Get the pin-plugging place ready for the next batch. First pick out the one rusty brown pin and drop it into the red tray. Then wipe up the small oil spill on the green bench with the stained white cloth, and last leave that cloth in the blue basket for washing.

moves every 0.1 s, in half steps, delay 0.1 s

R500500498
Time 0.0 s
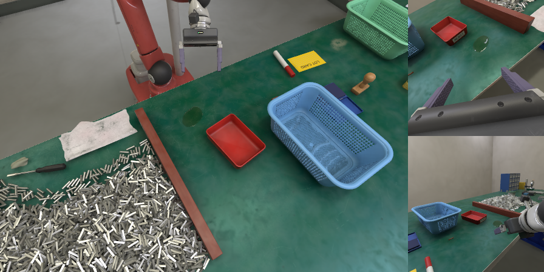C559 R501636392504566425400501496110e426612481

R508498497502498500500
R519496495504496501500
R542494487511490502500
R570490480517484505484
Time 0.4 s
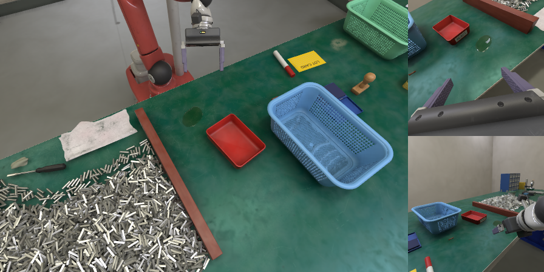C559 R506635391506568427400500492110e429610477

R591490477519480507500
R601492475521478507467
R607494472525476506500
R609498472525474506464
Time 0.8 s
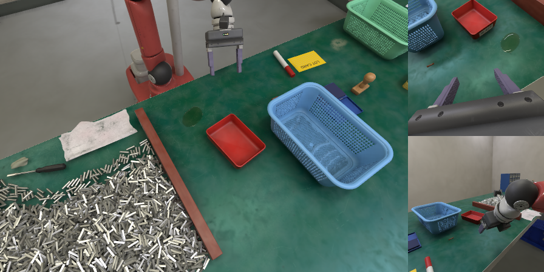C559 R528634386512580441403497476066e445605461

R609504474523476506500
R607506474521478505500
R601506475521480505500
R592506479517482503500
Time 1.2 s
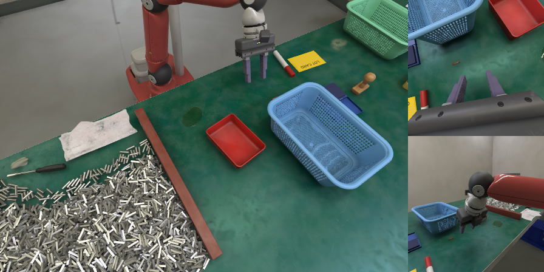C559 R551635380516590459408498460044e467606443

R570506484512486502500
R545502490508490501500
R523500494
R508502497
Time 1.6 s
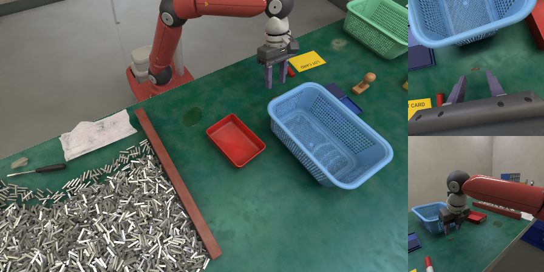C559 R563636378518592466412500453044e479610435

R500504498
R498502498
hold
hold
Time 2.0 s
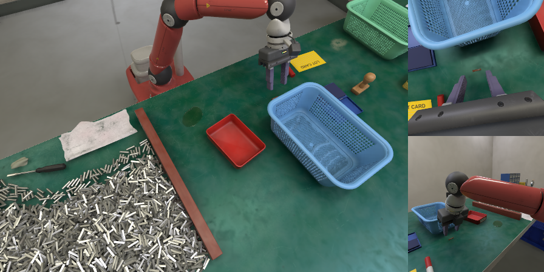C559 R563637377518592466412500453044e479610435

hold
hold
hold
R496498501
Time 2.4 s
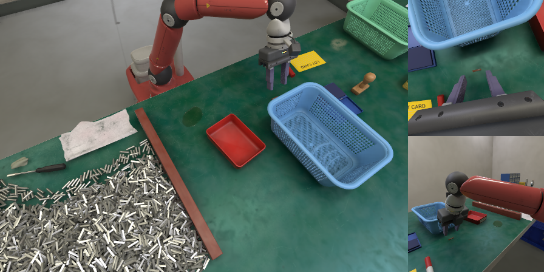C559 R563637377518592466412500453044e479610435

R496496501
R496496501
hold
hold
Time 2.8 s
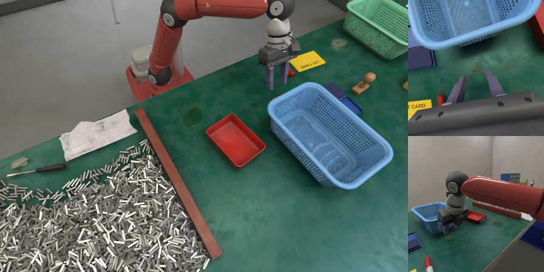C559 R563637377518592466412500453044e479610435

R499508496
R501520494
R502536489500498500500
R502544486
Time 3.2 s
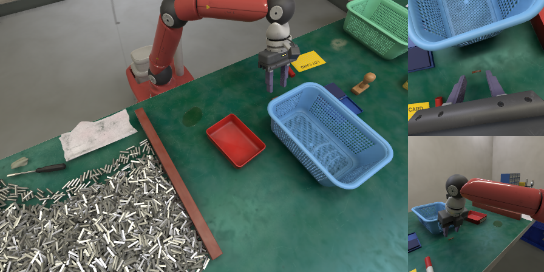C559 R564641376518592466412500453044e478610435

R504540485
R502530489
R501520494
R499510496
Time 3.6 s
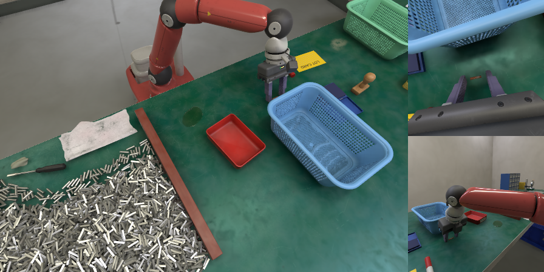C559 R565648374518592466412500452044e478610434

hold
hold
R500508498500500500460
R500508498500500500460
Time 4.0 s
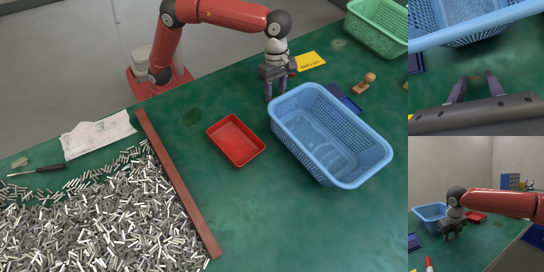C559 R565648374519592466412500452041e478610434

R500508498500500500460
hold
hold
R500508498502500502500
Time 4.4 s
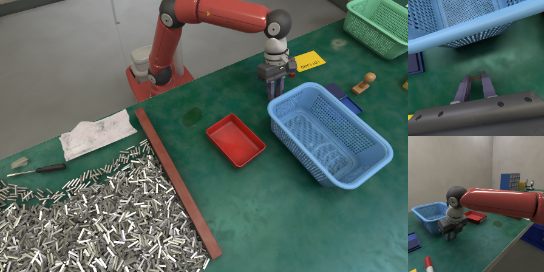C559 R565648374519592466412500452024e478610434

hold
hold
R500506498500500500500
R500498498e502490500
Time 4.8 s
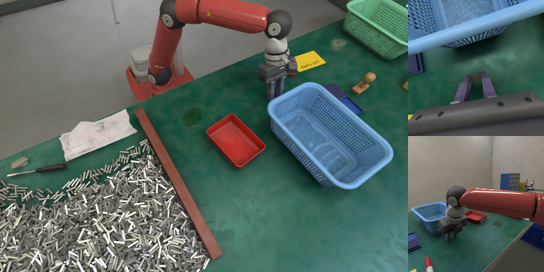C559 R565648374518592466412500452024e478611434

R500480498e502474498
R500460500e502462498
R496448503e502458500
R496450503e502458500
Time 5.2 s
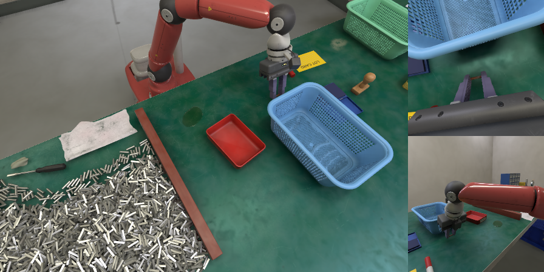C559 R565641373518592466412500452024e479604434

R498462500e500458500
R498480500e500472500
R498494500
hold
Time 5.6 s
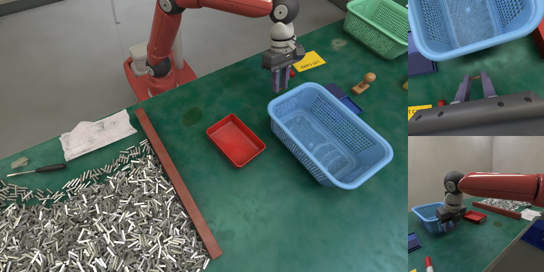C559 R565637373518592466412500452024e478597434

hold
hold
R485496494500502500500
R469496487500504500500
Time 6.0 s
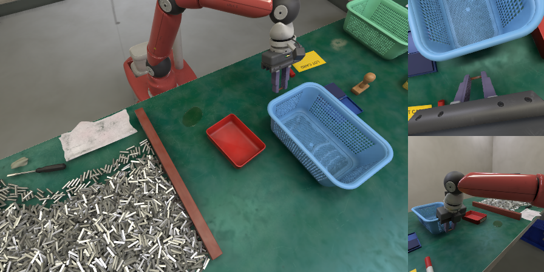C559 R564637373518592466412500453024e478597434

R447496476500506500500
R429494465500510498500
R417494451500512498500
R415494441498514500500
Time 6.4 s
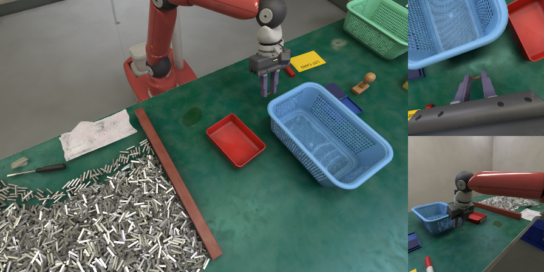C559 R550636365516592465409501459024e471595436

R419496430498516500500
R424496423498516500500
R433498416500514500500
R443498412500512500500
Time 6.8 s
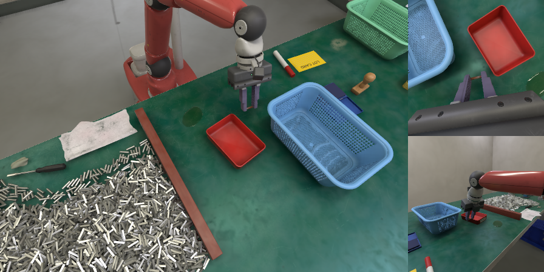C559 R535635349512592463405500469024e468595433

R455498412498512500500
R466498420498510500500
R478498443498506500500
R486498464
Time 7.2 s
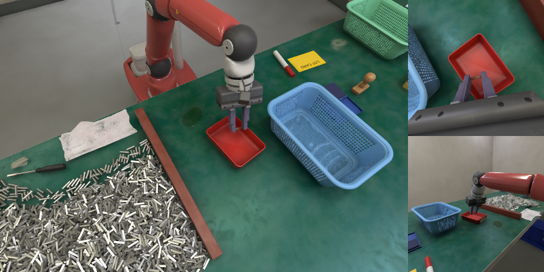C559 R527636332509592462403500476024e471599424

R493496483500502498500
hold
R498498500
R498498502498500500500
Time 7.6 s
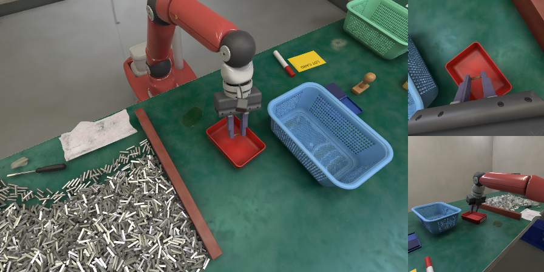C559 R527635330510592462403500477024e472599422

hold
hold
R498508498
R497518496
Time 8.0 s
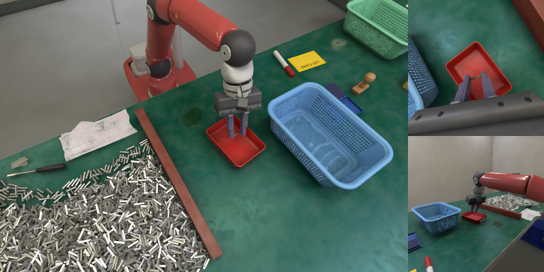C559 R527636330509592461403500476024e472599422

R499530494
R501538492
R499534494
R499522496500500500513
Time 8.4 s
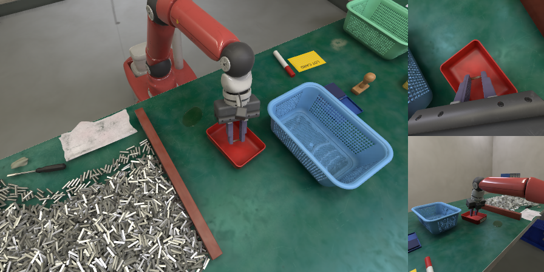C559 R527643328509592461403500477024e472599422

R498510498
hold
hold
hold
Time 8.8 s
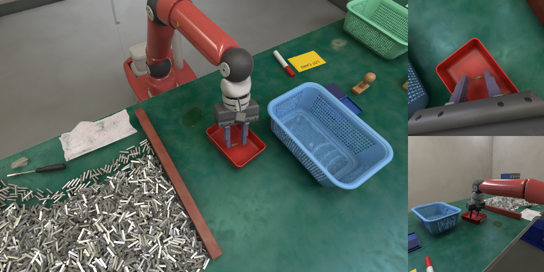C559 R527645328509592461403500477037e472599422

hold
R498486502
R495472505
R482456511502504500500
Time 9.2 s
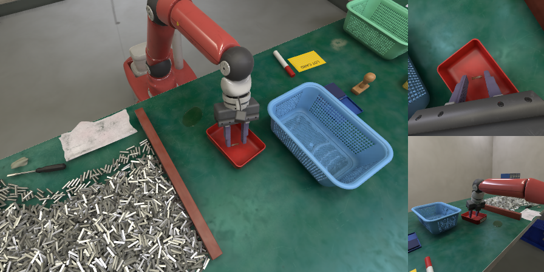C559 R527642328509592461403500477037e471599422

R462448513502510500500
R435454513500516500500
R411466513500522500500
R395478514502528500500
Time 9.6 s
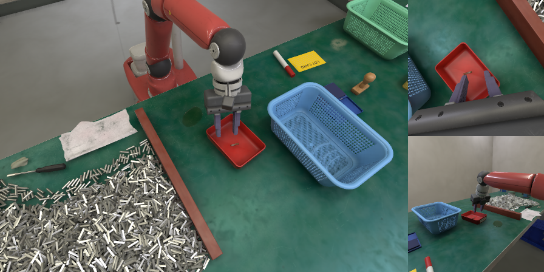C559 R514633331505592461401500488037e467597427

R389484515502530500508
R385490513502532500500
R383494516502532500516
R383498516502532500500
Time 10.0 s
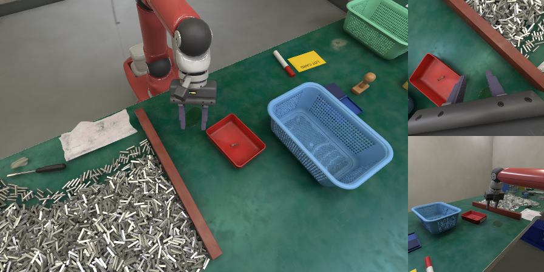C559 R490631334496592462401501511057e459594435

R385500513502530500512
R385500513504530499500
R383500516504532499509
R383502516502532500500
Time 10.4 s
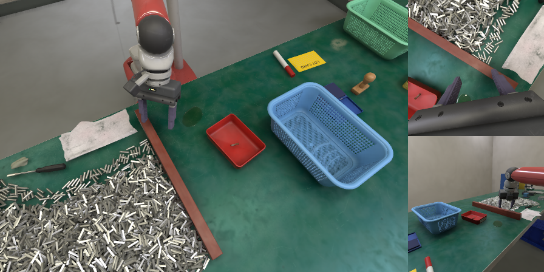C559 R465631336489593466406501534078e454592440

R385504515502530500500
R387506515502526500500
R389508515500524502500
R395508514500522502500
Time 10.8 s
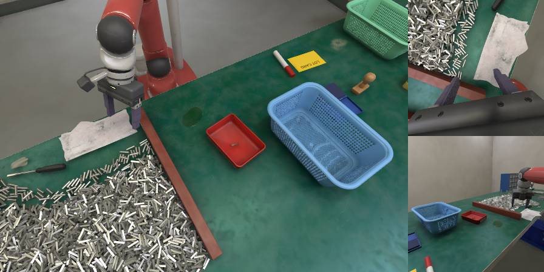C559 R441633339482594470415501552078e451592443

R407508514502518500500
R433506509502512500500
R458504505500508500500
R480504503
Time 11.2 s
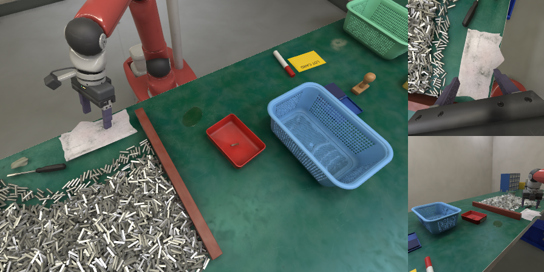C559 R426634341479594472420500561078e450592442

R492504501
R498502500
hold
R500500500
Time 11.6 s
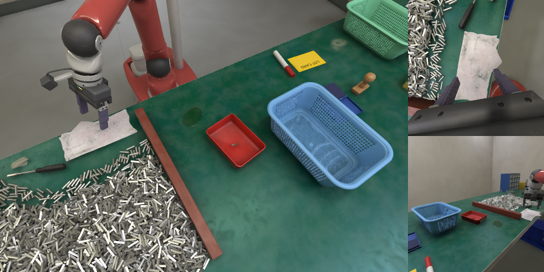C559 R424635341479594472421500561078e450592442

hold
hold
hold
hold
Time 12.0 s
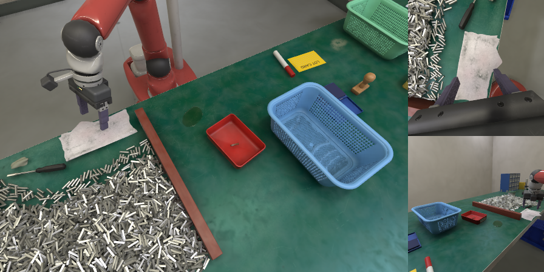C559 R425635341479594472421500561078e450592442

hold
hold
R500500502
hold
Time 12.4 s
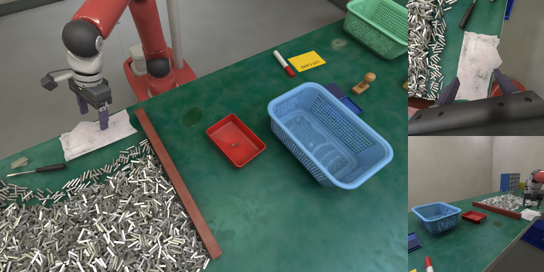C559 R425635341479594472421500561078e450592442

hold
R500498502
hold
R498504500
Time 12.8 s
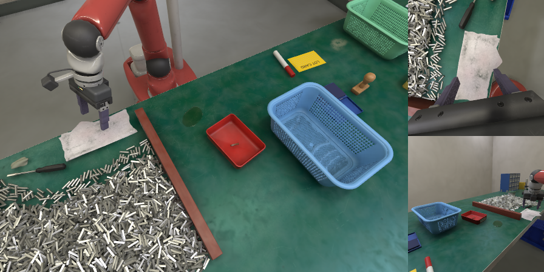C559 R425635341479594472421500561078e450592443

R496514499
R493528495
R492540489
R492546489
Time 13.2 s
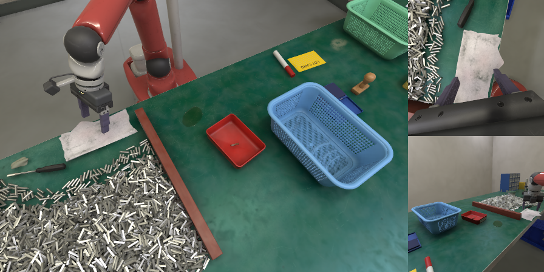C559 R424641340479594472421500561078e450592441

R492538491
R493526493
R495516495
R496508499500502500496
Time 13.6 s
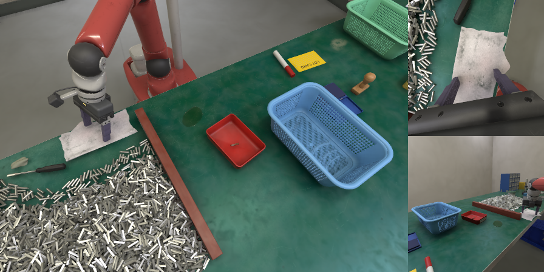C559 R423648338479594472421500561078e450592440

R496502501
R498502498500500500490
R498502498500500500490
R498502498500500500490
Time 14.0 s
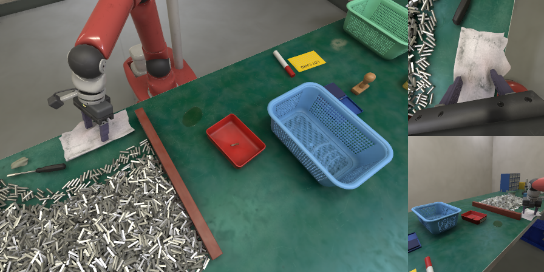C559 R422648337479594473421500561064e450592439

R498502498500500500490
R496502499500500500490
R496502499500500500490
R496502499500500500490
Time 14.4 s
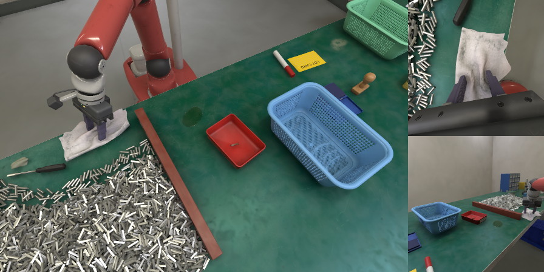C559 R422648337479594473421500561044e450593439

R496502499500500500490
R498502498500500500490
R498502500500500500490
R498502500500500500494
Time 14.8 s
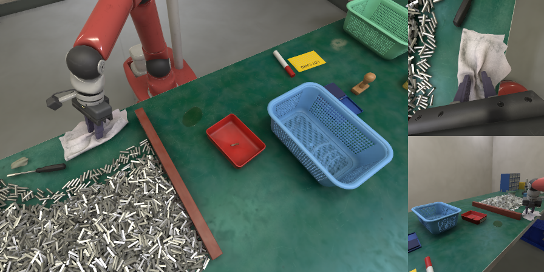C559 R422648337479594472421500561025e450593438

R498502500500500500490
R498502500500500500490
R498502500500500500492
R498502502500500500495
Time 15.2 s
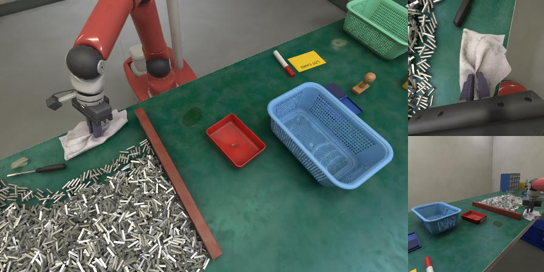C559 R421648336479594472421500561005e450593438

hold
hold
hold
hold
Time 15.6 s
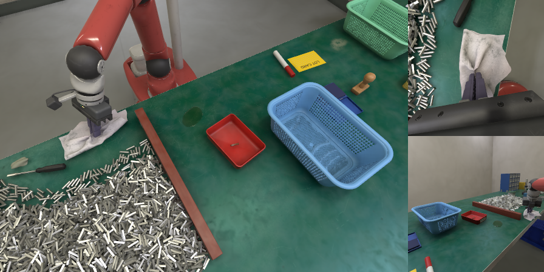C559 R421648337479594472421500561003e450593438

hold
hold
hold
hold
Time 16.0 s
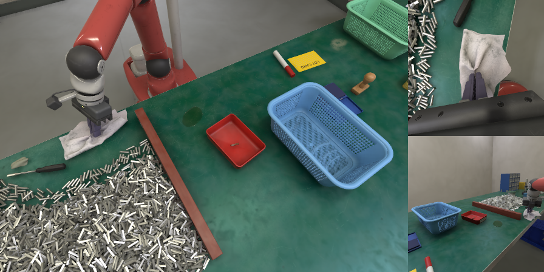C559 R421648337479594472421500561003e450593438

hold
hold
hold
hold
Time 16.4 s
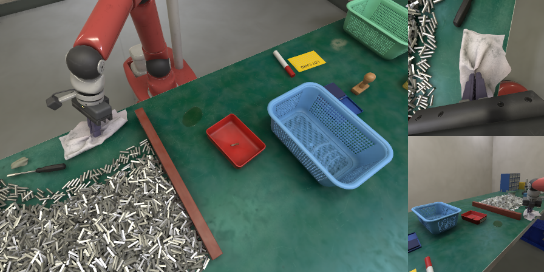C559 R421648337479594472421500561003e450593438

hold
hold
hold
hold
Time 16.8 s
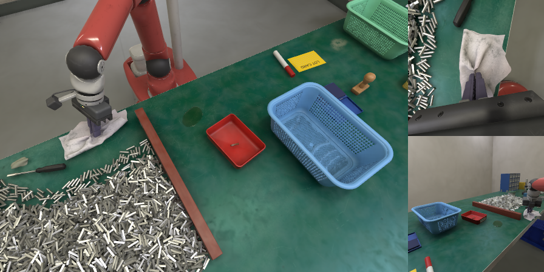C559 R421648337479594472421500561003e450593438

hold
hold
hold
hold
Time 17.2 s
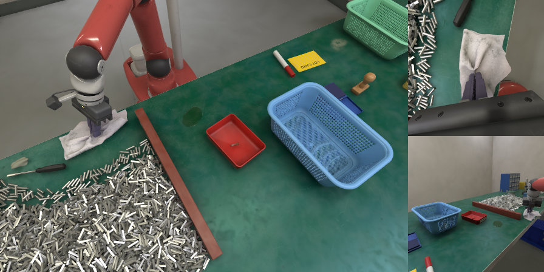C559 R421648337479594472421500561003e450593438

hold
hold
hold
hold
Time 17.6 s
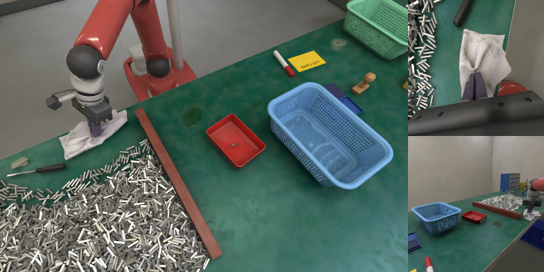C559 R421648337479594472421500561003e450593438

hold
hold
hold
hold
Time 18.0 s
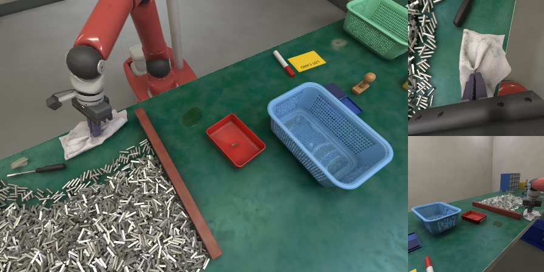C559 R421648337479594472421500561003e450593438

hold
hold
hold
hold
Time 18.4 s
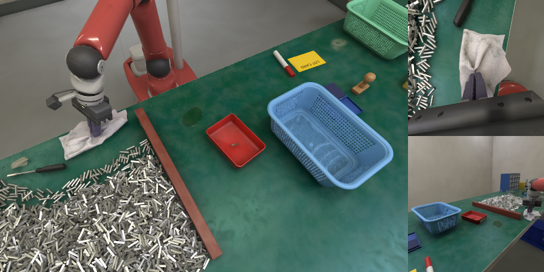C559 R421648337479594472421500561003e450593438

hold
hold
hold
hold
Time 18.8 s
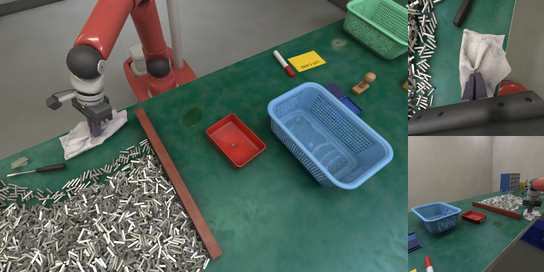C559 R421648337479594472421500561003e450593438

hold
hold
hold
hold
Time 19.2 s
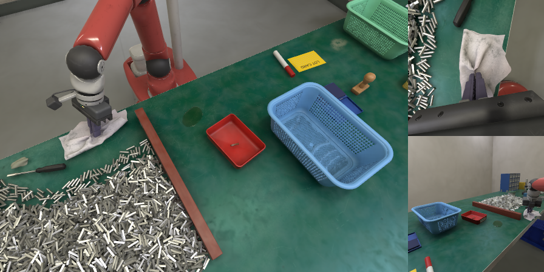C559 R421648337479594472421500561003e450593438

hold
hold
hold
hold
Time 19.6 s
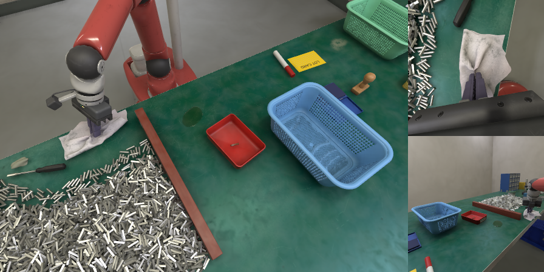C559 R421648337479594472421500561003e450593438

hold
hold
hold
hold
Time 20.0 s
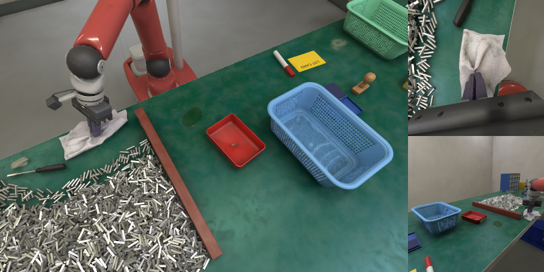C559 R421648337479594472421500561003e450593438

R500492502
R502478502
R502456502
R505436503
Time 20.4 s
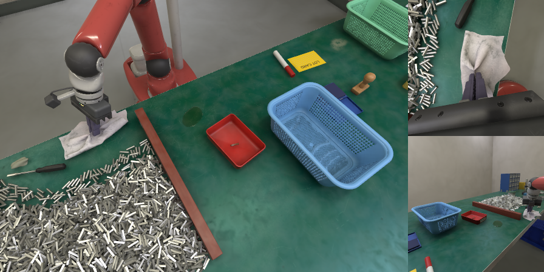C559 R422643337479594472421500561003e450593438

R509418505500498500500
R515406504500496500500
R525404506498492502500
R536408510496486503500
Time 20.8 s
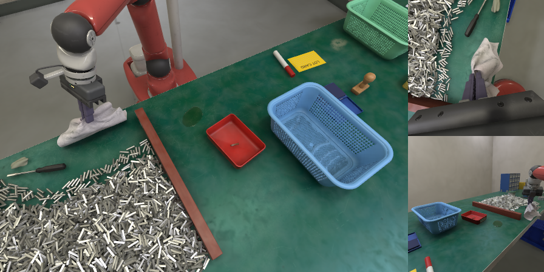C559 R425624337479594471419500559003e450593437

R551412514496478503500
R563422516494474503500
R574434518494476503500
R583448523496480503500
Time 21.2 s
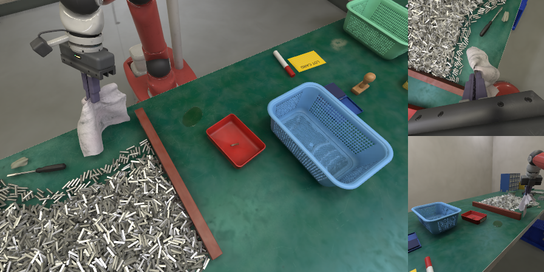C559 R439607341483592465410500544003e452592439

R591466523498486500500
R597482522498492500500
R599494524500494500500
R599500524502494498500
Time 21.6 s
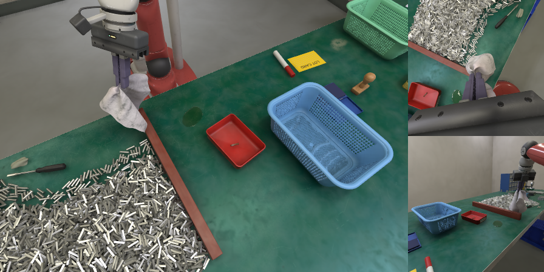C559 R460603345485591462407499537003e454592442

R595508525502488498500
R593514523504482499500
R589520522506476499500
R582526519508470497500
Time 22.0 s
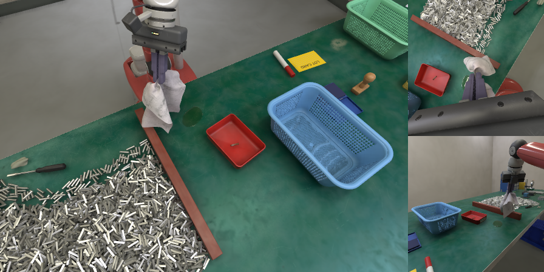C559 R480606350490592463403499525003e456592442

R570524517508470497500
R555518515506474497500
R538512512504482497500
R524508508502488500500
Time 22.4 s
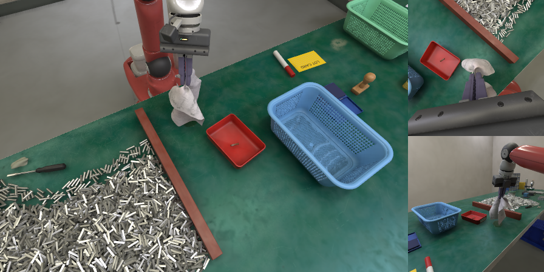C559 R493610354498594466400500506003e457592443

hold
hold
hold
hold
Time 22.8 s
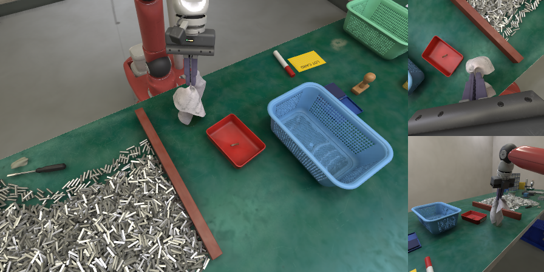C559 R495611354498594466400499504003e457592442

hold
hold
hold
R496498499
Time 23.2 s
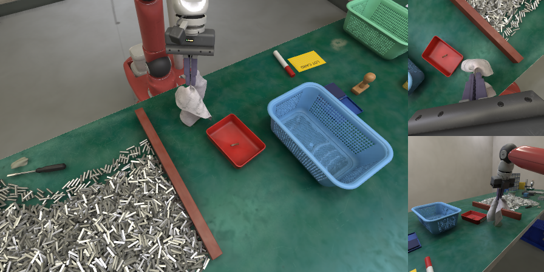C559 R495611354498594466400499504003e457592442

hold
hold
hold
hold
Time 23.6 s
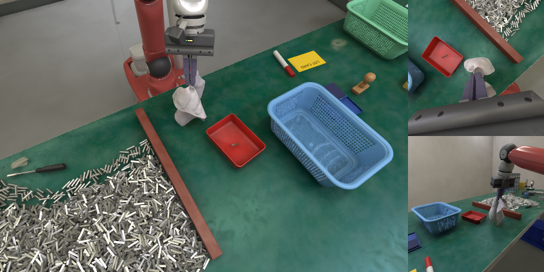C559 R494610354498594466400499504003e457592442

hold
hold
hold
hold
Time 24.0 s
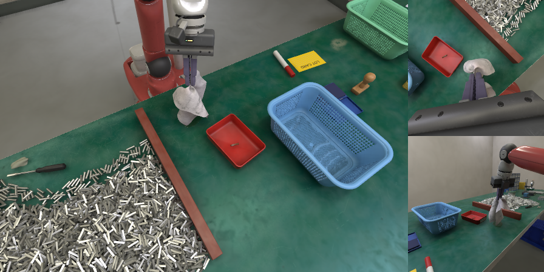C559 R494610354498594466400499504003e457592442

hold
hold
hold
hold
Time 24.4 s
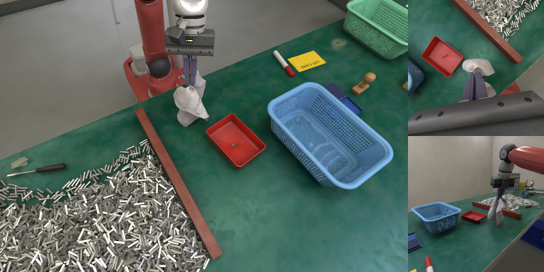C559 R494610354498594466400499504003e457592442

hold
hold
hold
hold
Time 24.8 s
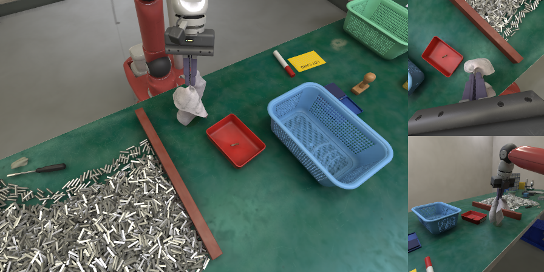C559 R494610354498594466400499504003e457592442

hold
hold
hold
hold
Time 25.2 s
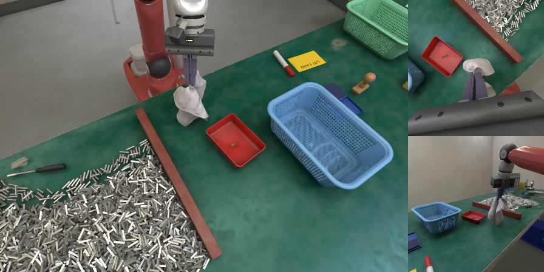C559 R494610354498594466400499504003e457592442

hold
hold
hold
hold
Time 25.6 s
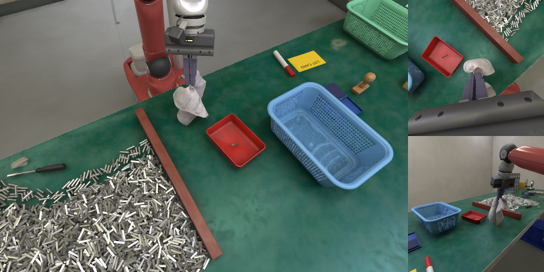C559 R494610354498594466400499504003e457592442

hold
hold
hold
hold
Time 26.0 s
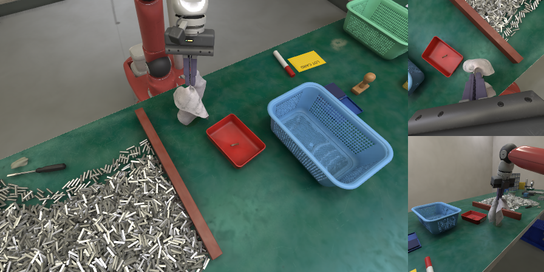C559 R494610354498594466400499504003e457592442

hold
R498516502
R498538502
R497564505
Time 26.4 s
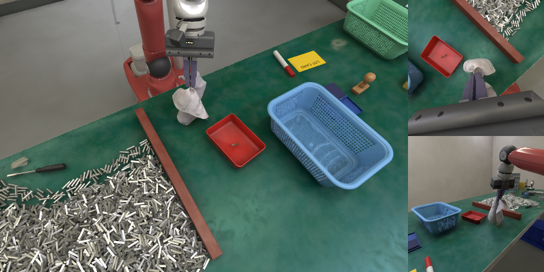C559 R494615354498594466400499504003e456592444

R497584505
R497596505
R497598505
R497590505
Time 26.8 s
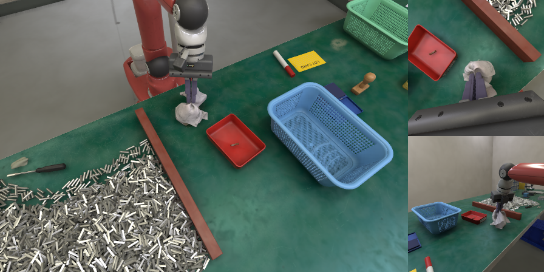C559 R494635355498594466400499504003e453591450

R499576504
R498552502
R496530499
R479514485
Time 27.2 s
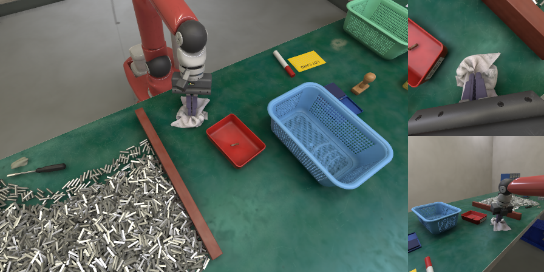C559 R494647355498594466400499504003e453591451

R464506469
R451502460
R451502460
R488502488
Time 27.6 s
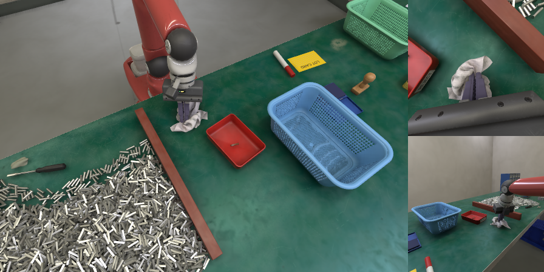C559 R486648348498594466400500504003e453591448

R536502522
R571502549
R583502559
R578502556
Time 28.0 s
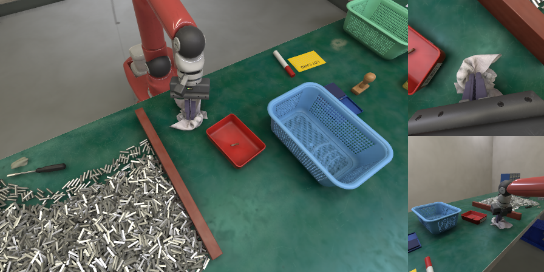C559 R498648355498594466400500504003e454591450

R562502542
R515504508
R466502469
R432502444
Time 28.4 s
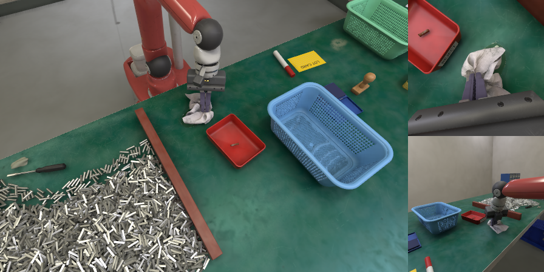C559 R502648357498594466400499504003e454591449

R420504434
R425502438
R441502451
R487502486500500500500
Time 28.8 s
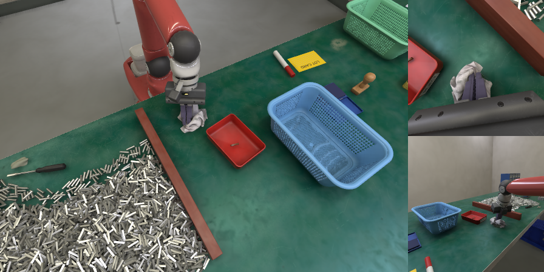C559 R488648345499594467400500504003e455592445

R534500523
R567500552
R580500566
R574500565
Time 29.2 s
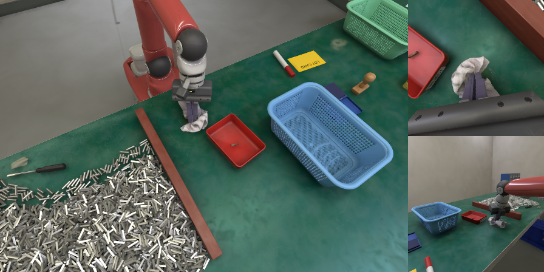C559 R499648354498594466400500504003e455592448

R553500550
R506500513
R460502478
R427502451
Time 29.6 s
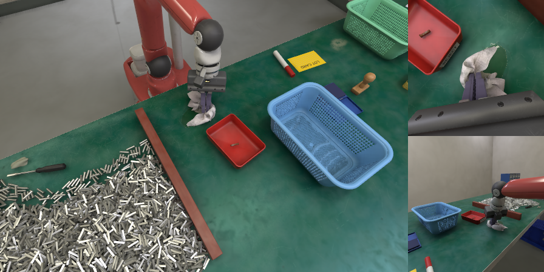C559 R502648357498594466400500504003e454591449

R413500442
R418500445
R437500460
R483500495
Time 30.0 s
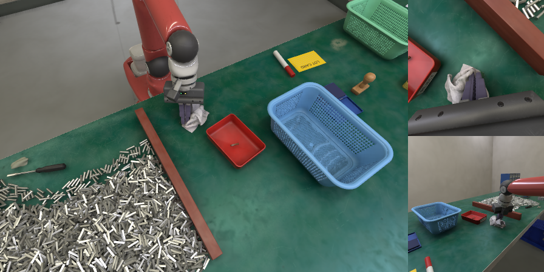C559 R486648346499594467400500504003e454592446

R532500531
R564500558
R578500568
R574500565
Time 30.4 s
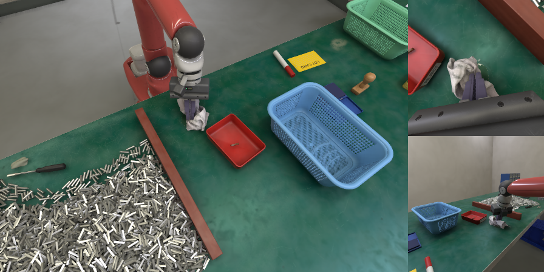C559 R497648356498594466400500504003e453591450

R555500550
R508500513
R460500476
R425500452
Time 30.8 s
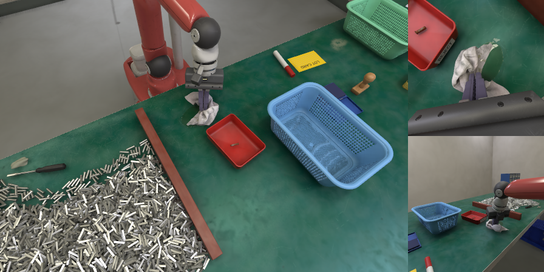C559 R500648360498594466400500504003e453591452

R413500442
R420500446
R438500460
R483500495
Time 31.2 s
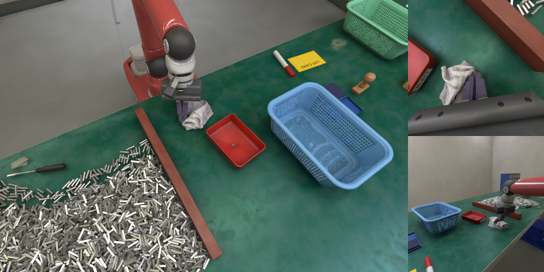C559 R484648349499594467400500504003e452591449

R532500531
R566500558
R578500568
R574500565
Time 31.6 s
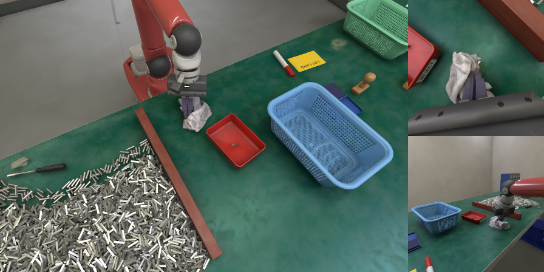C559 R495648358498594466400500504003e452591453

R555500550
R506500513
R460500476
R425500450
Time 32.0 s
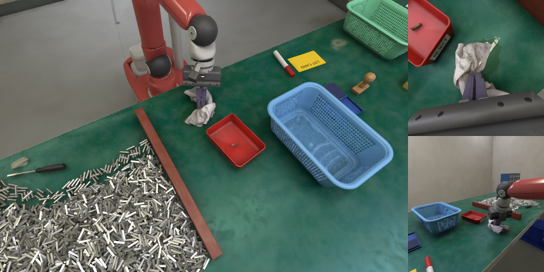C559 R498648362498594466400500504003e451591454

R415500441
R420500446
R437500460
R483500495
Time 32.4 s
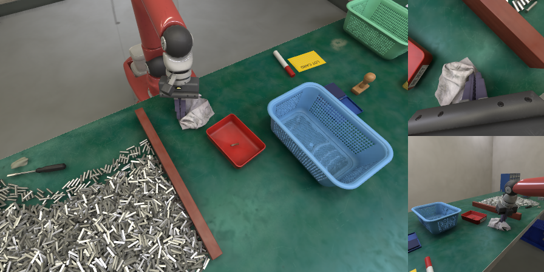C559 R483648351499594467400500504003e451591451

R532500531
R568500556
R583500561
R578500556
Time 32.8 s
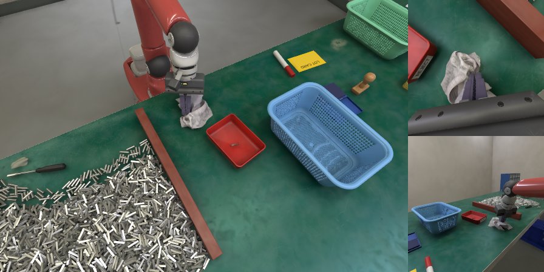C559 R494648360498594466400500504003e450591455

R560500541
R513500504
R464500467
R432500442
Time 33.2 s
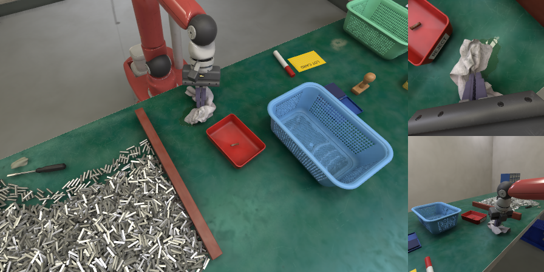C559 R498648362498594466400500504003e451591454

R420500436
R425500440
R443500453
R490500488
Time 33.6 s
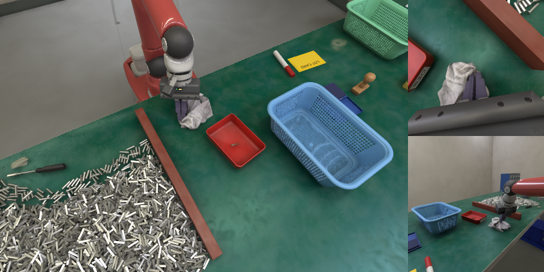C559 R484648350499594467400500504003e452591450

R537500524
R571500549
R585500561
R581500558
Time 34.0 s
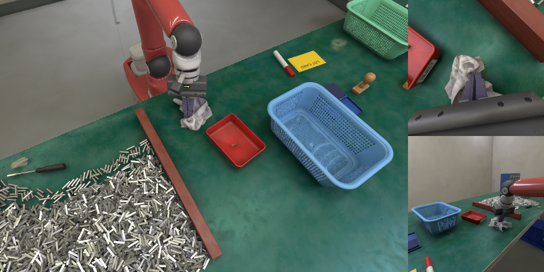C559 R496648358498594466400500504003e452591452

R564500544
R537500524
R512500510
hold
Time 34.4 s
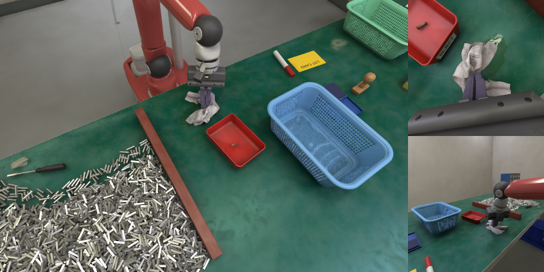C559 R505648364498594466400500504003e452591453

hold
R480500463
R456500430
R424500444
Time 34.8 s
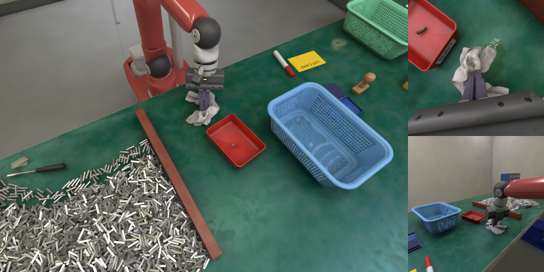C559 R501648357498594467400500504003e454591449

R401500480
R400500496
R425500498
R485500494
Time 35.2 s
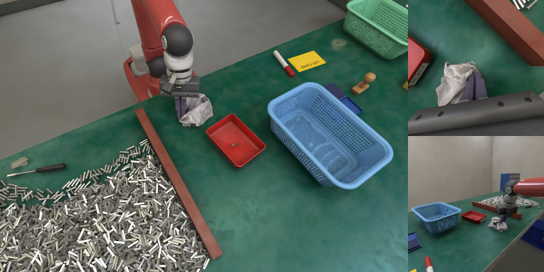C559 R483648354499594467400500504003e450591454

R543500493
R584500490
R598500490
R588500491
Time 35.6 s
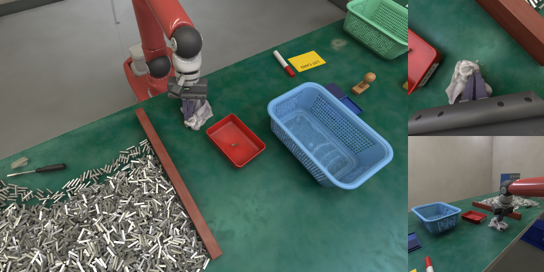C559 R497648352498594467400500504003e455592447

R566500493
R507500495
R447500499
R405500500
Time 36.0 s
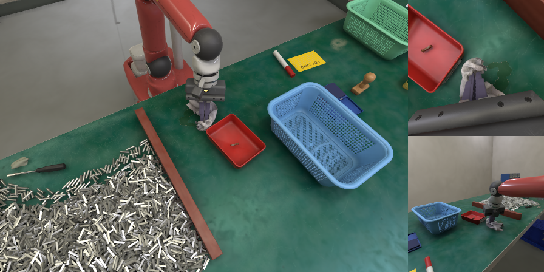C559 R500648351498594467400500504003e456592445

R391500502
R404500506
R428500508
R489500506
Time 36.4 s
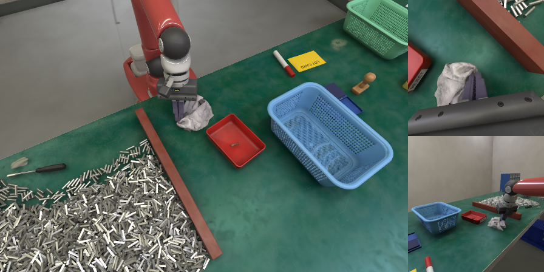C559 R481648351499594466400500504003e451591452

R551500504
R593500501
R606500501
R598500502
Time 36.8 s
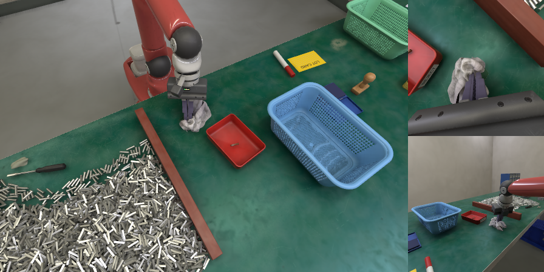C559 R497648352498594467400500504003e455592447

R574500504
R513500506
R453500510
R409500511
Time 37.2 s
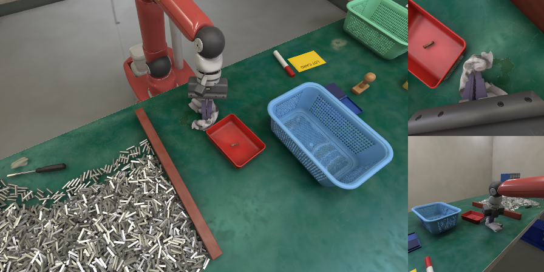C559 R502648353498594466400500504003e456592446

R394500510
R400500511
R425500511
R485500507
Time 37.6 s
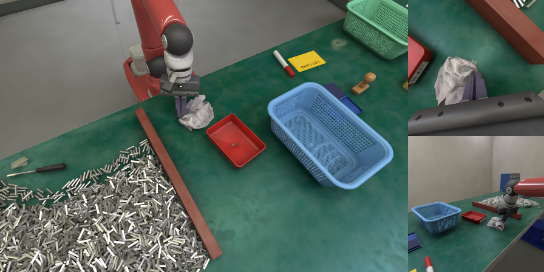C559 R483648355499594466400500504003e449591455

R545500503
R585500502
R600500502
R596500502
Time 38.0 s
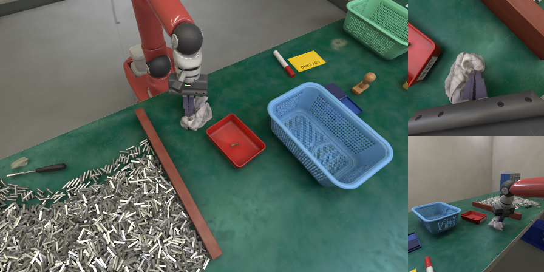C559 R497648356498594467400500504003e453591450

R573500502
R513500506
R453500508
R409500511
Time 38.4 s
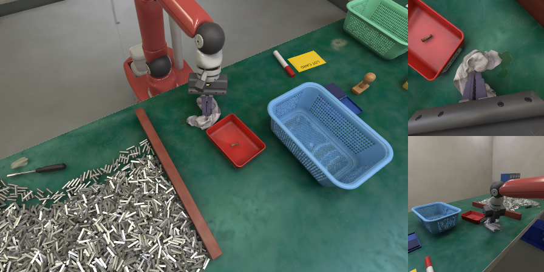C559 R502648357498594466400500504003e454591449

R394500512
R400500511
R425500511
R485500507
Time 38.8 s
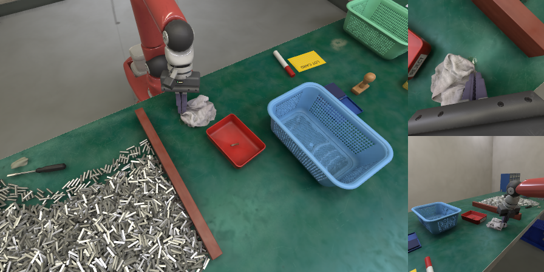C559 R483648359499594466400500504003e448591458

R545500503
R585500500
R601500499
R595500498
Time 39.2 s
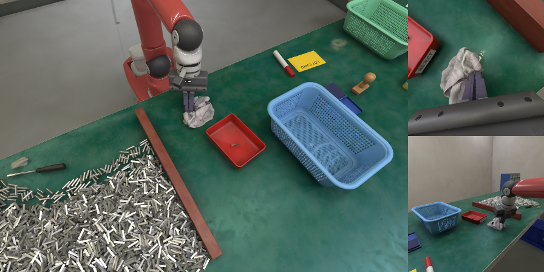C559 R498648359498594467400500504003e452591453

R572500496
R514500498
R451500498
R408500497
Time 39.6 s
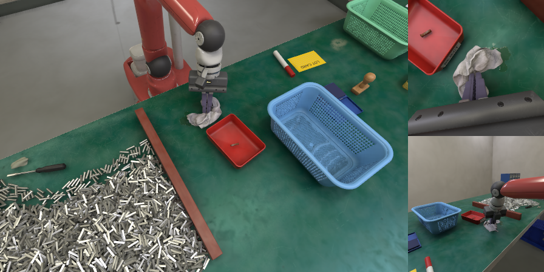C559 R502648359498594466400500504003e454591450

R394500497
R400500498
R425500498
R483500495
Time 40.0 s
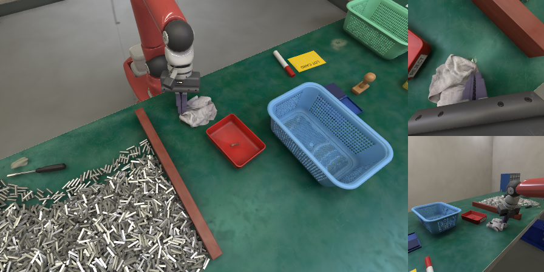C559 R483648358499594466400500504003e448591457

R543500493
R585500490
R600500489
R594500490
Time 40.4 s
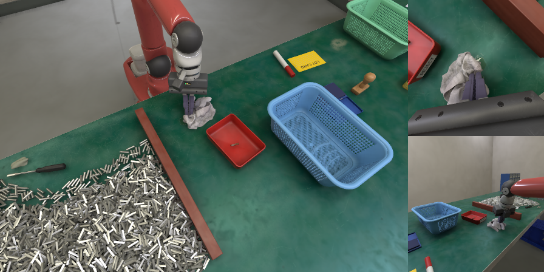C559 R497648356498594467400500504003e453591450

R578498491
R546486494
R516470499498498498500
R502442502496496499500
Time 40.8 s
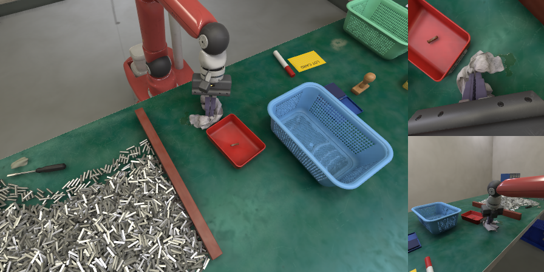C559 R509645355498594466400500504003e457592445

R504418501496496499500
R508400499494496499500
R510392500494494499500
R516390501492492499500
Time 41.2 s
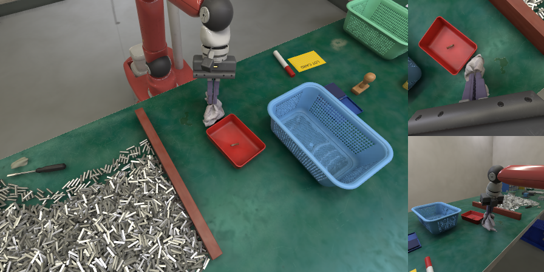C559 R511625355500593462400500500003e458592444

R525390504490492500500
R533394505490492500500
R537396506490490500500
R535404504488490500500
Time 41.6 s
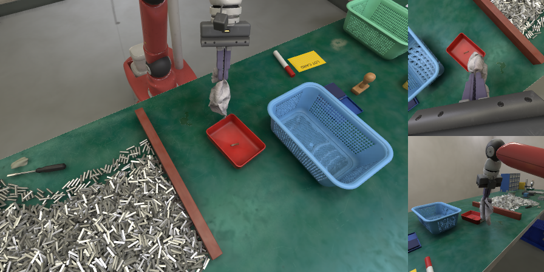C559 R518602356503590456400500493003e465594437

R531414505490490500500
R523436504492492499500
R514462502
R504480501
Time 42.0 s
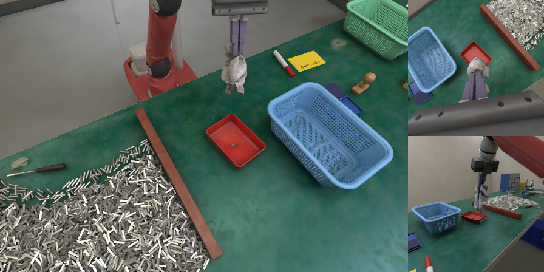C559 R523588357506587451401500488003e474598429

hold
hold
hold
hold
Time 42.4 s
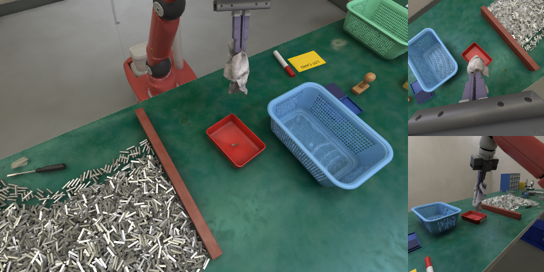C559 R523587357506587451401500488003e476598428

hold
hold
hold
hold
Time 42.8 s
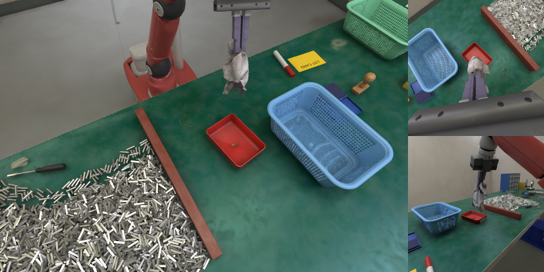C559 R523587357506587451401500488003e476598428

hold
hold
hold
hold
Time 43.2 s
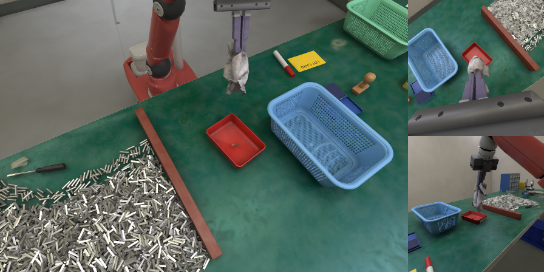C559 R523587357506587451401500488003e476598428

hold
hold
hold
hold
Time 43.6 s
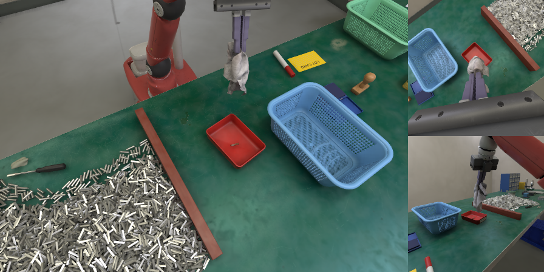C559 R523587357506587451401500488003e476598428

hold
hold
hold
hold
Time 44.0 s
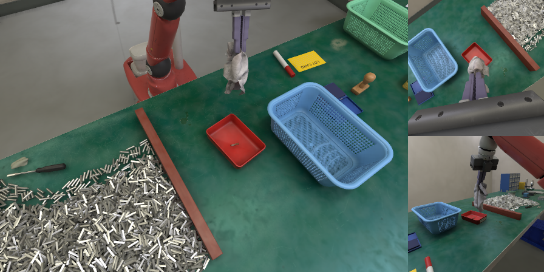C559 R523587357506587451401500488003e476598428

hold
hold
hold
hold
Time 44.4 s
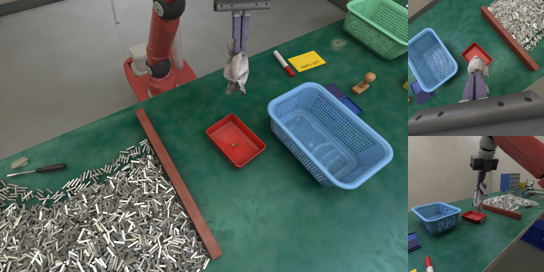C559 R523587357506587451401500488003e476598428

hold
hold
hold
hold
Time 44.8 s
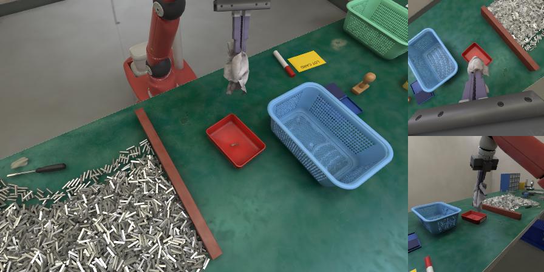C559 R523587357506587451401500488003e476598428

hold
hold
hold
hold
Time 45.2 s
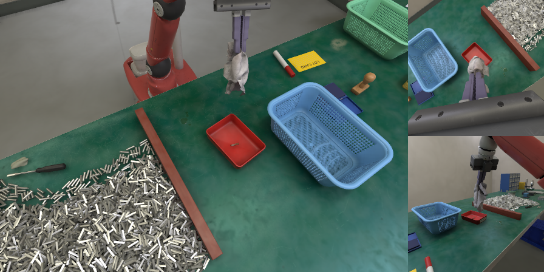C559 R523587357506587451401500488003e476598428

hold
hold
hold
hold
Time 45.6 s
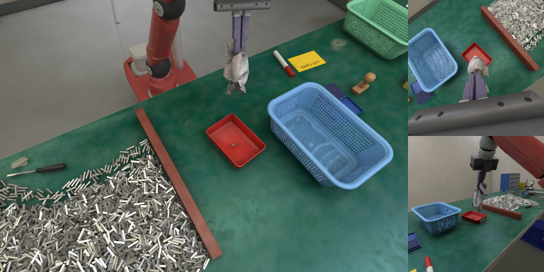C559 R523587357506587451401500488003e476598428

hold
hold
hold
hold
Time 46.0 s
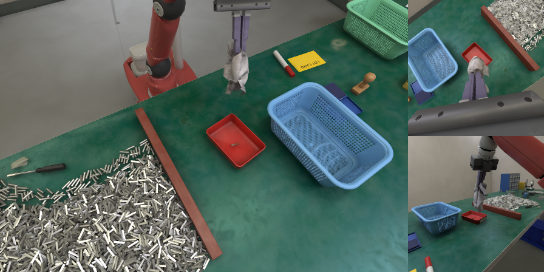C559 R523587357506587451401500488003e476598428

hold
R484508499
R465520496504504499500
R438534494508508499500
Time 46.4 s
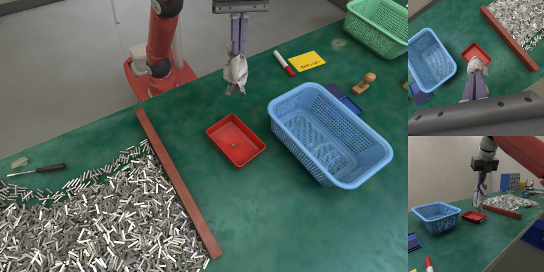C559 R520589357505587452401500489003e471597431

R423548491512510500500
R413554490512512500500
R411556489512512500500
R413556490512512500500
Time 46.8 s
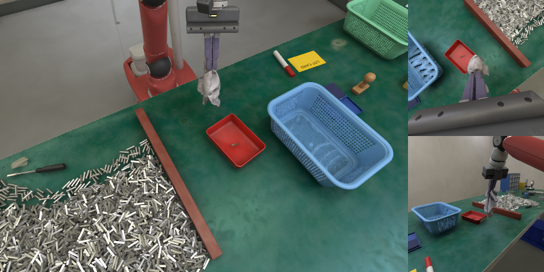C559 R503601354502591459400501497003e460593439

R417558490512510502500
R436566492510508500500
R459576497506506501500
R478584500
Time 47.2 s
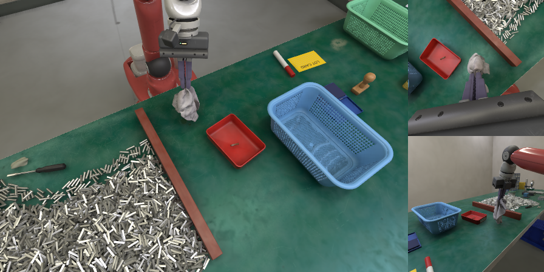C559 R490616352499594466400500504003e455592445

R492588499502500500500
R498590500
R498590502
R498580502
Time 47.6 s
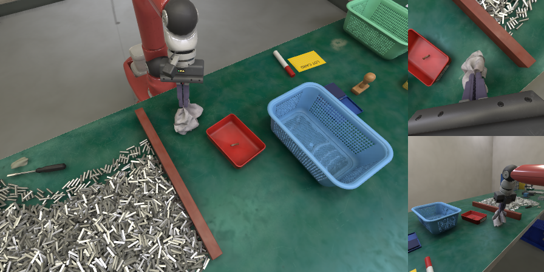C559 R489636352499594467400500504003e453591450

R498568500
R498548500
R494528501
R476512500
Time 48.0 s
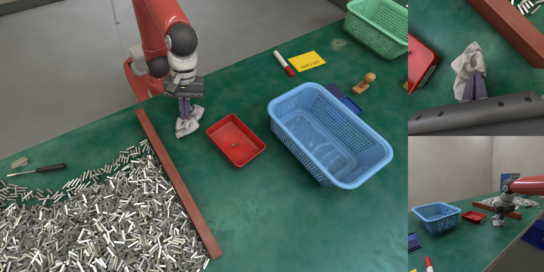C559 R489647352499594467400500504003e452591450

R453506500
R435502501
R437500500
R483500497
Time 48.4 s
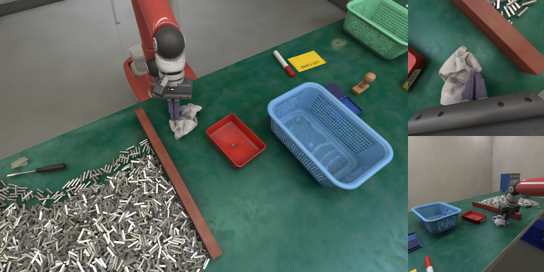C559 R477648352499594467400500504003e450591454

R543500493
R585500490
R600500491
R594500492
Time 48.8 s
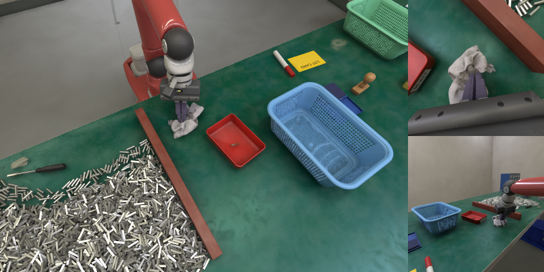C559 R492648350499594467400500504003e454592447

R572500492
R513500496
R451500498
R409500499
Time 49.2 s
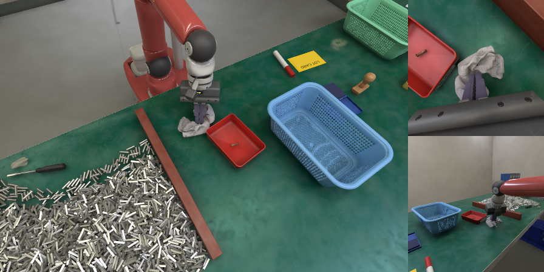C559 R497648349499594467400500504003e456592445

R393500502
R401500502
R423500503
R484500503
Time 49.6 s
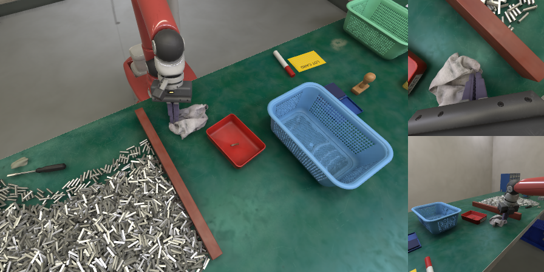C559 R477648349499594467400500504003e451591451

R543500503
R585500500
R601500499
R595500500
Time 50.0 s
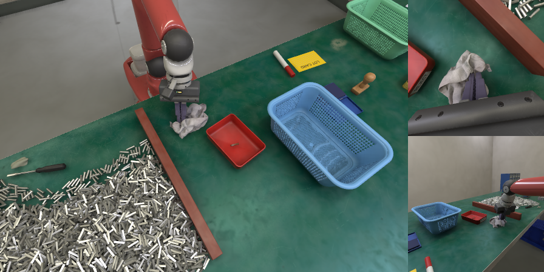C559 R492648349499594467400500504003e454592447

R571500502
R515500506
R455500508
R410500509
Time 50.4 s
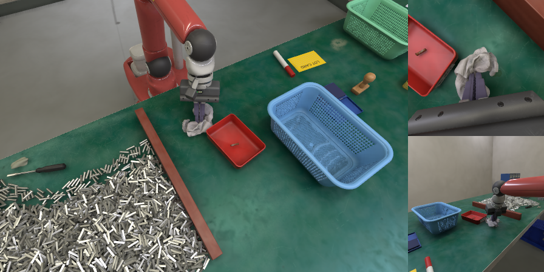C559 R497648350499594467400500504003e455592446

R394500510
R400500509
R424500509
R483500505
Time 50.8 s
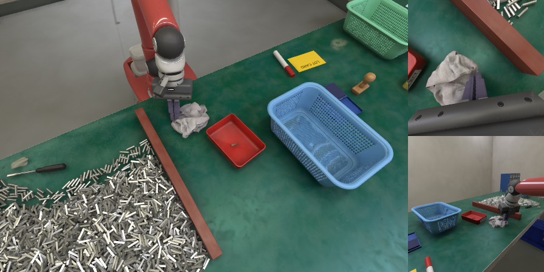C559 R477648352499594467400500504003e450591454

R543500503
R585500500
R601500499
R595500500
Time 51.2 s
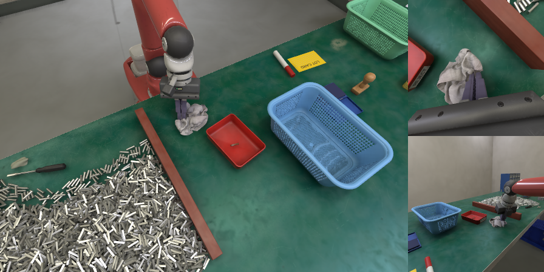C559 R492648352499594467400500504003e453591449

R573500502
R515500506
R453500508
R410500509
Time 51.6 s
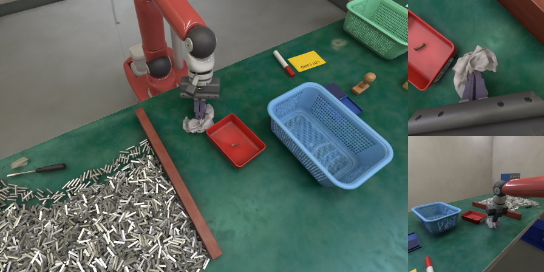C559 R497648353499594467400500504003e454591448

R394500508
R400500509
R424500509
R485500505
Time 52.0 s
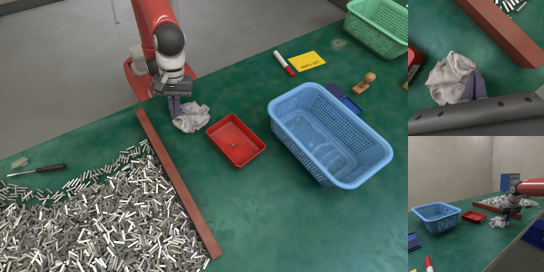C559 R477648355499594467400500504003e449591456

R545500503
R585500500
R601500499
R597500498
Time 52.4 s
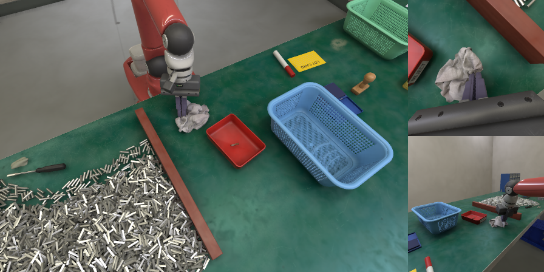C559 R492648355499594467400500504003e452591452

R573500498
R512500498
R451500500
R409500501
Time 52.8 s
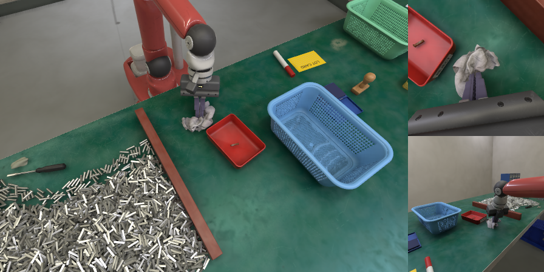C559 R497648355499594467400500504003e454591450

R394500499
R403500500
R425500498
R483500497
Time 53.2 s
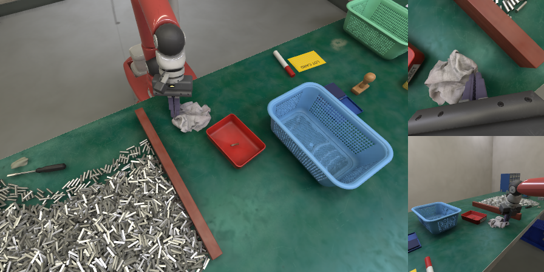C559 R477648355499594467400500504003e449591456

R543500493
R586500492
R600500491
R594500492
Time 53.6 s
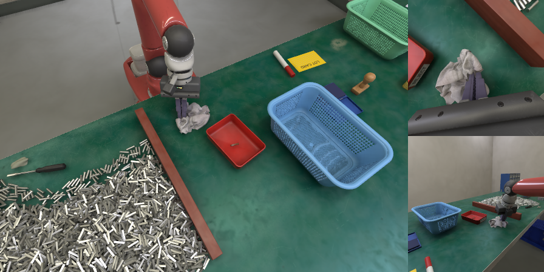C559 R492648353499594467400500504003e453591450

R576500493
R546500496
hold
R500500500
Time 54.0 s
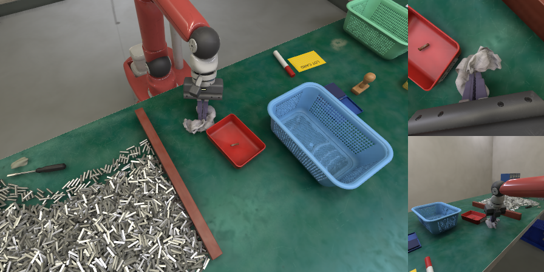C559 R503648352498594467400500504003e457592445

hold
R498498500
R498488500
R500474500498500500500
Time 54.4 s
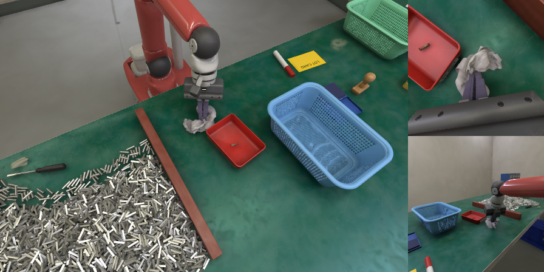C559 R503647352499594467400500504003e457592445

R502450502496498499500
R506428501496496499500
R508412501496496499500
R511406502494496501500
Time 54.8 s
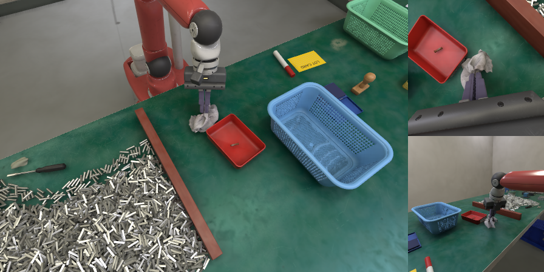C559 R505633352500593464400500502003e457592445

R515404504494494501500
R523406506494494499500
R532410507492492499500
R536412510490492500500
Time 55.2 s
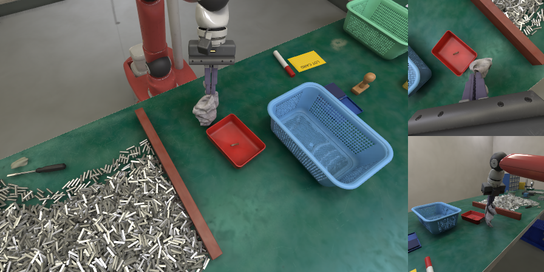C559 R510613353501591459400500497003e460593441

R541412513490492500500
R543416513490492500500
R542422511492492499500
R538430508492492499500
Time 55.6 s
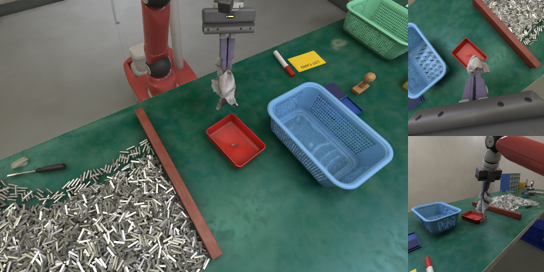C559 R519595356504588453400500491003e468595433

R525448506494494499500
R515468506496496499500
R505484503
hold
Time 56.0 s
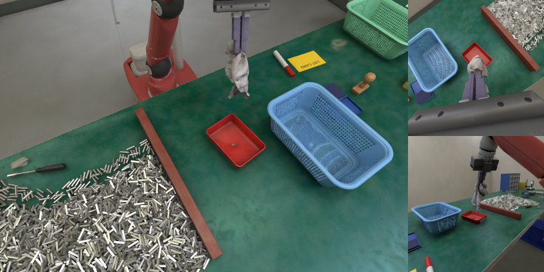C559 R524587357506587451401500488003e475598428

hold
hold
hold
hold
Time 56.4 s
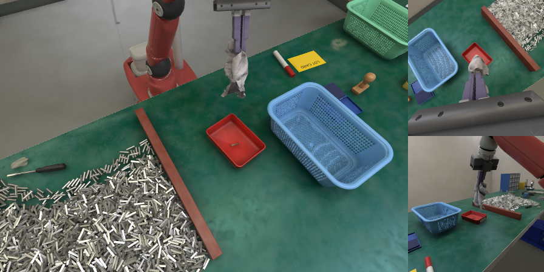C559 R523587357506587451401500488003e475598428

hold
hold
hold
hold
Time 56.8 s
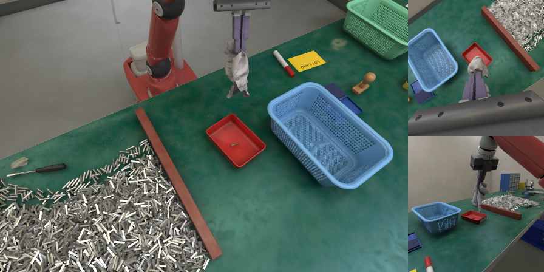C559 R523587357506587451401500488003e475598428

hold
hold
hold
hold
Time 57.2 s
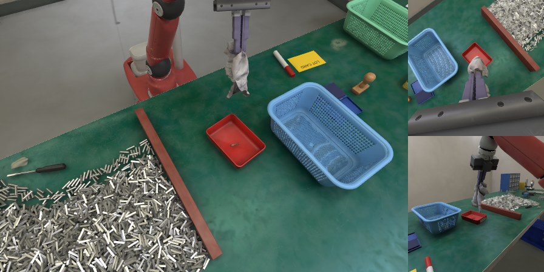C559 R523587357506587451401500488003e475598428

R498498500
hold
hold
hold
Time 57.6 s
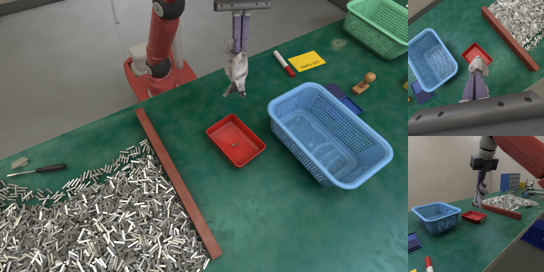C559 R524587357506587451401500488003e475598427

hold
hold
hold
hold
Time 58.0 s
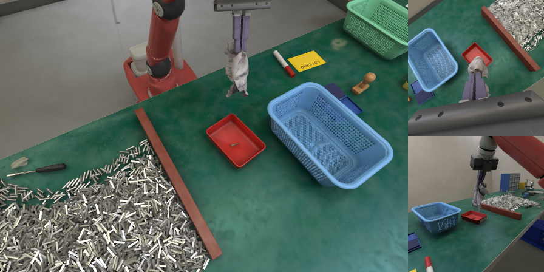C559 R524587357506587451401500488003e475598427

hold
hold
hold
hold
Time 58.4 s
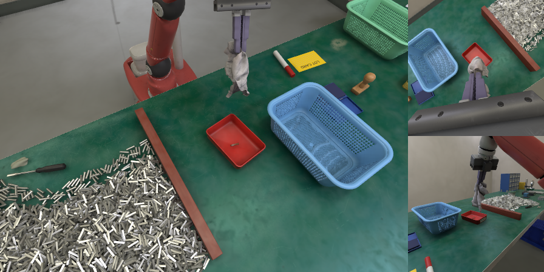C559 R524587357506587451401500488003e475598427

hold
hold
hold
hold
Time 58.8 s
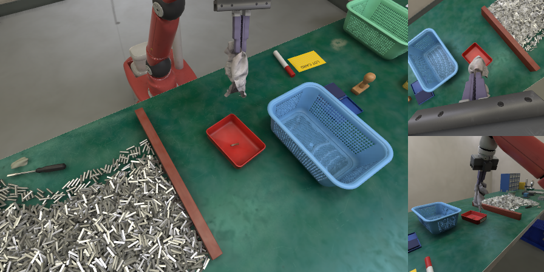C559 R524587357506587451401500488003e475598427

hold
hold
hold
hold
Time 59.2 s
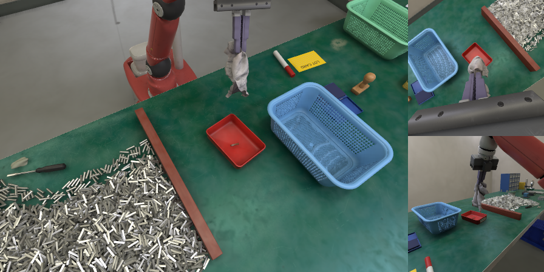C559 R524587357506587451401500488003e475598427

hold
hold
hold
hold
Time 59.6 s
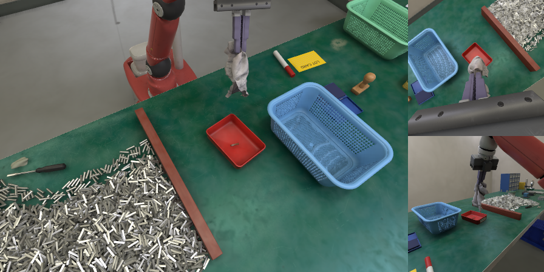C559 R524587357506587451401500488003e475598427

hold
R508498497496496499500
R523496494493492497500
R547494488487488496500
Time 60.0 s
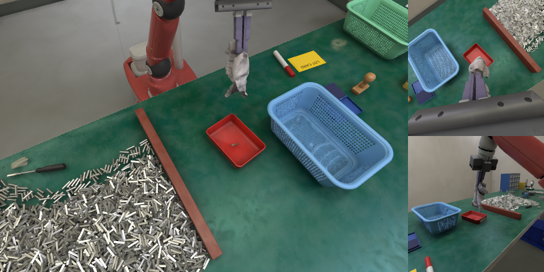C559 R526587356508585449401501485003e476599428

R568494481483482493500
R582492478478478491500
R587490477476476490500
R592494479476474490500
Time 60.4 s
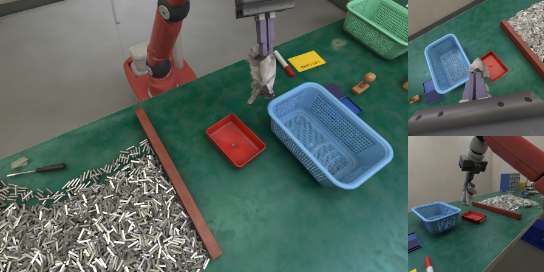C559 R543586352521576439405503470003e480600427

R591498477476476490500
R591502477478478491500
R591506477480478491500
R591510475480478491500
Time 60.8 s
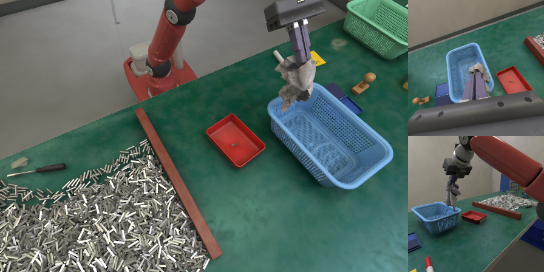C559 R564587347537564433411502454003e486603425

R585514474481480493500
R572526472487484494500
R559540468493488497500
R540556463500494500500
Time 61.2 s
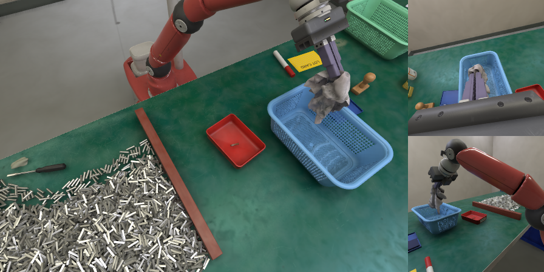C559 R580593340547556432418500443003e492608420

R528568461505498503500
R516576463509500507500
R509580468512500508500
R504584477514500510500
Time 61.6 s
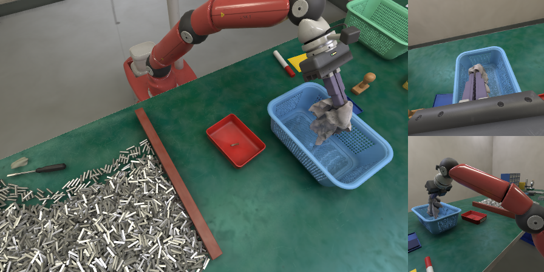C559 R586609332545562436418500442003e495612415

R500584488516502512500
R499580492516502512500
R497570494516500510500
R495552497511500506500
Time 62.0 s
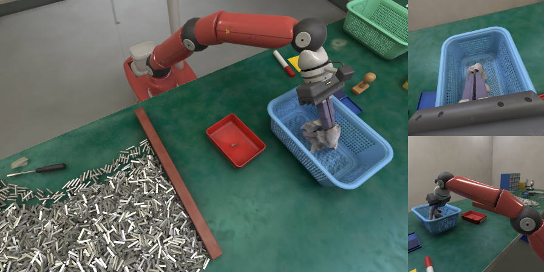C559 R586627330539573444418500443003e497616411

R496532499507500505500
R498512500
hold
hold
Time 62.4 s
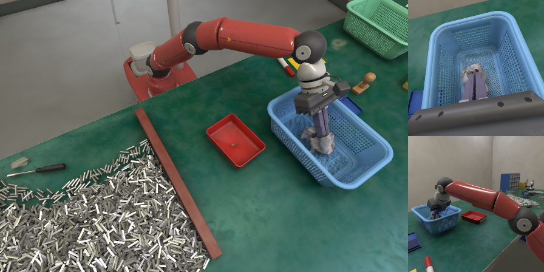C559 R586631329537575446418500443003e498617410

hold
hold
hold
hold
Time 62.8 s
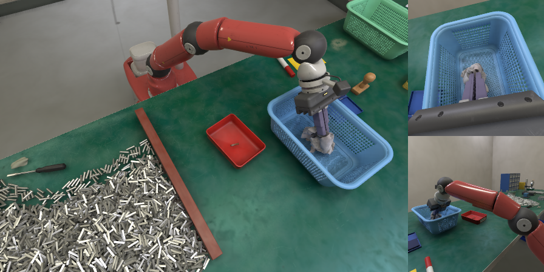C559 R586631330537575446418500443003e498617410

hold
R496498501500500500535
hold
hold
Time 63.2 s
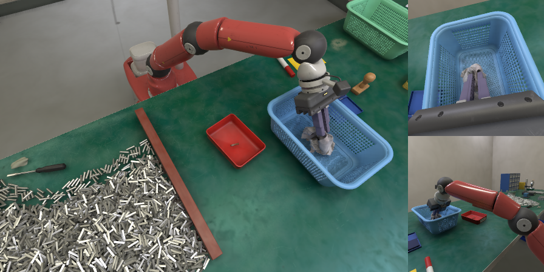C559 R586631329537575446418500443024e498617410

R498498502
hold
R495492505
R491482510500500500511
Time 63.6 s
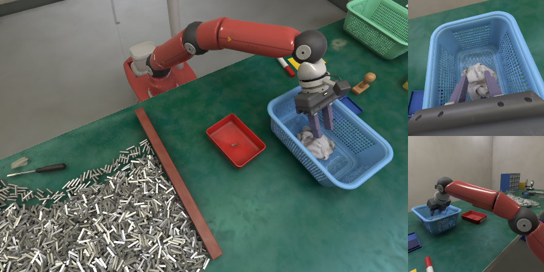C559 R586631330537576446418500443038e498617410

R485466519500500498500
R479452530500500498524
R472440537498500498500
R470436541498500498521
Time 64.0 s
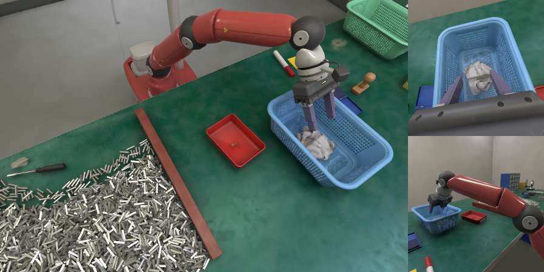C559 R582621335538575445418500443062e494612414

R470438541498500498500
R472444539498500498509
R477458530
R483474519
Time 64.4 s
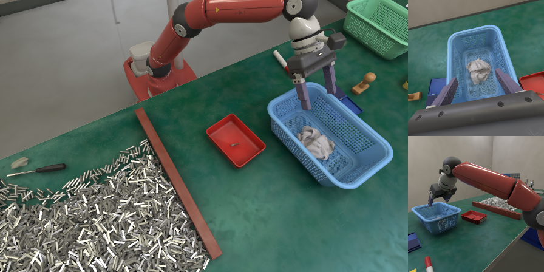C559 R577610343539573444418500443085e489607419

R491488510
hold
hold
hold
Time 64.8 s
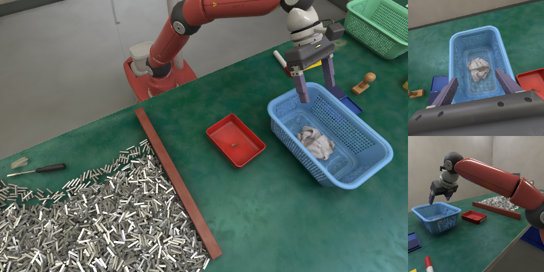C559 R576609345539574444418500443085e489606420

hold
hold
hold
hold
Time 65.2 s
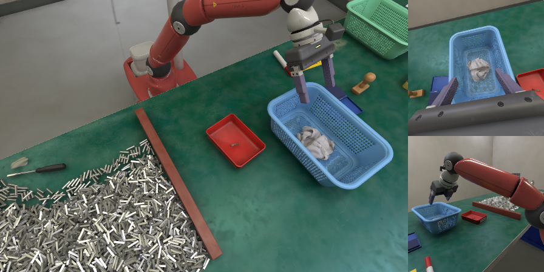C559 R576609345539574444418500443085e489606420

hold
hold
hold
hold
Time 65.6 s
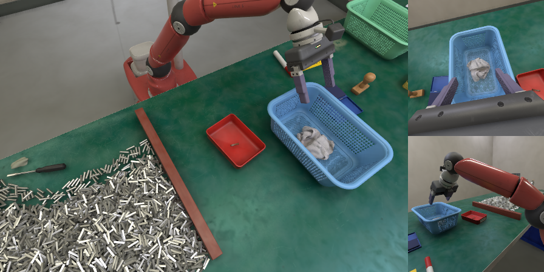C559 R576609345539574444418500443085e489606420

hold
hold
hold
hold
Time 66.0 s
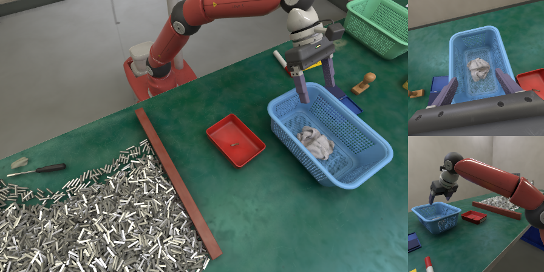C559 R576609345539574444418500443085e489606420

hold
hold
hold
hold
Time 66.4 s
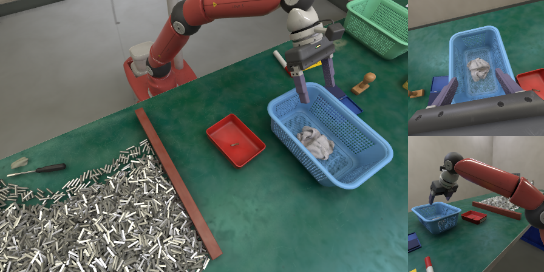C559 R576609345539574444418500443085e489606420

done
